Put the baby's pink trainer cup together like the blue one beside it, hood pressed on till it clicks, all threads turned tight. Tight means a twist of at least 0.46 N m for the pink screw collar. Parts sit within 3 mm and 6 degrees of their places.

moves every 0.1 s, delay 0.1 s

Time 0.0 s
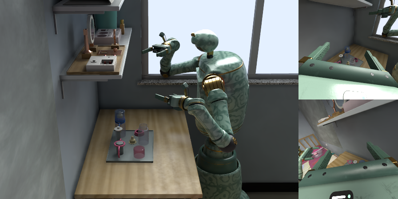C523 R503646765432507427428505569110e533699848 L521672665437507577576524560110e599724636

hold
B499502499
B498507495
B495515489
B493523484
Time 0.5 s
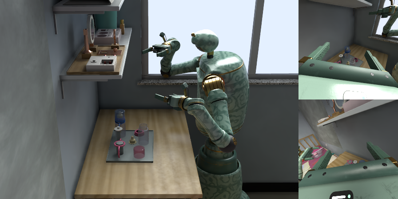C523 R504646765431507428428505569110e534699847 L521672665438507578577525559110e599724635

R501499498 L501500498 B491530480
B490535476
B488540472
B487543470
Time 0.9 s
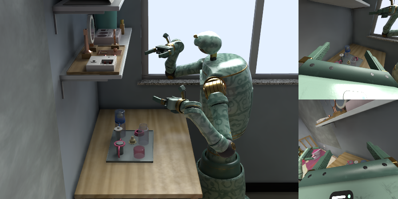C523 R508646758427507432433505574110e542699839 L518672657443507582580524554110e595724624

B487545469
B487545470
B487545469
B488542471
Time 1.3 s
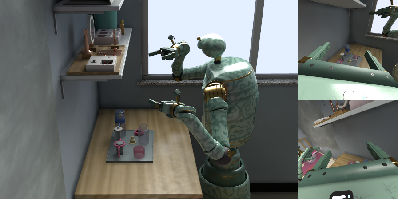C523 R512646748421507439440505579110e554699827 L514672647450507586585524547110e587724607

B489538474
B490533478
B492527481
B494519486
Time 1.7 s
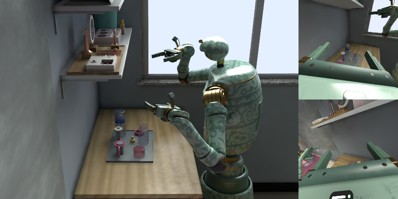C523 R516645740417507445446505584110e563699814 L509673638457507590588524541110e579724593

B496512491
hold
hold
hold
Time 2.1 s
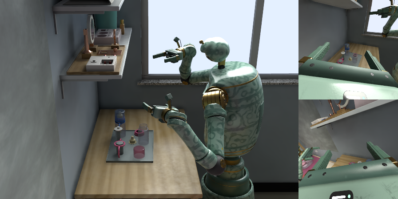C523 R516645738415507447447505585110e566699810 L508672636459507591589524539110e576724588

hold
hold
R497501497508499507500 L498499506498502498500
R493503494518498515497 L495498513494505496497
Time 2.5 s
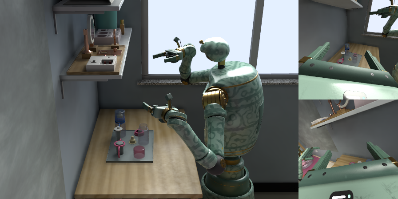C523 R516645738415507447447504585110e566699810 L508672637459507591589524539110e576724588

R487506489529497525500 L491496522490508494500
R484508485538495533500 L488496529488510492497
R483510484542494536500 L486497532488510492500
R485512484543493538497 L485497534488508492500
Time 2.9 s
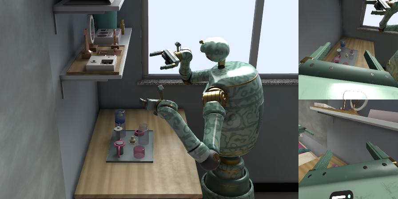C523 R511648733417499444452447570107e569700813 L504671647472524593595520524106e567713581

R486515484542492539500 L483497536491506493500
R488518484541490539500 L482498538494504493497
R489521485537488536500 L481500538499501494500
R491523488532487532496 L481501537505498495500
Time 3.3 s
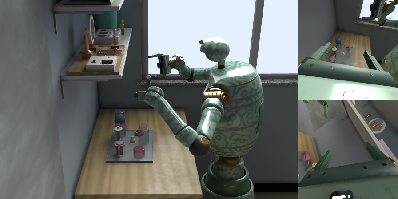C523 R505656726428494431491402519104e573696818 L496671662483537591598512513103e555692576

R494523492522487525500e508462517 L481502533510496496500
R496522497512488517500e507458514 L482503528513493496496
R497521502500489506500e506459510 L483504524515490496500
R498519507488490496497e504465506 L484505521517488495500e497505502
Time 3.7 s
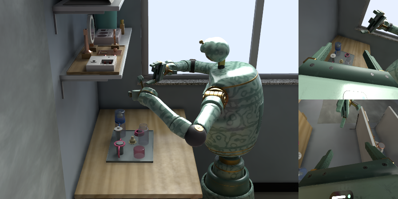C523 R502667724445491417522402496100e577679825 L488672676477524595597502523099e550679575

R501518511476489482500e503482503 L484508518518487493500e497512503
R500515516466489470500e503503502 L485509516519486492496
R500514518460490464500e506525502 L487511514519486491500
R498513520458494463496e509537501 L489513512518487490500
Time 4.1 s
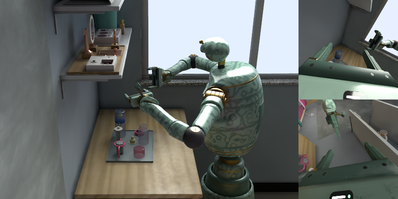C523 R502673729451476416490406533097e578675826 L482676683463505593592486537095e548682576

R494514519464501466500e512539501 L491514511516490490500
R492518518473506471500e513535500 L492516510514491490497
R492519515481508477500e512526500 L492517509511492490500
R494518512487508481497 L493518509508493491500
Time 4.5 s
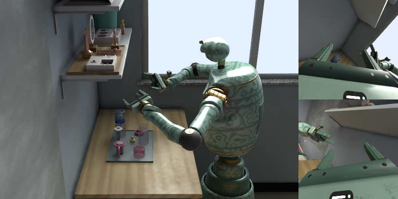C523 R499679737434465433456445571093e582690827 L478682688450492586582464544092e545686578

R495519509490509482500 L494522509505492491500
R495520509492511483500 L493524510502491490496
R495522509493512482500 L493525510498490490500
R496523509494512481496 L493525509494490491500
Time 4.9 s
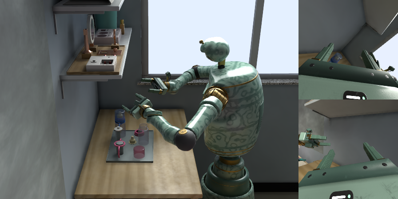C523 R497688741418476448457467584090e585694827 L476691692439494579571450550088e540688582

R498525508495512479500 L494525507490490492500
R499527508497512477500 L495525505487491492497
R501528508499510475500 L496524504484492492500
R504528508500509474497 L497524503481492492500
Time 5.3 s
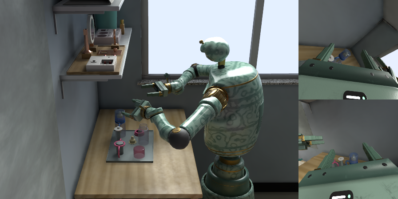C523 R496698745407500464465484592086e583691827 L473701695429513570557453567085e534689587

R507528508501508473500 L499524500478493492500
R510528508502508472500 L501524498475495492496
R514528509503507472500 L503523496472497492500
R516527510503506472497 L504522495470499492500
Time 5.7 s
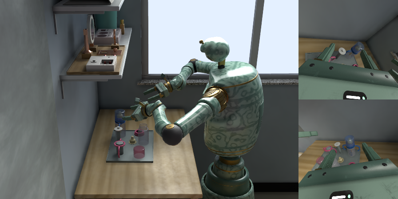C523 R500712749412541477473495596083e579681826 L473713695427545552546477586081e525687595

R514520508501505476500 L504517495474500494500
R511513505501504483500 L504511495481501495500
R506507502500502491500 L503506497489501497500
R502502501500501497500
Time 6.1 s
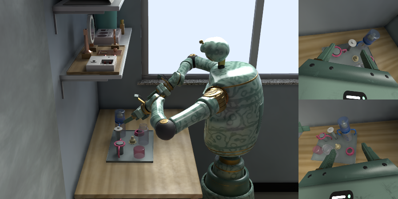C523 R504718752423562482477499597080e577675826 L474718693431562537547499588081e520685600

hold
L500499499
L499500499
L497508496501501500500
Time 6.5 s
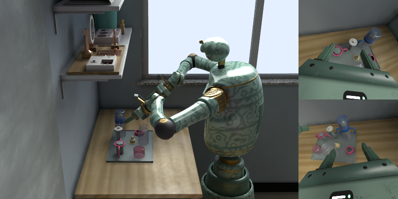C523 R504718752424563483478500598080e577674826 L474718693431563536547500588081e519685601

L494518493501503501497
L489529488501505502500
L486536486501506502500
L485539484501507502500
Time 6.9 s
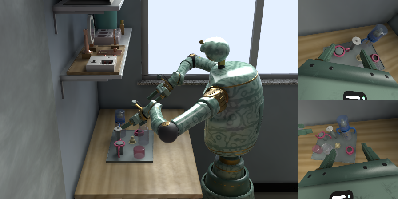C523 R504718752424563483478500598080e577674826 L469729689433561541552500585078e524688596

L487537484501507502500
L490530487501505502500
R501499500 L493520491501503502500
L496509496
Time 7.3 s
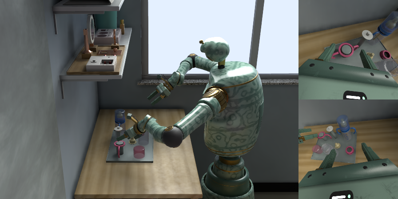C523 R504718752424563483478500598080e577674826 L465742684434559547558500581078e527691593

L499503498
hold
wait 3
L501498501
hold
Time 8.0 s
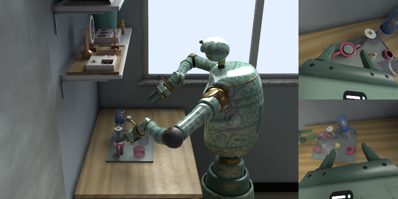C523 R504718752424563483478500598080e577674826 L464743683434559547559500581078e528691592

hold
L500499500
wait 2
L497506503e496500504
L494512507
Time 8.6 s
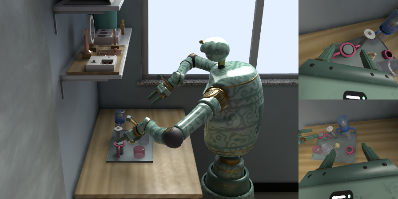C523 R504718752424563483478500598080e577674826 L464743684434559547559500581078e528691593

L492516509
L492517508
L492516506
L493513505
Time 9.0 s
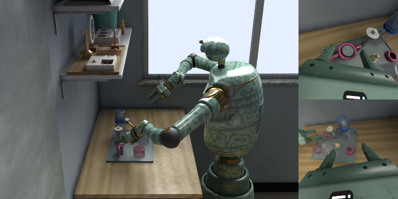C523 R504718752424563483478500598080e577674826 L461749687435559547559500581078e525694597

L496508503
hold
hold
hold
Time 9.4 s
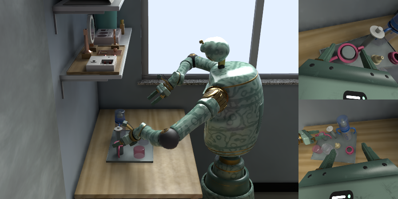C523 R504718752424563483478500598080e577674826 L459753688434559547559500581078e524696599

L501499500500500500481
hold
hold
hold
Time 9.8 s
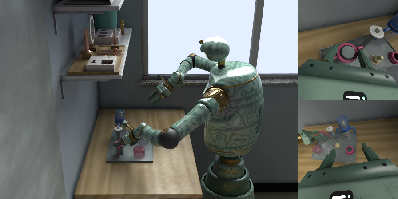C523 R504718752424563483478500598080e577674826 L459753688434559547559500581062e524696599

L500495500
L501486500500500500495
L505478503
L513473508
L521474516
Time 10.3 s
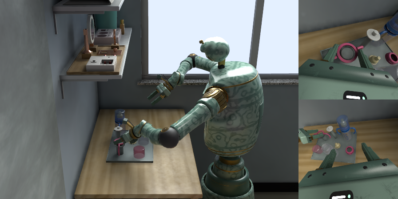C523 R504718752424563483478500598080e577674826 L460748689434559547559500581062e524694598

L528476525
L531479531
L531480534
L531482536
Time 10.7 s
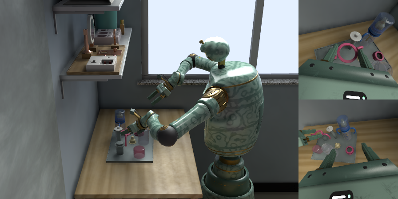C523 R504718752424563483478500598080e577674826 L471738698434559547559500581062e521694601

L532483536
L533487530
L533493522
L528501514
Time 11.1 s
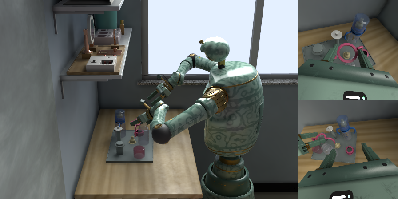C523 R504718752424563483478500598080e577674826 L486730713434558547559500581062e515699615

L518509507500501499500
L509511502
L503506500
hold
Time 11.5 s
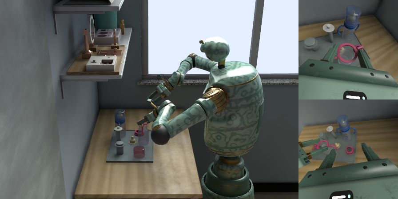C523 R504718752424563483478500598080e577674826 L492733716435559548559500581062e515702617

hold
L500501502500499500500
L500503503
L501507502
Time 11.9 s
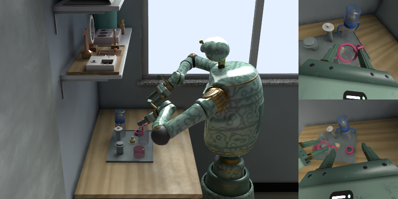C523 R504718752424563483478500598080e577674826 L492734716435559548559500581062e515702618

L501511501
L501513500
L501514500
L500516500
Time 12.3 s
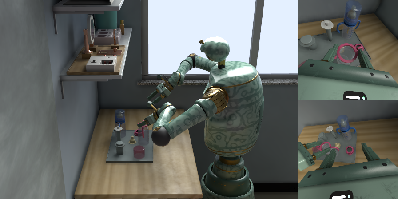C523 R504718752424562483478500598080e577674826 L492737717434559548559500581063e516704619

L500515499
L500515499
L500514500498500497516
hold
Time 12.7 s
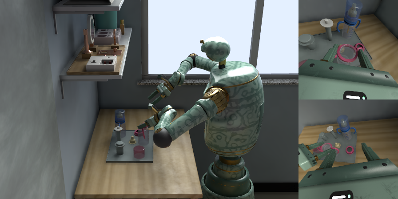C523 R505718752424562483478500598080e577674826 L493739717433556548559500581063e517706618

hold
hold
L501498499
hold
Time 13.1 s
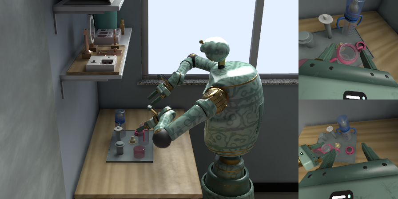C523 R504718752424562483478500598080e577674826 L493743717435559547559500581078e517707618

hold
hold
L500489500
L498479500500500501492
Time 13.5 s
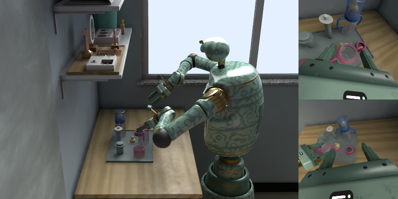C523 R504718752424562483478500598080e577674826 L492742717435559547559500581078e517706618

L490473498500498501500e492484500
L479473496500497500477
L465479492501496500500
L456488487501496501493
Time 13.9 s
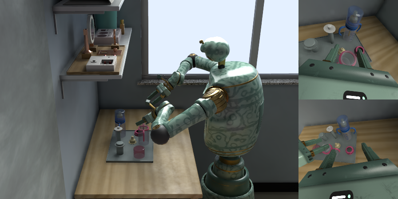C523 R504718752424562483478500598080e577674826 L488733716433559546557500582047e514701618

L452492484501496501500
L455494485500497501500
L466496488500497501500
L476497491
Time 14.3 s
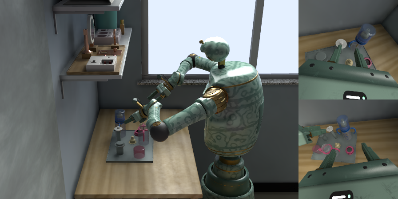C523 R504718752424563483478500598080e577674826 L469729710431558543552500585040e514695614

L488499495
hold
hold
hold
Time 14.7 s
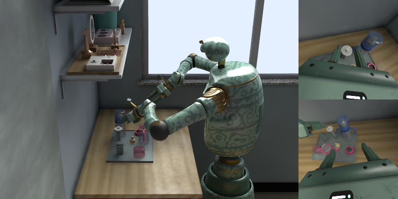C523 R504718752424563483478500598080e577674826 L462729708429557542551500586040e514694613

hold
hold
L501500500
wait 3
L496506502
L492513505
L489518506
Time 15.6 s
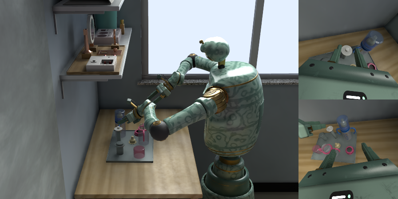C523 R504718752424562483478500598080e577674826 L462730709429557542551500586040e514694614

L489518506
L490516506
L492513505
L496508503
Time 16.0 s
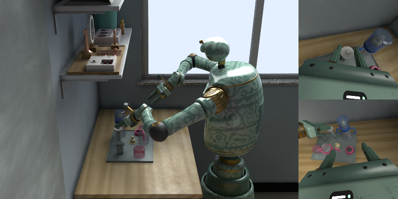C523 R504718752424563483478500598080e577674826 L457737711429557542551500586040e513698618

hold
hold
hold
hold
L500499500500500500470
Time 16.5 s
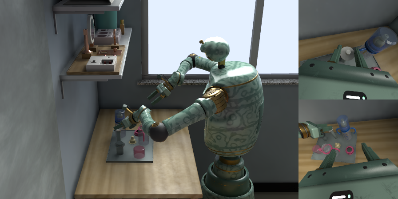C523 R504718752424563483478500598080e577674826 L456739712429557542551500586040e513699619

hold
hold
L501499500500500500495
L501498500
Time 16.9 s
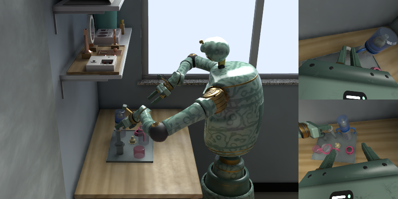C523 R504718752424563483478500598080e577674826 L456739712429557542551500586014e513699619

L501491500
L500482499
L500469499
L501460500
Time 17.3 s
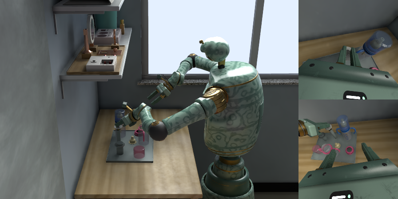C523 R504718752424563483478500598080e577674826 L456734712429557541551501586014e513697618

L501454500
L502454501501500500500
L509459501
L520466502500501500500
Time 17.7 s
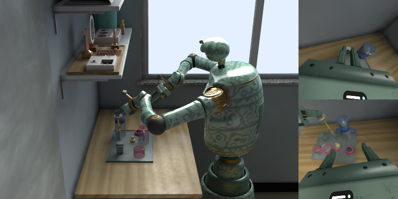C523 R504718752424563483478500598080e577674826 L457716712429557542551500586014e511689618

L535474504500503500500
L547480506500503500500
L553486506500503500500
L555491507499503500500
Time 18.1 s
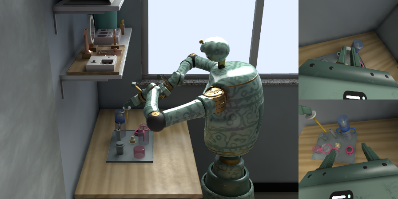C523 R504718752424563483478500598080e577674826 L472705714431557544554500584014e510684617

L551498506499503500500
L544505506500503500500
L528519504500502499500
L514530502e501514502
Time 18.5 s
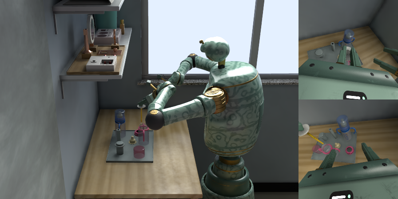C523 R504718752424563483478500598080e577674826 L492706716432557547557500582014e509683620

L504536501e504519498
L501536500e506521497
L501537499
L501533499
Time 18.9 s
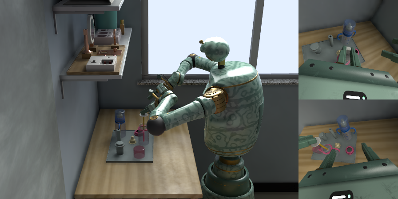C523 R504718752424563483478500598080e577674826 L493720716433557547558500582014e510691620

L500526500
L500516500
L501507500
hold
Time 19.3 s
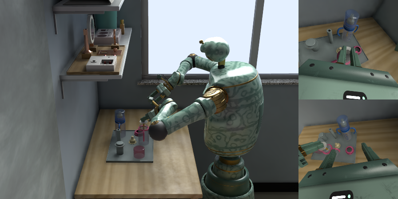C523 R504718752424563483478500598080e577674826 L493730716433557547558500582014e512697619

L501500500
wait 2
L500501499
L499503499
L499505499
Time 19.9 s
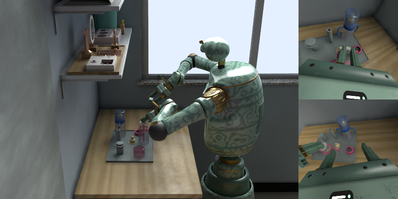C523 R504718752424563483478500598080e577674826 L493731716433557547558500582014e513697619

L500506499
L501507500
L501507500
hold
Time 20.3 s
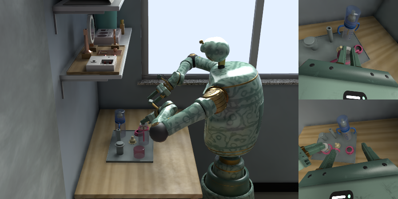C523 R504718752424563483478500598080e577674826 L493734716433557547558500582014e513699619

L500501500500500500527
hold
hold
hold
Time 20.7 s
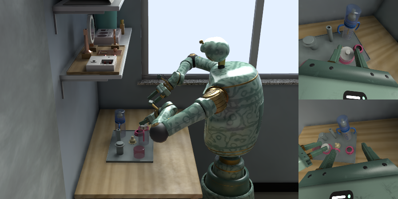C523 R504718752424563483478500598080e577674826 L493734716433557547558500582041e513699619

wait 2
L501488499
L501478499502498497500
L500479500510489488500
L498484500518478478500
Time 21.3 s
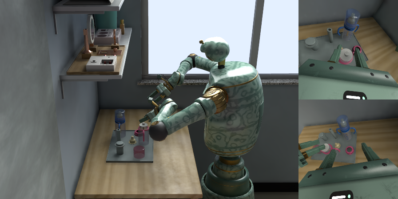C523 R504718752424562483478500598080e577674826 L493729716434558547555496583041e513697619

L497490500523470471500
L496492500525466468503
L494494501525462468500
L493496501524460468500e494496513
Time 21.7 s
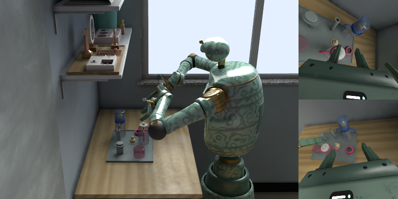C523 R504718752424563483478500598080e577674826 L491725716442571541504453588044e512698622

L491498502522458469500e494494513
L490499503520457471500
L489501503518455472500
L489504504517454473504
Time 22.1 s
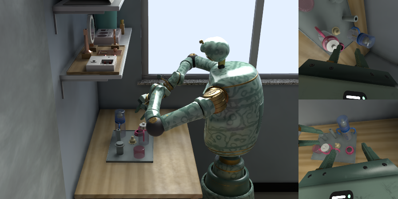C523 R504718752424563483478500598080e577674826 L487724717454583532435444551044e509696627

L488507504515452474500
L488511504513451475500
L490515503511450477500
L492518501509449479500
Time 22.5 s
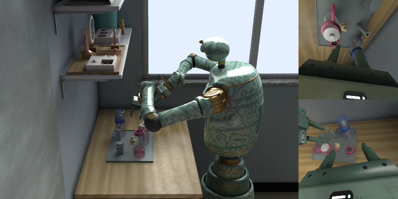C523 R504718752424563483478500598080e577674826 L482728719468592522406472483048e507694634

L494522499507447480500
L495525499506447481503
L496530498503447483500e500507514
L497533497501447484500
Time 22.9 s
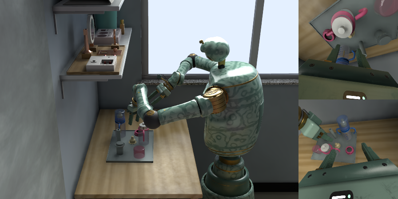C523 R504718752424563483478500598080e577674826 L479740718485598510450501414051e506694642

L498532498499449486500
L497529498498452489500
L498524498497462492500
L500516498497475494500
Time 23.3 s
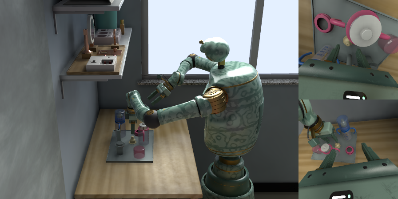C523 R504718752424562483478500598080e577674826 L478752717497600502510503401051e506696647

L500507499499487497500
hold
hold
hold
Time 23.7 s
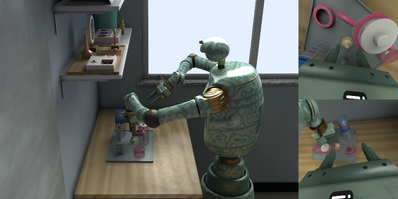C523 R504718752424563483478500598080e577674826 L478755717500600500526500404051e507696650

hold
L500501500500503500500
L501502501500507500500
L501503502500512500500
L500504502500516501500
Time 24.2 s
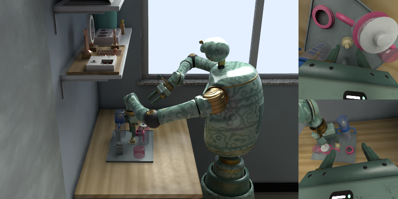C523 R504718752424563483478500598080e577674826 L478755717500600500522500402051e507697650

L500505502500517501500
L501506502500514500500
L501511501500509500500
L500515500500504500500
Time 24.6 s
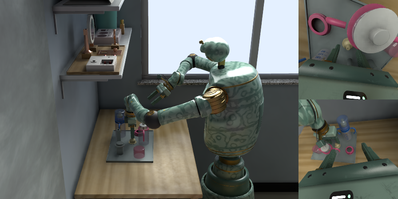C523 R504718752424563483478500598080e577674826 L478758718500600500500500400051e508699651

L500512500
hold
hold
hold
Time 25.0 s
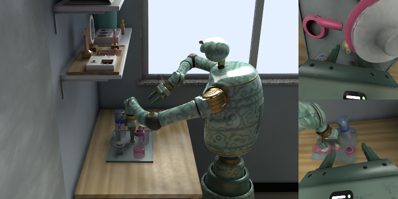C523 R504718752424563483478500598080e577674826 L478762718500600500496500400051e509701652

hold
hold
L500499499
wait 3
L500499500500500500461
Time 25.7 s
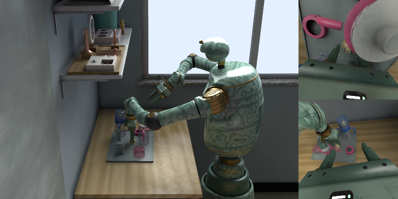C523 R504718752424563483478500598080e577674826 L478762718500600500496500400051e509701652

hold
hold
hold
L501493500500501500500
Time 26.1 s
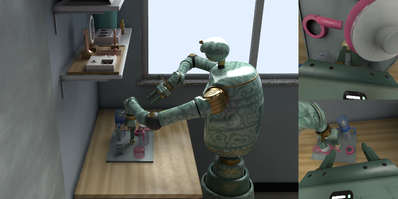C523 R504718752424563483478500598080e577674826 L478762718500600500496500400015e509701652

L501482500500502500495
L499469500500503501500
L499458501500505500500
L500450501500506500500
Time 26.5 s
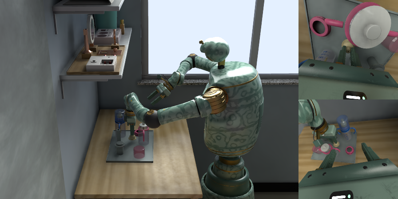C523 R504718752424563483478500598080e577674826 L477753718499600500493500400015e507698651

L503447500500507500500
L510448498500507500500
L520452495500507499500
L530461493500508499500
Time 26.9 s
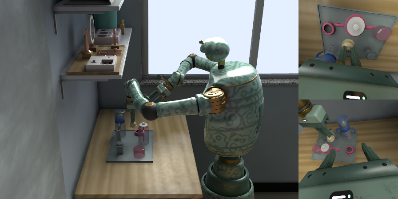C523 R504718752424563483478500598080e577674826 L480732718499600501483500401015e504686649

L536474492499508499500e499485486
L534488493499506499500
L523502495499504499500
L512509497500503499500
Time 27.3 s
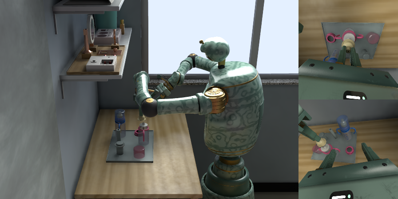C523 R504718752424562483478500598080e577674826 L493722715499600500474500404015e503678644

hold
L502501500
hold
hold
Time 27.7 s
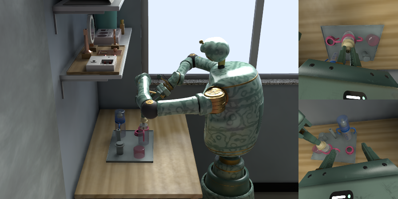C523 R504718752424563483478500598080e577674826 L495725715500600500471501404015e504680642

hold
L499501500
L499503499
L499507499
L500510500
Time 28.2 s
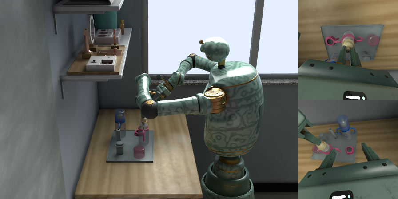C523 R504718752424563483478500598080e577674826 L494725714500600500471500404015e504680642

L500512500
L500510500
L501506499
L501502500500500500519
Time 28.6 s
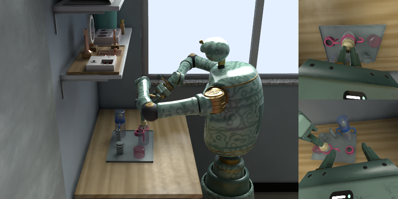C523 R504718752424563483478500598080e577674826 L494730714500600500471500404015e504684642

hold
hold
hold
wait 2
L500489500
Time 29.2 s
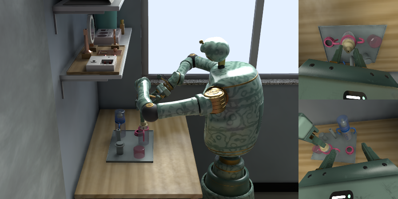C523 R504718752424563483478500598080e577674826 L494731715501600500471500404034e504684642

L499480501500501501500
L496479504500505501500
L493484509500510500511
L489496516500514499500e500505520
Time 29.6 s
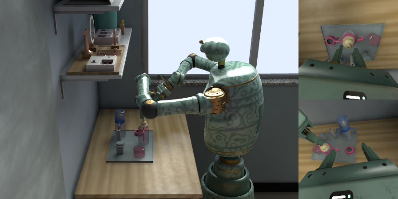C523 R504718752424562483478500598080e577674826 L493725715500600500469500405034e503680643

L487507522500516500515e502514527
L488519526500517500500
L490526528500517501514
L492532529500517501500
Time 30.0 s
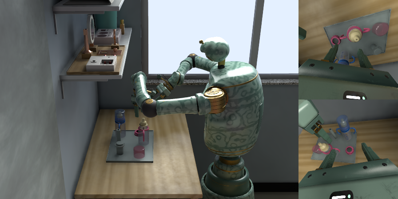C523 R504718752424563483478500598080e577674826 L488726724501600500449500414060e504684653

L494535529501517501506
L498537527501518501500
L502536524501517501500
L505535520500516501500
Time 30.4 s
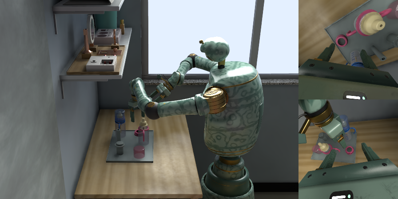C523 R504718752424563483478500598080e577674826 L486740736501600500429501430080e509694667

L506532516500515501500
L505525511501512501500
L504516506501508501500
L502508503
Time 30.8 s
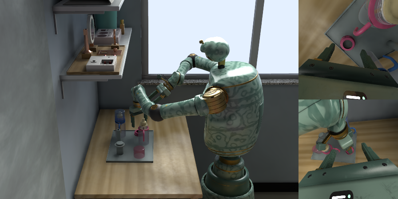C523 R504718752424563483478500598080e577674826 L488753743501600500416500446080e514700675

L501502501500501500500
hold
hold
L500508499
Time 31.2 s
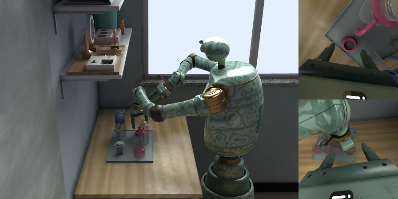C523 R504718752424563483478500598080e577674826 L489755744501600500414500449080e515701676

L500516499
L500521499
L499520500
L500519500
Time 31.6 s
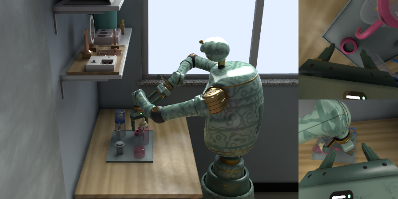C523 R504718752424563483478500598080e577674826 L488761743501600500414500449080e516704676

L500516500
L500509499
hold
hold
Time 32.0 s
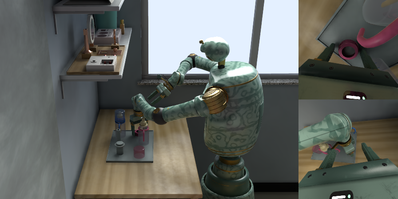C523 R504718752424563483478500598080e577674826 L488767743501600500414501449080e518706677

L500500500
hold
hold
L500499499500500500460
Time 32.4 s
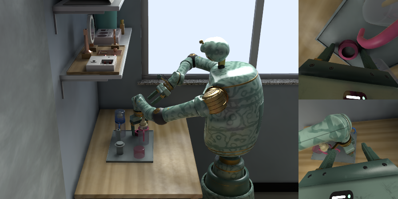C523 R504718752424563483478500598080e577674826 L488768743501600500414500449080e518706677

L500499499500500500460
L500499500500500501460
L501499500500500501490
L501497500500500500490
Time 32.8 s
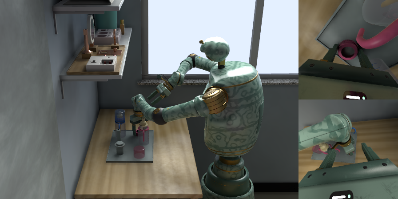C523 R504718752424563483478500598080e577674826 L488768743500600500414500449063e518706677

L500487499500496499490
L498474498500491500500
L497460495500482500500
L496450492500474500500
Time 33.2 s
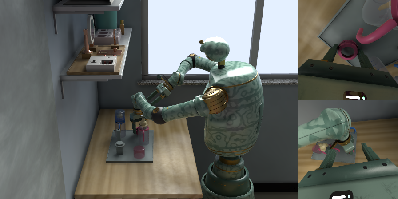C523 R504718752424563483478500598080e577674826 L488763743500600500417500444063e516704676

L496445487500470499500
R501501499 L499445483500469499500
R501509492500501501500 L503447478500468499500
R503518484500503503500 L507451473499468499500
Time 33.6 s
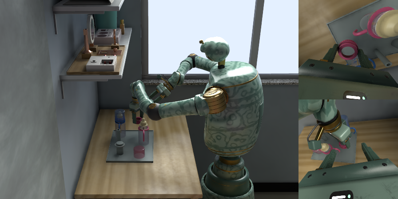C523 R504718752424562483478500598080e577674826 L486741738499600501446500416063e510695669

R504528475500505506500 L512455466499467499500
R505535468499506508497 L516464461499466499500
R506539464499506509500 L518480461500466498500
R507539463499506509500e482551462 L517496465500469498500
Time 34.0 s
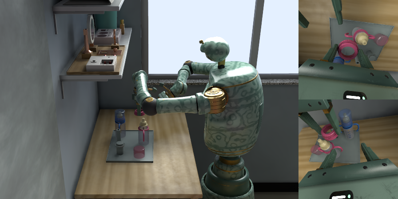C523 R505729742419557487484499599077e569687818 L490723725498600500490500400063e504680653

R507539463499506509500 L512512477499479499500
R505539463499507509500 L506522489499490499500
R501539465499507508500 L502524497500496499500e502519497
R497537467499506508500 L501520499
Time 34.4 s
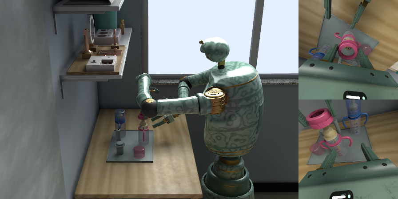C523 R508745727411545494493499600077e564709801 L495726715500600500521500402063e503679642

R495528475499504506500 L500511500
R495520483500503504500
R496510492500501502500 L501500501
R499504497500500501500
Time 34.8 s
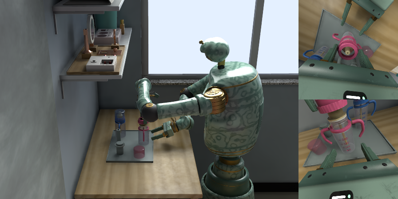C523 R506758716407537500500500600077e564721785 L495732714500600500522500403063e504684642

hold
hold
R491503500
R481508500
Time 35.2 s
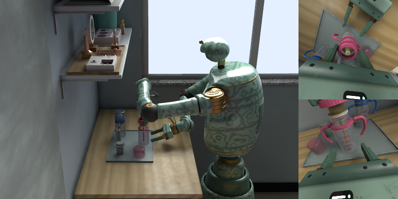C523 R505759715407536500500500600077e564721784 L495732715500600500522500403063e504684642

R476510499
R475510499e490490490
R477508499
R481507500
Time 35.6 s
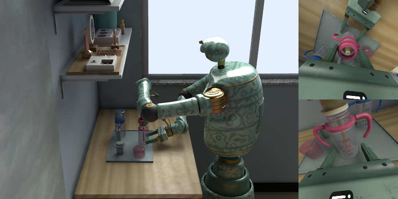C523 R496763715407536500500500600077e561719781 L495732715500600500522500403063e504684642

R489504500
hold
hold
R501499500500500500460
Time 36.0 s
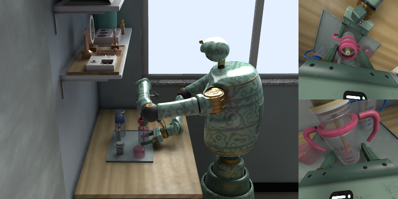C523 R491765715407536500500500600077e559717779 L495732715500600500522500403063e504684642

R500500500500500500460
R500500500500500500460
R501500500500500500490
R501500500500500500490
R501500500500500500490
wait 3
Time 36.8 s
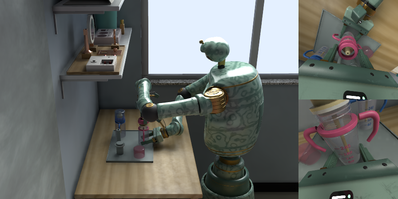C523 R491765715407536500500500600063e559717779 L495732715500600500522500403063e504684642

hold
L500501500
L499503500
L499506500
L500508500
L501509500
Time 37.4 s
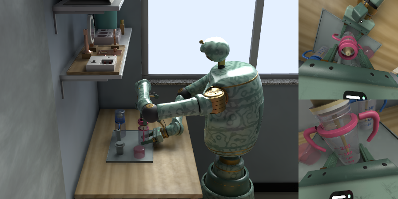C523 R491765715407536500500500600063e559717779 L494734715500600500522500403063e504685642

L501509500
L500506500
hold
hold
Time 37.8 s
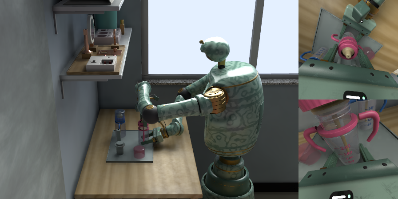C523 R491765715407536500500500600063e559717779 L495736715500600500522500403063e505687642

hold
L501500500
L501499500
L501499498
L502500496
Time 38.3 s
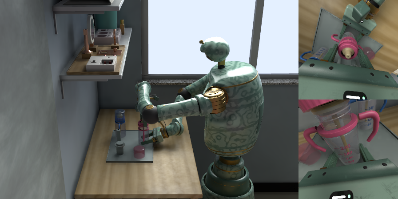C523 R491765715407536500500500600063e559717779 L495736715500600500522500403063e505687642

L503500498
L504500500
L503500503
L502501505
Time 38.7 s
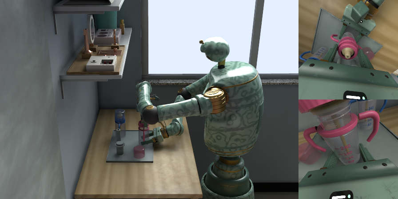C523 R491765714406535500500500600063e559717779 L495736714500600501522501403063e505687641

L500501505
L497500504
R499500500 L496500501
L495500498
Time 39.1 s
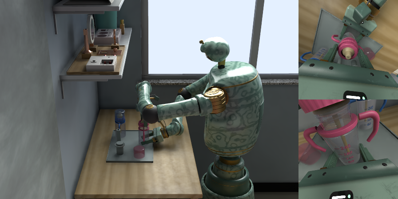C523 R491765715407536500500500600063e559717779 L495737716500600500522500403063e504687643

L497500496
L500500495
L502500496
L504500497
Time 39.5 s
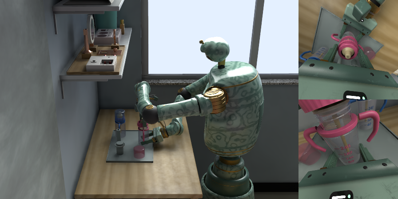C523 R491765715407536500500500600063e559717779 L494737714500600501522501403063e505687642

L503500499
L501500502
L500501502
hold
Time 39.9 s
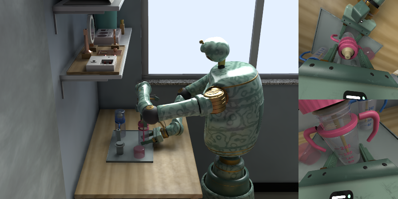C523 R491765715407536500500500600063e559717779 L495737714500600501522501403063e505687642

hold
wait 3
L500502500
L500504500
L500505500
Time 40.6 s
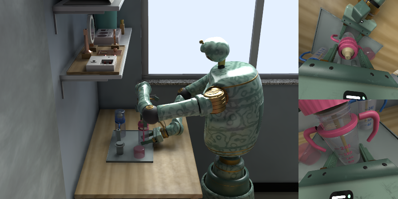C523 R491765715407536500500500600063e559717779 L495737715500600501522500403063e505687642

hold
hold
hold
L501501500
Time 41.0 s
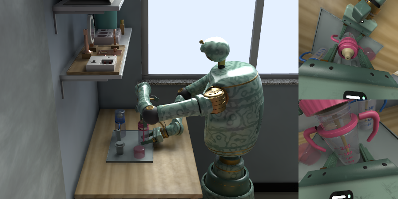C523 R491765715407536500500500600063e559717779 L495738715500600501522501403063e505687642

L501499500
L502499500
L502500500
L501500501
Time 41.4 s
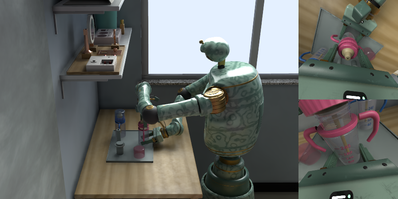C523 R491765715407536500500500600063e559717779 L495738715500600500522500403063e505687642

hold
L499500501
L498500500
L498500499e501504500
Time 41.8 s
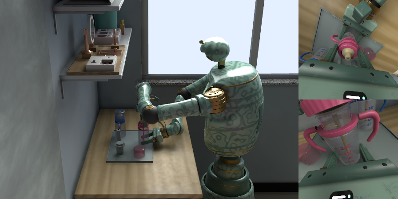C523 R491765715407536500500500600063e559717779 L495738715500600500522500403063e505687642

L499500498
L501500498
L502500498
L502500498
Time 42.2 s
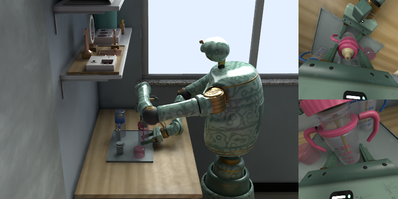C523 R491765715407536500500499600063e559717779 L494738715500600501522501403063e505688642

L503500499
L503501500
L502501501
hold
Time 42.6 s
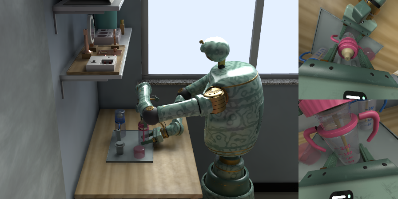C523 R491765715407536500500500600063e559717779 L495738715500600501523501403063e505688642

L500501500
hold
L500502500
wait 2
L500500500
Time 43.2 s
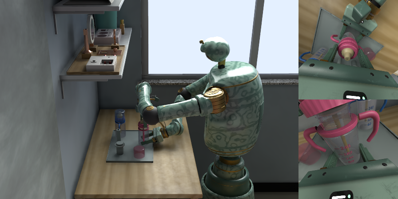C523 R491765715407536500500500600063e559717779 L495738715500600501522501403063e505688642

L500499500
L499499501
L499500502
L499500501
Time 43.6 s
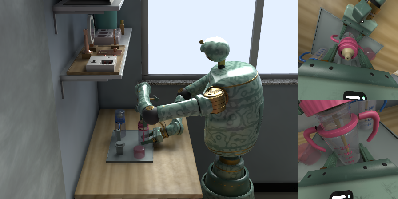C523 R491765715407536500500500600063e559717779 L494738715500600500522500403063e505688642

L499500499
L499500497
L501500496
L502500497
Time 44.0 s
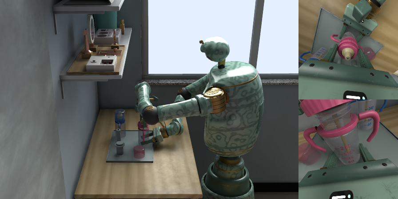C523 R491765715407536500500499600063e559717779 L494738714500600501522501403063e505688642

L503501498
L504501500
L504501501
L502501502
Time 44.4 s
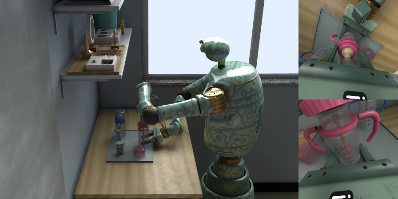C523 R491765714407536500500500600063e559717779 L495738715499600501523501403063e505688641

L501501503
L499501503
L498501501
L499501499
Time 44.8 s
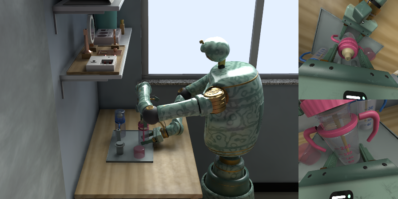C523 R491765715407536500500500600063e559717779 L495738715500600500522500403063e505688643

L501501498
L501501498
L501502499
hold
hold
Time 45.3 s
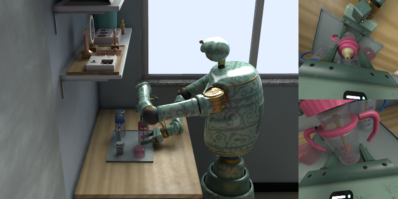C523 R491765715407536500500500600063e559717779 L495738715500600501522501403063e505688642

L501500499
L501499499
L500499499
L499500499
L500500499
L501500498
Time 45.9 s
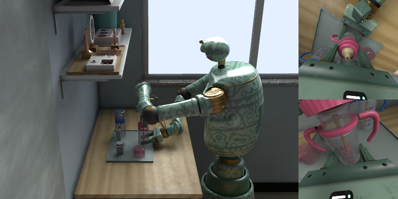C523 R491765715407536500500500600063e559717779 L495738715500600501522501402063e505688642

L502500499
hold
L502501501
L501501501
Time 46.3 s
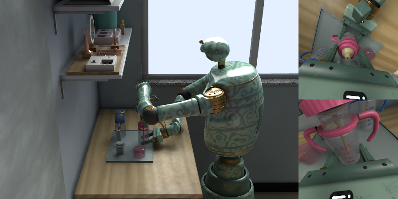C523 R491765714407536500500499600063e559717779 L495738715500600501522501403063e505688642

L500500501
hold
L499500501
L499501500
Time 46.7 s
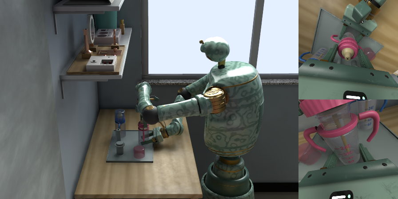C523 R491765715407536500500500600063e559717779 L495738715500600500522500403063e505688642

L499501499
L500501498
hold
L502501500
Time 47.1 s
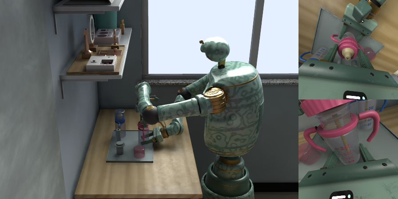C523 R491765715407536500500500600063e559717779 L494738715500600501522501403063e505688642

hold
L501502500
hold
hold
L501500500
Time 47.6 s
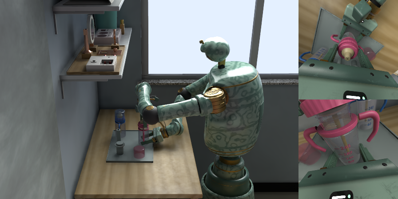C523 R491765715407536500500500600063e559717779 L495738715500600501522501403063e505688642

L501499499
L502499498
L503500497
L504500499
L503501502
L501501504
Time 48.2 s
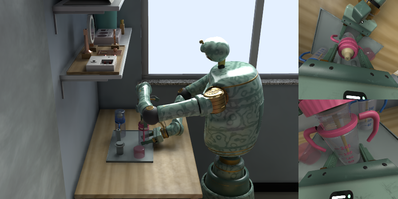C523 R491765714406535500499499600063e559717779 L495738714500600501522501403063e505687641

L499500504
L498500502
L497500500
L497500498
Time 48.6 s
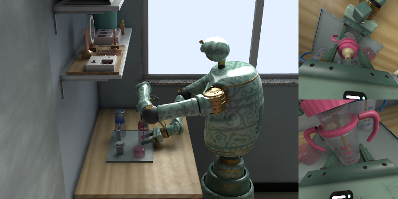C523 R491765715407536500500500600063e559717779 L495738715500600500522500403063e505687643

L498500496
L500500496
L502501496
L504501497
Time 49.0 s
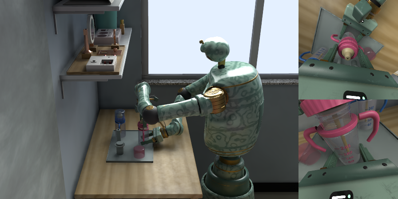C523 R491765715407536500500499600063e559717779 L494738715500600501522501403063e505687642

L504501498
L502501500
L500501502
hold
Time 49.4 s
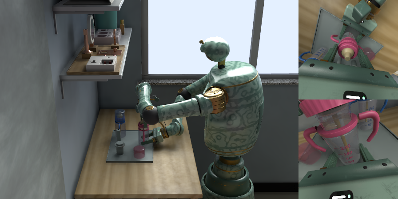C523 R491765714407536500500499600063e559717778 L495738714500600501522501403063e505687641

L500502500
L500502500
Le501505501
hold
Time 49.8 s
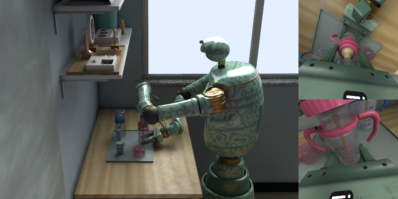C523 R491765714407536500500500600063e559717779 L495738715500600501522501403063e505687642

hold
L500500500
L501499500
L501499501
L501500502
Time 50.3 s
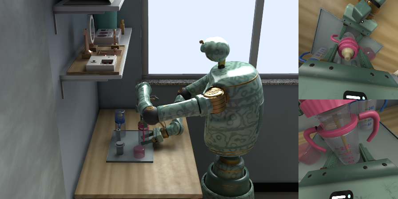C523 R491765715407536500499500600063e559717779 L495738715500600500522500403063e505688642

L500500502
L499500501
L498500499
L498500498
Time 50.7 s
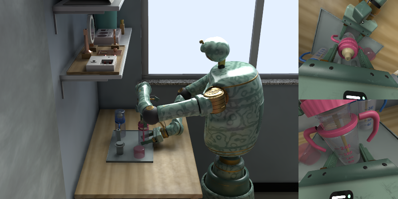C523 R491765715407536500500500600063e559717779 L495738715500600500522500403063e505688643

L499500497
L500500497
L502500497
L503501498
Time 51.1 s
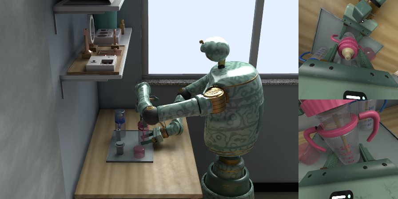C523 R491765715407536500500499600063e559717779 L494738715500600501522501403063e505688642

L503501499
L503501501
L502501502
L501501502
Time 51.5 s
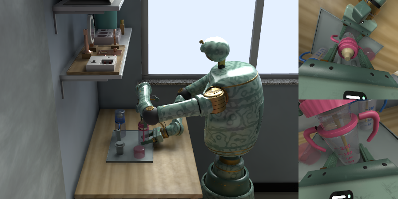C523 R491765714407535500500500600063e559717779 L495738715499600501523501403063e505688642

L500501501
L499501499
hold
hold
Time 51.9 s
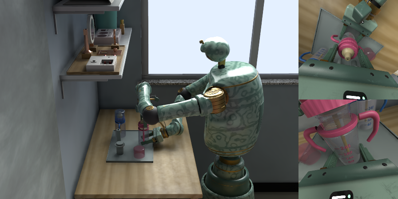C523 R491765715407536500500500600063e559717779 L495738715500600501522501403063e505688642

hold
L501500500
L501499500499500500511
hold
L500499500
hold
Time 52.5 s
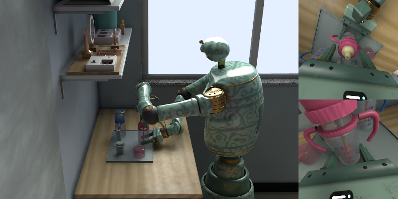C523 R491765715407536500500500600063e559717779 L495738715500600500522500403074e505688642

hold
L501502500
L501503500
L501503500
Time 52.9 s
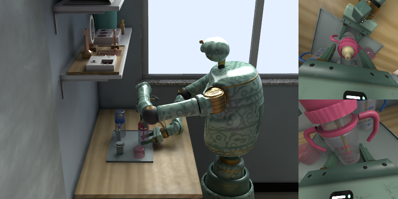C523 R491765715407536500500500600063e559717779 L495738715500600500522500403074e505688642

L500501500
hold
hold
L501499500500500500460
L500499499500500500460
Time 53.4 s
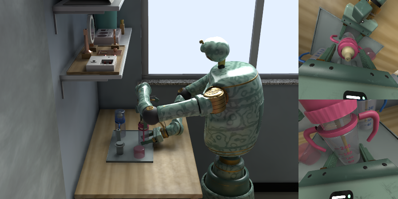C523 R491765715407536500500500600063e559717779 L495739715500600500522500403068e505688642

L500499499500500500490
L500499499500500500490
L501499500500500500490
hold
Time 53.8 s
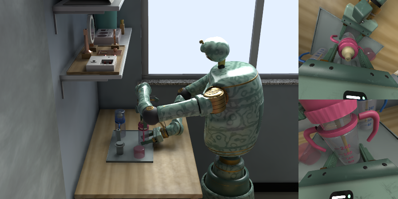C523 R491765715407536500500500600063e559717779 L495739715500600500522500403063e505688642

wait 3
L499499500
L498498500
L499498498
L501499497
L502499498
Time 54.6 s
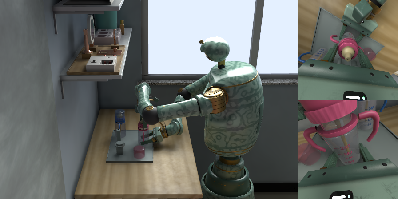C523 R491765715407536500500499600063e559717779 L494739715500600500522500403063e505688642

L503500499
L503500501
L502500502
L500501502
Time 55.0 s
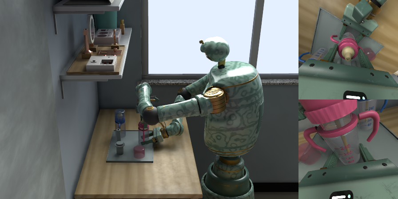C523 R491765714406535500500500600063e559717779 L495739715500600500522500403063e505688642

L499501502
L499501500
L500502499501502500500
L500502498501514500500
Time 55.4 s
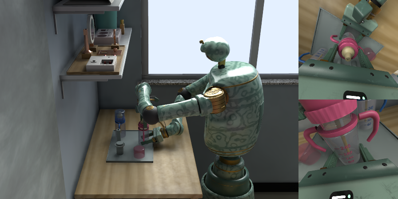C523 R491765715407536500500500600063e559717779 L495739715500600500522500402063e505688643

L500502499500526501500
L500499499500520500500
L500496499500508500500e500503500
L500495499
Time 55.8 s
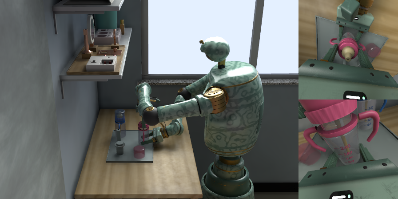C523 R491765715407536500500500600063e559717779 L495739715500600500498500400063e505689643

hold
hold
hold
L501500500
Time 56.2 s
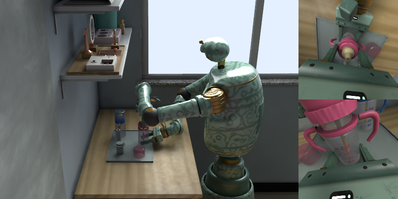C523 R491764714407536500500500600063e559717779 L495738715500600500497500400063e505690642

L501502500500504500500
L501502500500522500500
L500501500500542500500
L500501499501552500500e504515502
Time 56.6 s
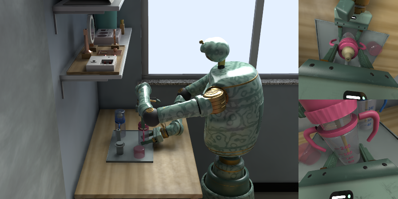C523 R491765715407536500500500600063e559717779 L495739715500600500476500403063e506692643

L500501499501553500500
L501501500501554500500
L501501500501554500500e505516503
L501501500501554500500
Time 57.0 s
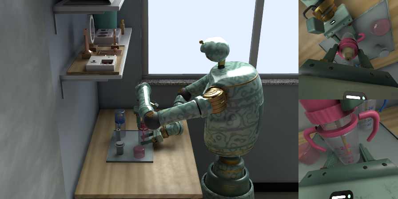C523 R491765715407536500500500600063e559717779 L495739714500600499421500439063e507696644

L501501500501554500500
L501501500501554500500e507516505
L502501500501554500500
L502501500500554499500e504509503
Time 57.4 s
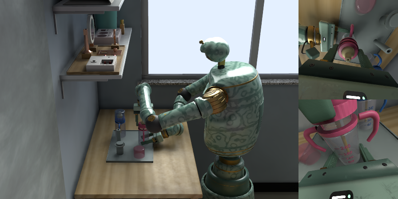C523 R491765715407536500500500600063e559717779 L494739715499600500401499512063e509702645

L502501500500554499500e501502501
L501501500500553499500
L502501500500554500500e500501500
L502501500500553500500e499498498
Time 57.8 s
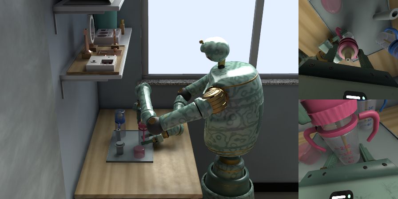C523 R491765715407536500500500600063e559717779 L494739715500600500438500579063e510705646

L502501500500554500500
L502501499500554499500e500501499
L502501499500554499500e500501499
L501501499500553499500e500500499
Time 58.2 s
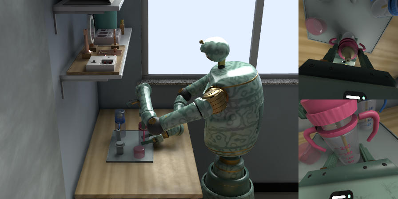C523 R491765714406535500500499600063e559717779 L494739715499600500511500599063e510705646

L502501500500554500500e500498499
L502501499500554500500
L501501499500555500500e500501499
L501501499500554499500e499500499
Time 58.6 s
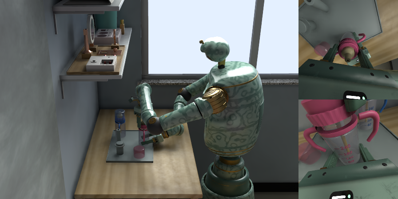C523 R491765714406535500499499600063e559717778 L495739715499600500577501563063e510705646

L501501499500554499500
L501501499500553500500
L501501499500550500500
L501501499500532499500
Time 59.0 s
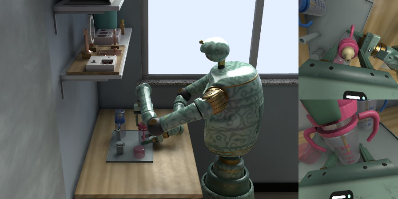C523 R491765714407536500499499600063e559717779 L495739715499600500600501490063e511707647

L500501499500512499513
hold
hold
L501500500500500500500
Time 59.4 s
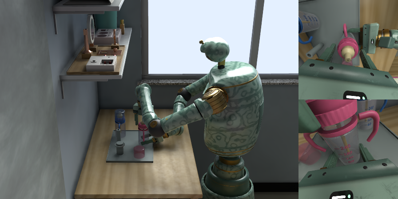C523 R491765715407536500500500600063e559717779 L495740715500600500593500463076e512709648

L501500500500497500500
L501499500500479500500
L500499500500459500500
L500499500500449500500
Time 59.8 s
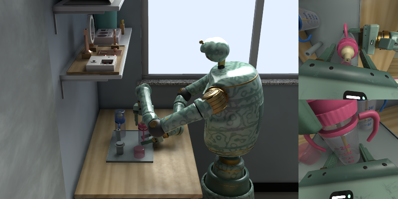C523 R491765715407536500500500600063e559717779 L495740715500600500596500474076e512708647

L500500500500449499500
L500499500500448499500
L500499500500448500500e496488496
L501499500499448500500
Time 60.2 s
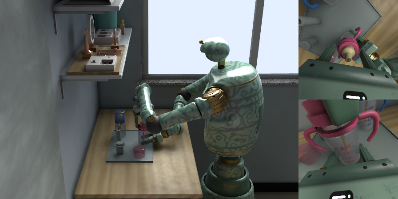C523 R491765715407536500500500600063e559717779 L495740715500600500589500546076e509701645

L501499500500448499500
L501500500500448499500
L500500500500447500500
L500499500500448500500e497490498
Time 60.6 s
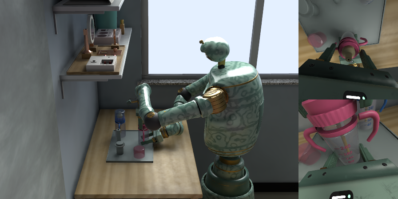C523 R491765715407536500500500600063e559717779 L495740715500600500533500594076e507696643

L501499500500448500500
L501499500500448499500
L500499500500448499500
L500499500500448499500
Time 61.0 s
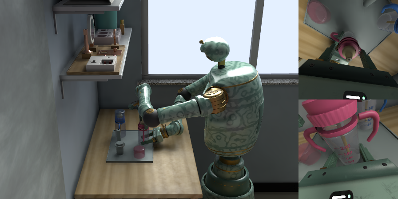C523 R491765715407536500500500600063e559717779 L495740715500600500459500591076e505691642

L501499500499448499500
L501499500499449499500
L501499501500449500500e498491500
L501499501500448500500
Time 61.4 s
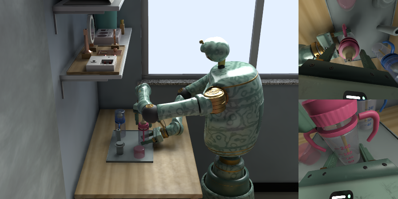C523 R491765715407536500500500600063e559717779 L495740715500600500407500538076e504685642

L500500500500448499500
L500499500500448499500
L500499500500448500500
L501499500500448500500
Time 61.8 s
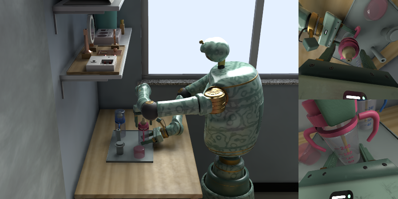C523 R491765715407536500500500600063e559717779 L495740715500600500407500464076e504680642

L501500500500448499500
L501499500500447499500
L500499501500451499500
L500499500500469500500
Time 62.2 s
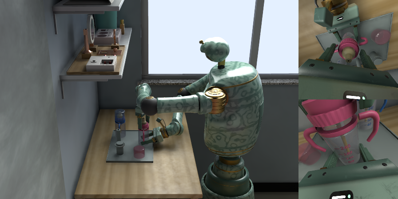C523 R491765715407536500500500600063e559717779 L495740715500600500457500410076e503675642

L501500500500489500500
L501499500500498500500
hold
hold
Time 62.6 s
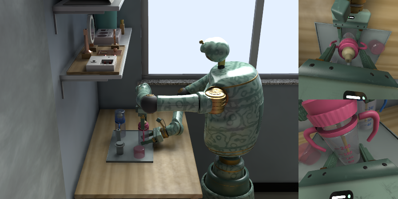C523 R491765715407536500500500600063e559717779 L495740715500600500484500401076e503673643

hold
L500500500500500500460
L500500500500500500460
L501500500500500500460
L501500500500500500490
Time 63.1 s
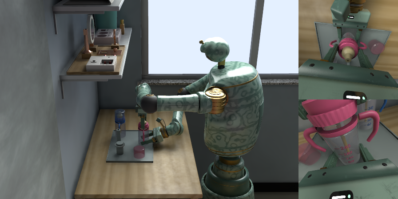C523 R491765715407536500500500600063e559717779 L495740715500600500484500401062e503673643

L501500500500512500490
L501500500500532500490
L501500500501546500500
L500500500501551500500
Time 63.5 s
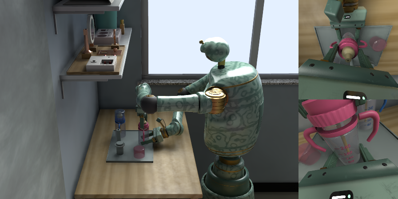C523 R491765715407536500500500600063e559717779 L495740715500600500464500407062e503674643

L500500500501553500500e501517499
L501500501501552500500
L501500501501552500500
L501500501501552500500
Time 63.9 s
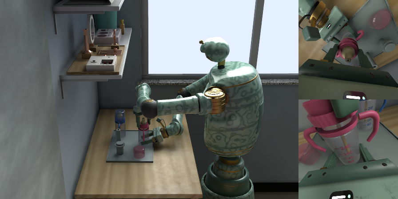C523 R491765715407536500500500600063e559717779 L495740714500600500410500456062e503680642

L501500501501552500500
L501500500501552500500
L501501500501553500500
L502501500501552501500
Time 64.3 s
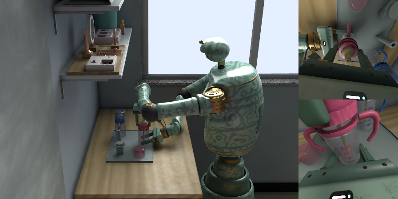C523 R491765715406535500500500600063e559717779 L494740714500600499404500529062e504685642

L502501501501552501500
L502501501501553500500e504516502
L501501500501552500500
L502501500501552500500
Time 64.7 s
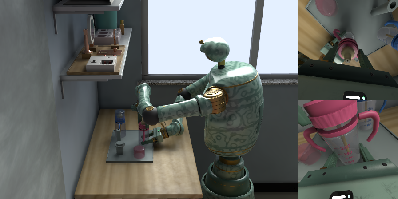C523 R491765715406535500500500600063e559717779 L494740715500600499450501587062e505690643

L502501500501552500500
L502501500501552500500
L501501500501552499500e505517502
L501501500501552499500
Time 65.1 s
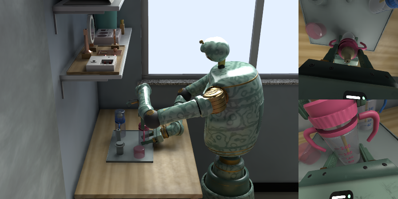C523 R491765714406535500500499600063e559717778 L494740715499600499523501597062e506695643

L502501500501552499500
L502501499501552499500
L502501499501541499500
L501501499501523499500
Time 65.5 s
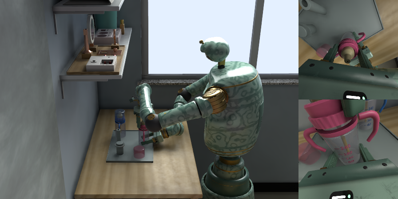C523 R491765714407536501501499600063e559717778 L494740715499600499582501557062e508700645

hold
hold
L501501499500503499518
hold
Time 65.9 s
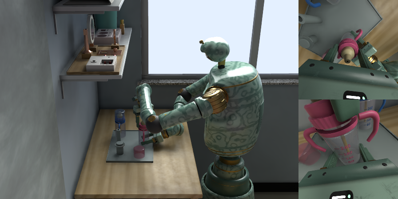C523 R491765714407536502502499600063e559718778 L494740715499600500591501542062e509702645

hold
hold
hold
hold
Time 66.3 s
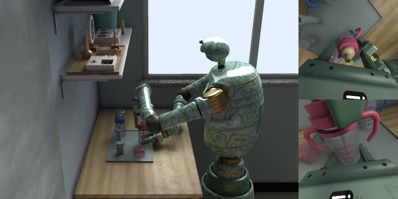C523 R491765714407536500500500600063e559717779 L495740715500600500592500540080e509702645

L501490500
L501480500
L501469500
L501465499501499500500
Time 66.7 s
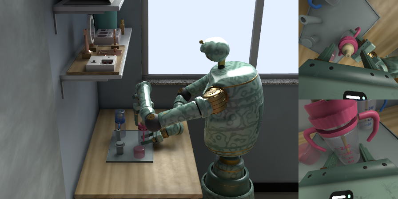C523 R491765715407536500500500600063e559717779 L495735715499600500592500539080e508699645

L500470496503497503500e496484492
L500481492506495505500
L501494487509493507500
L502503482510491509500
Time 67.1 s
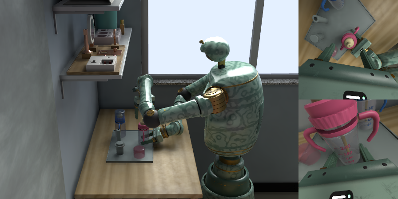C523 R491765715407536500500500600063e559717779 L495724712494600506590502544080e506692641

L502509478511490510500
L502512476511490511500
L502515474511490511500
L501516474511490510500
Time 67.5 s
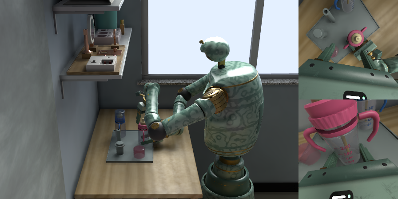C523 R491765715407536500500500600063e559717779 L495728703478595521582507557080e512701626

L500518475511490510500
L499519477512491510500
L497520477512491511500e540521463
L495520477511490511500e541515465
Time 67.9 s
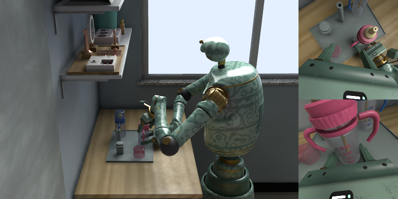C523 R491765715407536500500500600063e559717779 L495736693461586533572506569080e525712609

L495521478511490511500
L495520479511490511500
L495520480511491510500
L495518482510492510500
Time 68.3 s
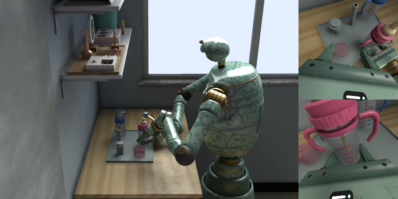C523 R491765715407536500500500600063e559717779 L493746683442571539559503581080e546715592

L496515485508494508500
L498510490506496505500
L498504495503497503500
hold
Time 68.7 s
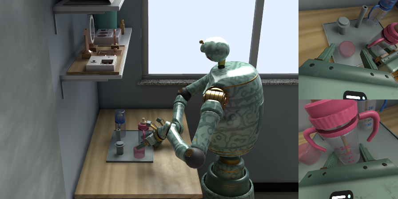C523 R491765715407536500500500600063e559717779 L492751678435563541553500585080e552714587

L500500500
hold
L500501500
L497506502
L494513504
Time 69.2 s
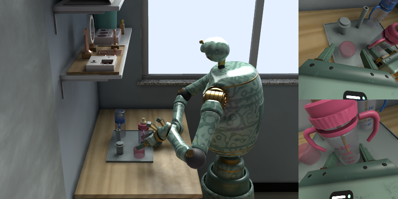C523 R491765715407536500500500600063e559717779 L491751678434563541552500585080e553715587

L492516505
L490517505
L490518506
L490518506
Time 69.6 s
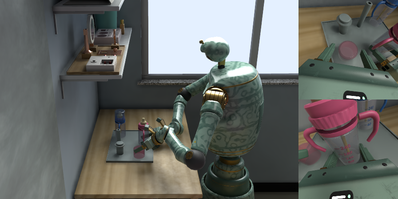C523 R491765715407536500500500600063e559717779 L488757680434563541552500585080e553719591

L491516506
L492512505
L496507502
hold
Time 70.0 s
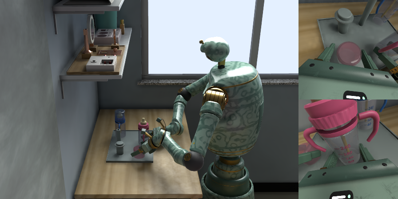C523 R491765715407536500500500600063e559717779 L484764683434563541552500585080e552723595

hold
hold
L500499500500500500460
L500499500500500500460
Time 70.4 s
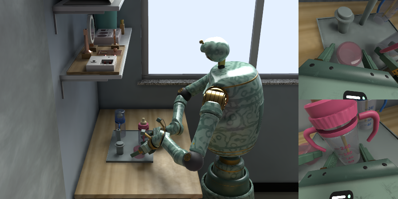C523 R491765715407536500500500600063e559717779 L484765683434563541553500585079e552723595

L500500500500500500460
L501500500500500500490
L501498500500500500490
L500489501500501500490
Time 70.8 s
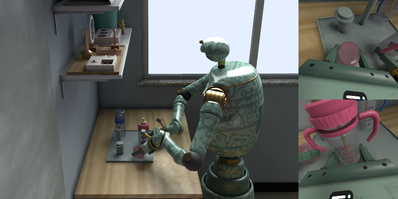C523 R491765715407536500500500600063e559717779 L484765683434563541553500585057e552723595

L499478503500502500490e494495498
L499465507500503500500
L499456511500504500500
L498452516500505500500
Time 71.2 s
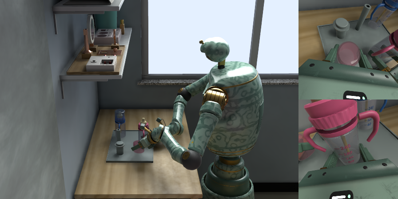C523 R491765715407536500500500600063e559717779 L483754685435563543555500583056e550721594

L499453520500506500500
L503454524500506500500
L506455527500506500500
L509457530500506500500
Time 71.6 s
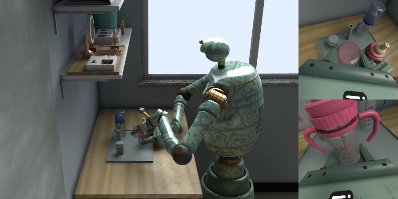C523 R491765715407536500500500600063e559717779 L484735693439563548562501579056e539717598

L511461533501506499500e473501533
L511469538501506499500e474504540
L511478542500507500500e476505543
L510493539500506501500
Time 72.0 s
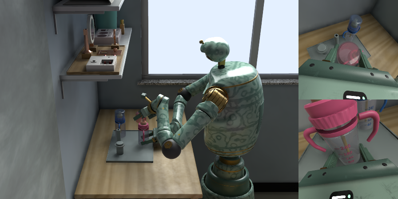C523 R491765715407536500500500600063e559717779 L488720708444563553569500573056e528717611

L508505532500505500500
L505516519501503500500
L502522507501502500500
L501522500
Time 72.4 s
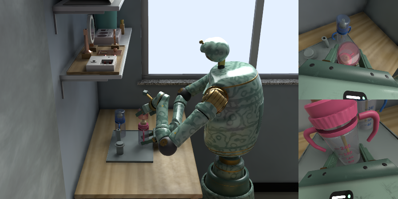C523 R491765715407536500500500600063e559717779 L491723719447563557573500568056e524721623

L500517499
L501510500500500500490
L501503500500500500490
L501500500500500500490
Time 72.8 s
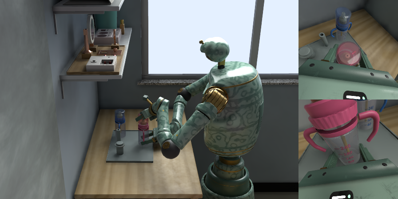C523 R491765715407536500500500600063e559717779 L491729719447563557573500568060e528723621

L500500500500500500490
L500500500500500500490
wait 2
L501501499
L501502499
L501504499
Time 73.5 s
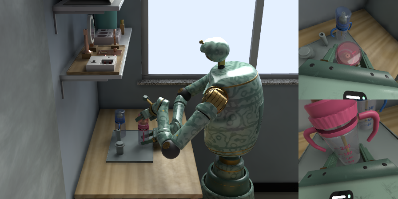C523 R491765715407536500500500600063e559717779 L491729719447563557573500568063e528723621

L500505500
L500505500
L500505500
L499503500
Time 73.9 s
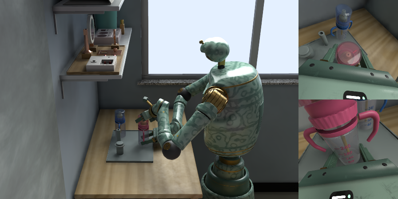C523 R491765715407536500500500600063e559717779 L491732719447563557573500568063e529724620

L498501500
L499501498
L500501497
L501502498
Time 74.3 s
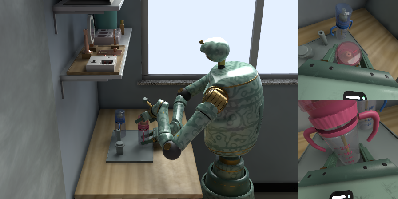C523 R491765715407536500500500600063e559717779 L491732719447562558574499568063e529724620

L502502499
L502502500
L502503501
L500503502
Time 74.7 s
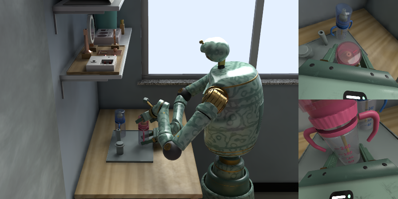C523 R491765715406535500500500600063e559717779 L491732719447562558573499568063e530724620

L499503502
L498503500
L498504499
L499504499
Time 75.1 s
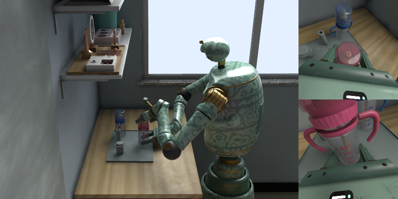C523 R491765715407536499500501600063e559717779 L491732719447562558573499568063e529724620

L500504499
hold
hold
L501502500e502503504
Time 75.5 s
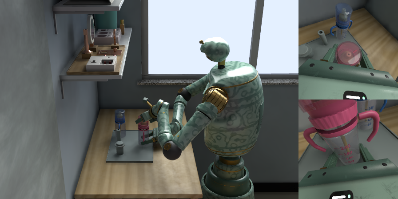C523 R491765715407536500500500600063e559717779 L491732719447562558573499568063e529724620

L501500501
L502500501
L503500502499500500500
L502500502
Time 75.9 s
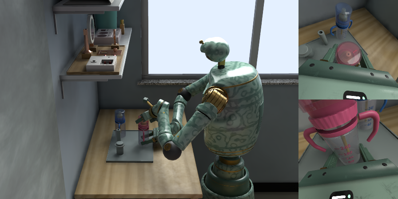C523 R491765715407536500500500600063e559717779 L491732719447562557573500568063e530725621

L500501502
L498501500
L498500499
L499500497
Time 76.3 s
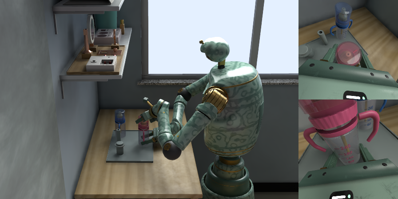C523 R491765715407536500500500600063e559717779 L491733719447563557573500568063e529725621

L501500497
L503500498
L504501500
L503501502
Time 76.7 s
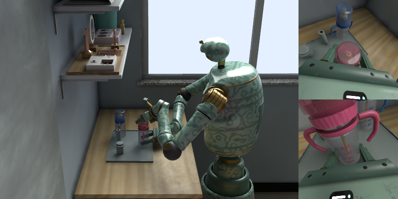C523 R491765714407536500500499600063e559717779 L491733719447563557573500568063e530725620

L502501503
L501501501
L500501500
hold
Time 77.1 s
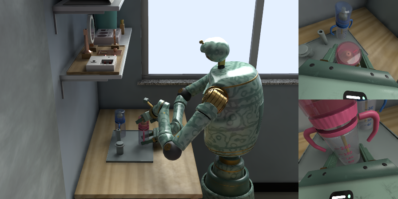C523 R491765715406535500500500600063e559717779 L491733719447563557573500568063e530725621

hold
hold
L501503500
L501507500
L501510500
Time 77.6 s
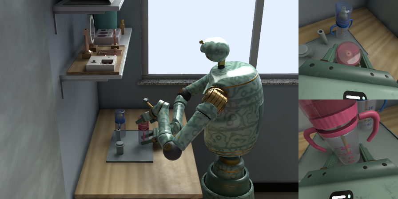C523 R491765715407536500500500600063e559717779 L491734719447563557573500568063e530725620

L500514500
hold
hold
L500509500
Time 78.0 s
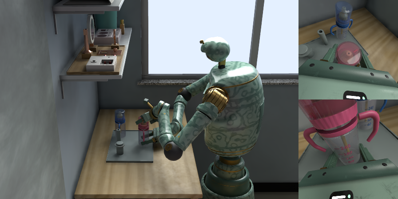C523 R491765715407536500500500600063e559717779 L491734719446562557573501568063e531725620

L501505500
L501500500
L501496500
hold
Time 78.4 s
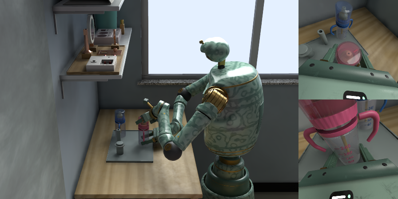C523 R491765715407536500500500600063e559717779 L491734719447562557573500568063e530725620

L501496500
hold
hold
L501500500
R501502500500500500513 L501502500500500499519
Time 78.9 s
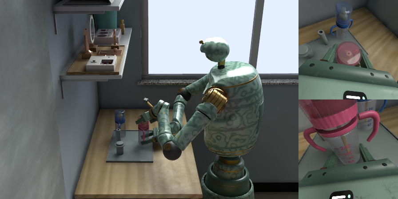C523 R491764715407536500500500600063e559717779 L491733719447562557573501568063e530725620

L501502500
R500500500
hold
R501499500 L501499499
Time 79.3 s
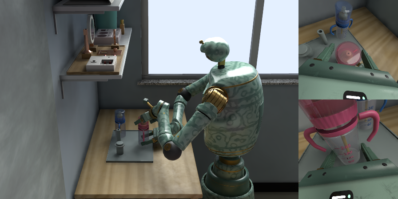C523 R491765715407536500500500600076e559717779 L491734719447563557573500568082e530725620

R507497500 L503493498
R515494500 L505484496e498497500
R523491500 L507474493e494494500
R528490500 L509468492
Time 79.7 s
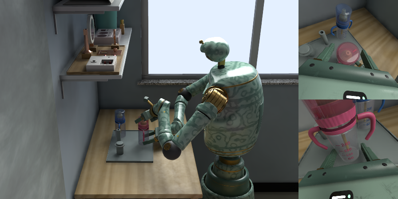C523 R495763715407536500500500600076e560718780 L492729718447563557573500568082e529724620

R529489501 L509466491
R527489500 L508468492
R522491500 L506475494
R516494500e504503502 L505483496
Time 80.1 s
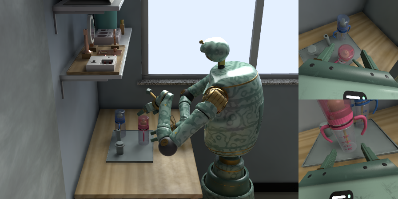C523 R507759715407536499499500600076e564721784 L496716714447563557573500568082e524719620

R508497500e501500501 L503491498
R502499500 L501497499
hold
hold
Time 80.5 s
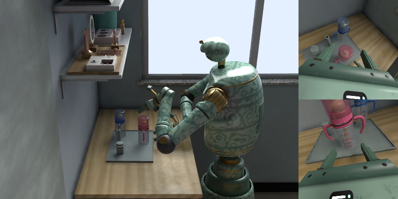C523 R510758715407536500500500600076e566722785 L496713713447563557573500568082e522716620

hold
hold
hold
hold
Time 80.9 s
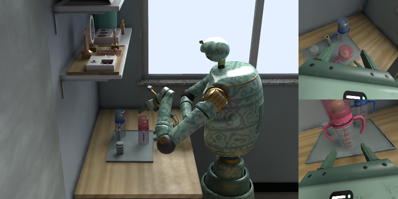C523 R509758715407536500500500600076e566722785 L496713713447563557573500568082e522716620

hold
hold
hold
hold
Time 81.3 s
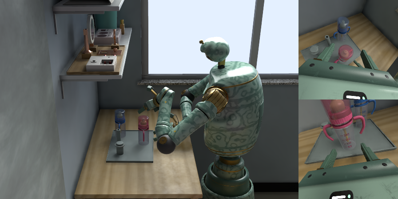C523 R509758715407536500500500600076e566722785 L496713713447563557573500568082e522716620

done
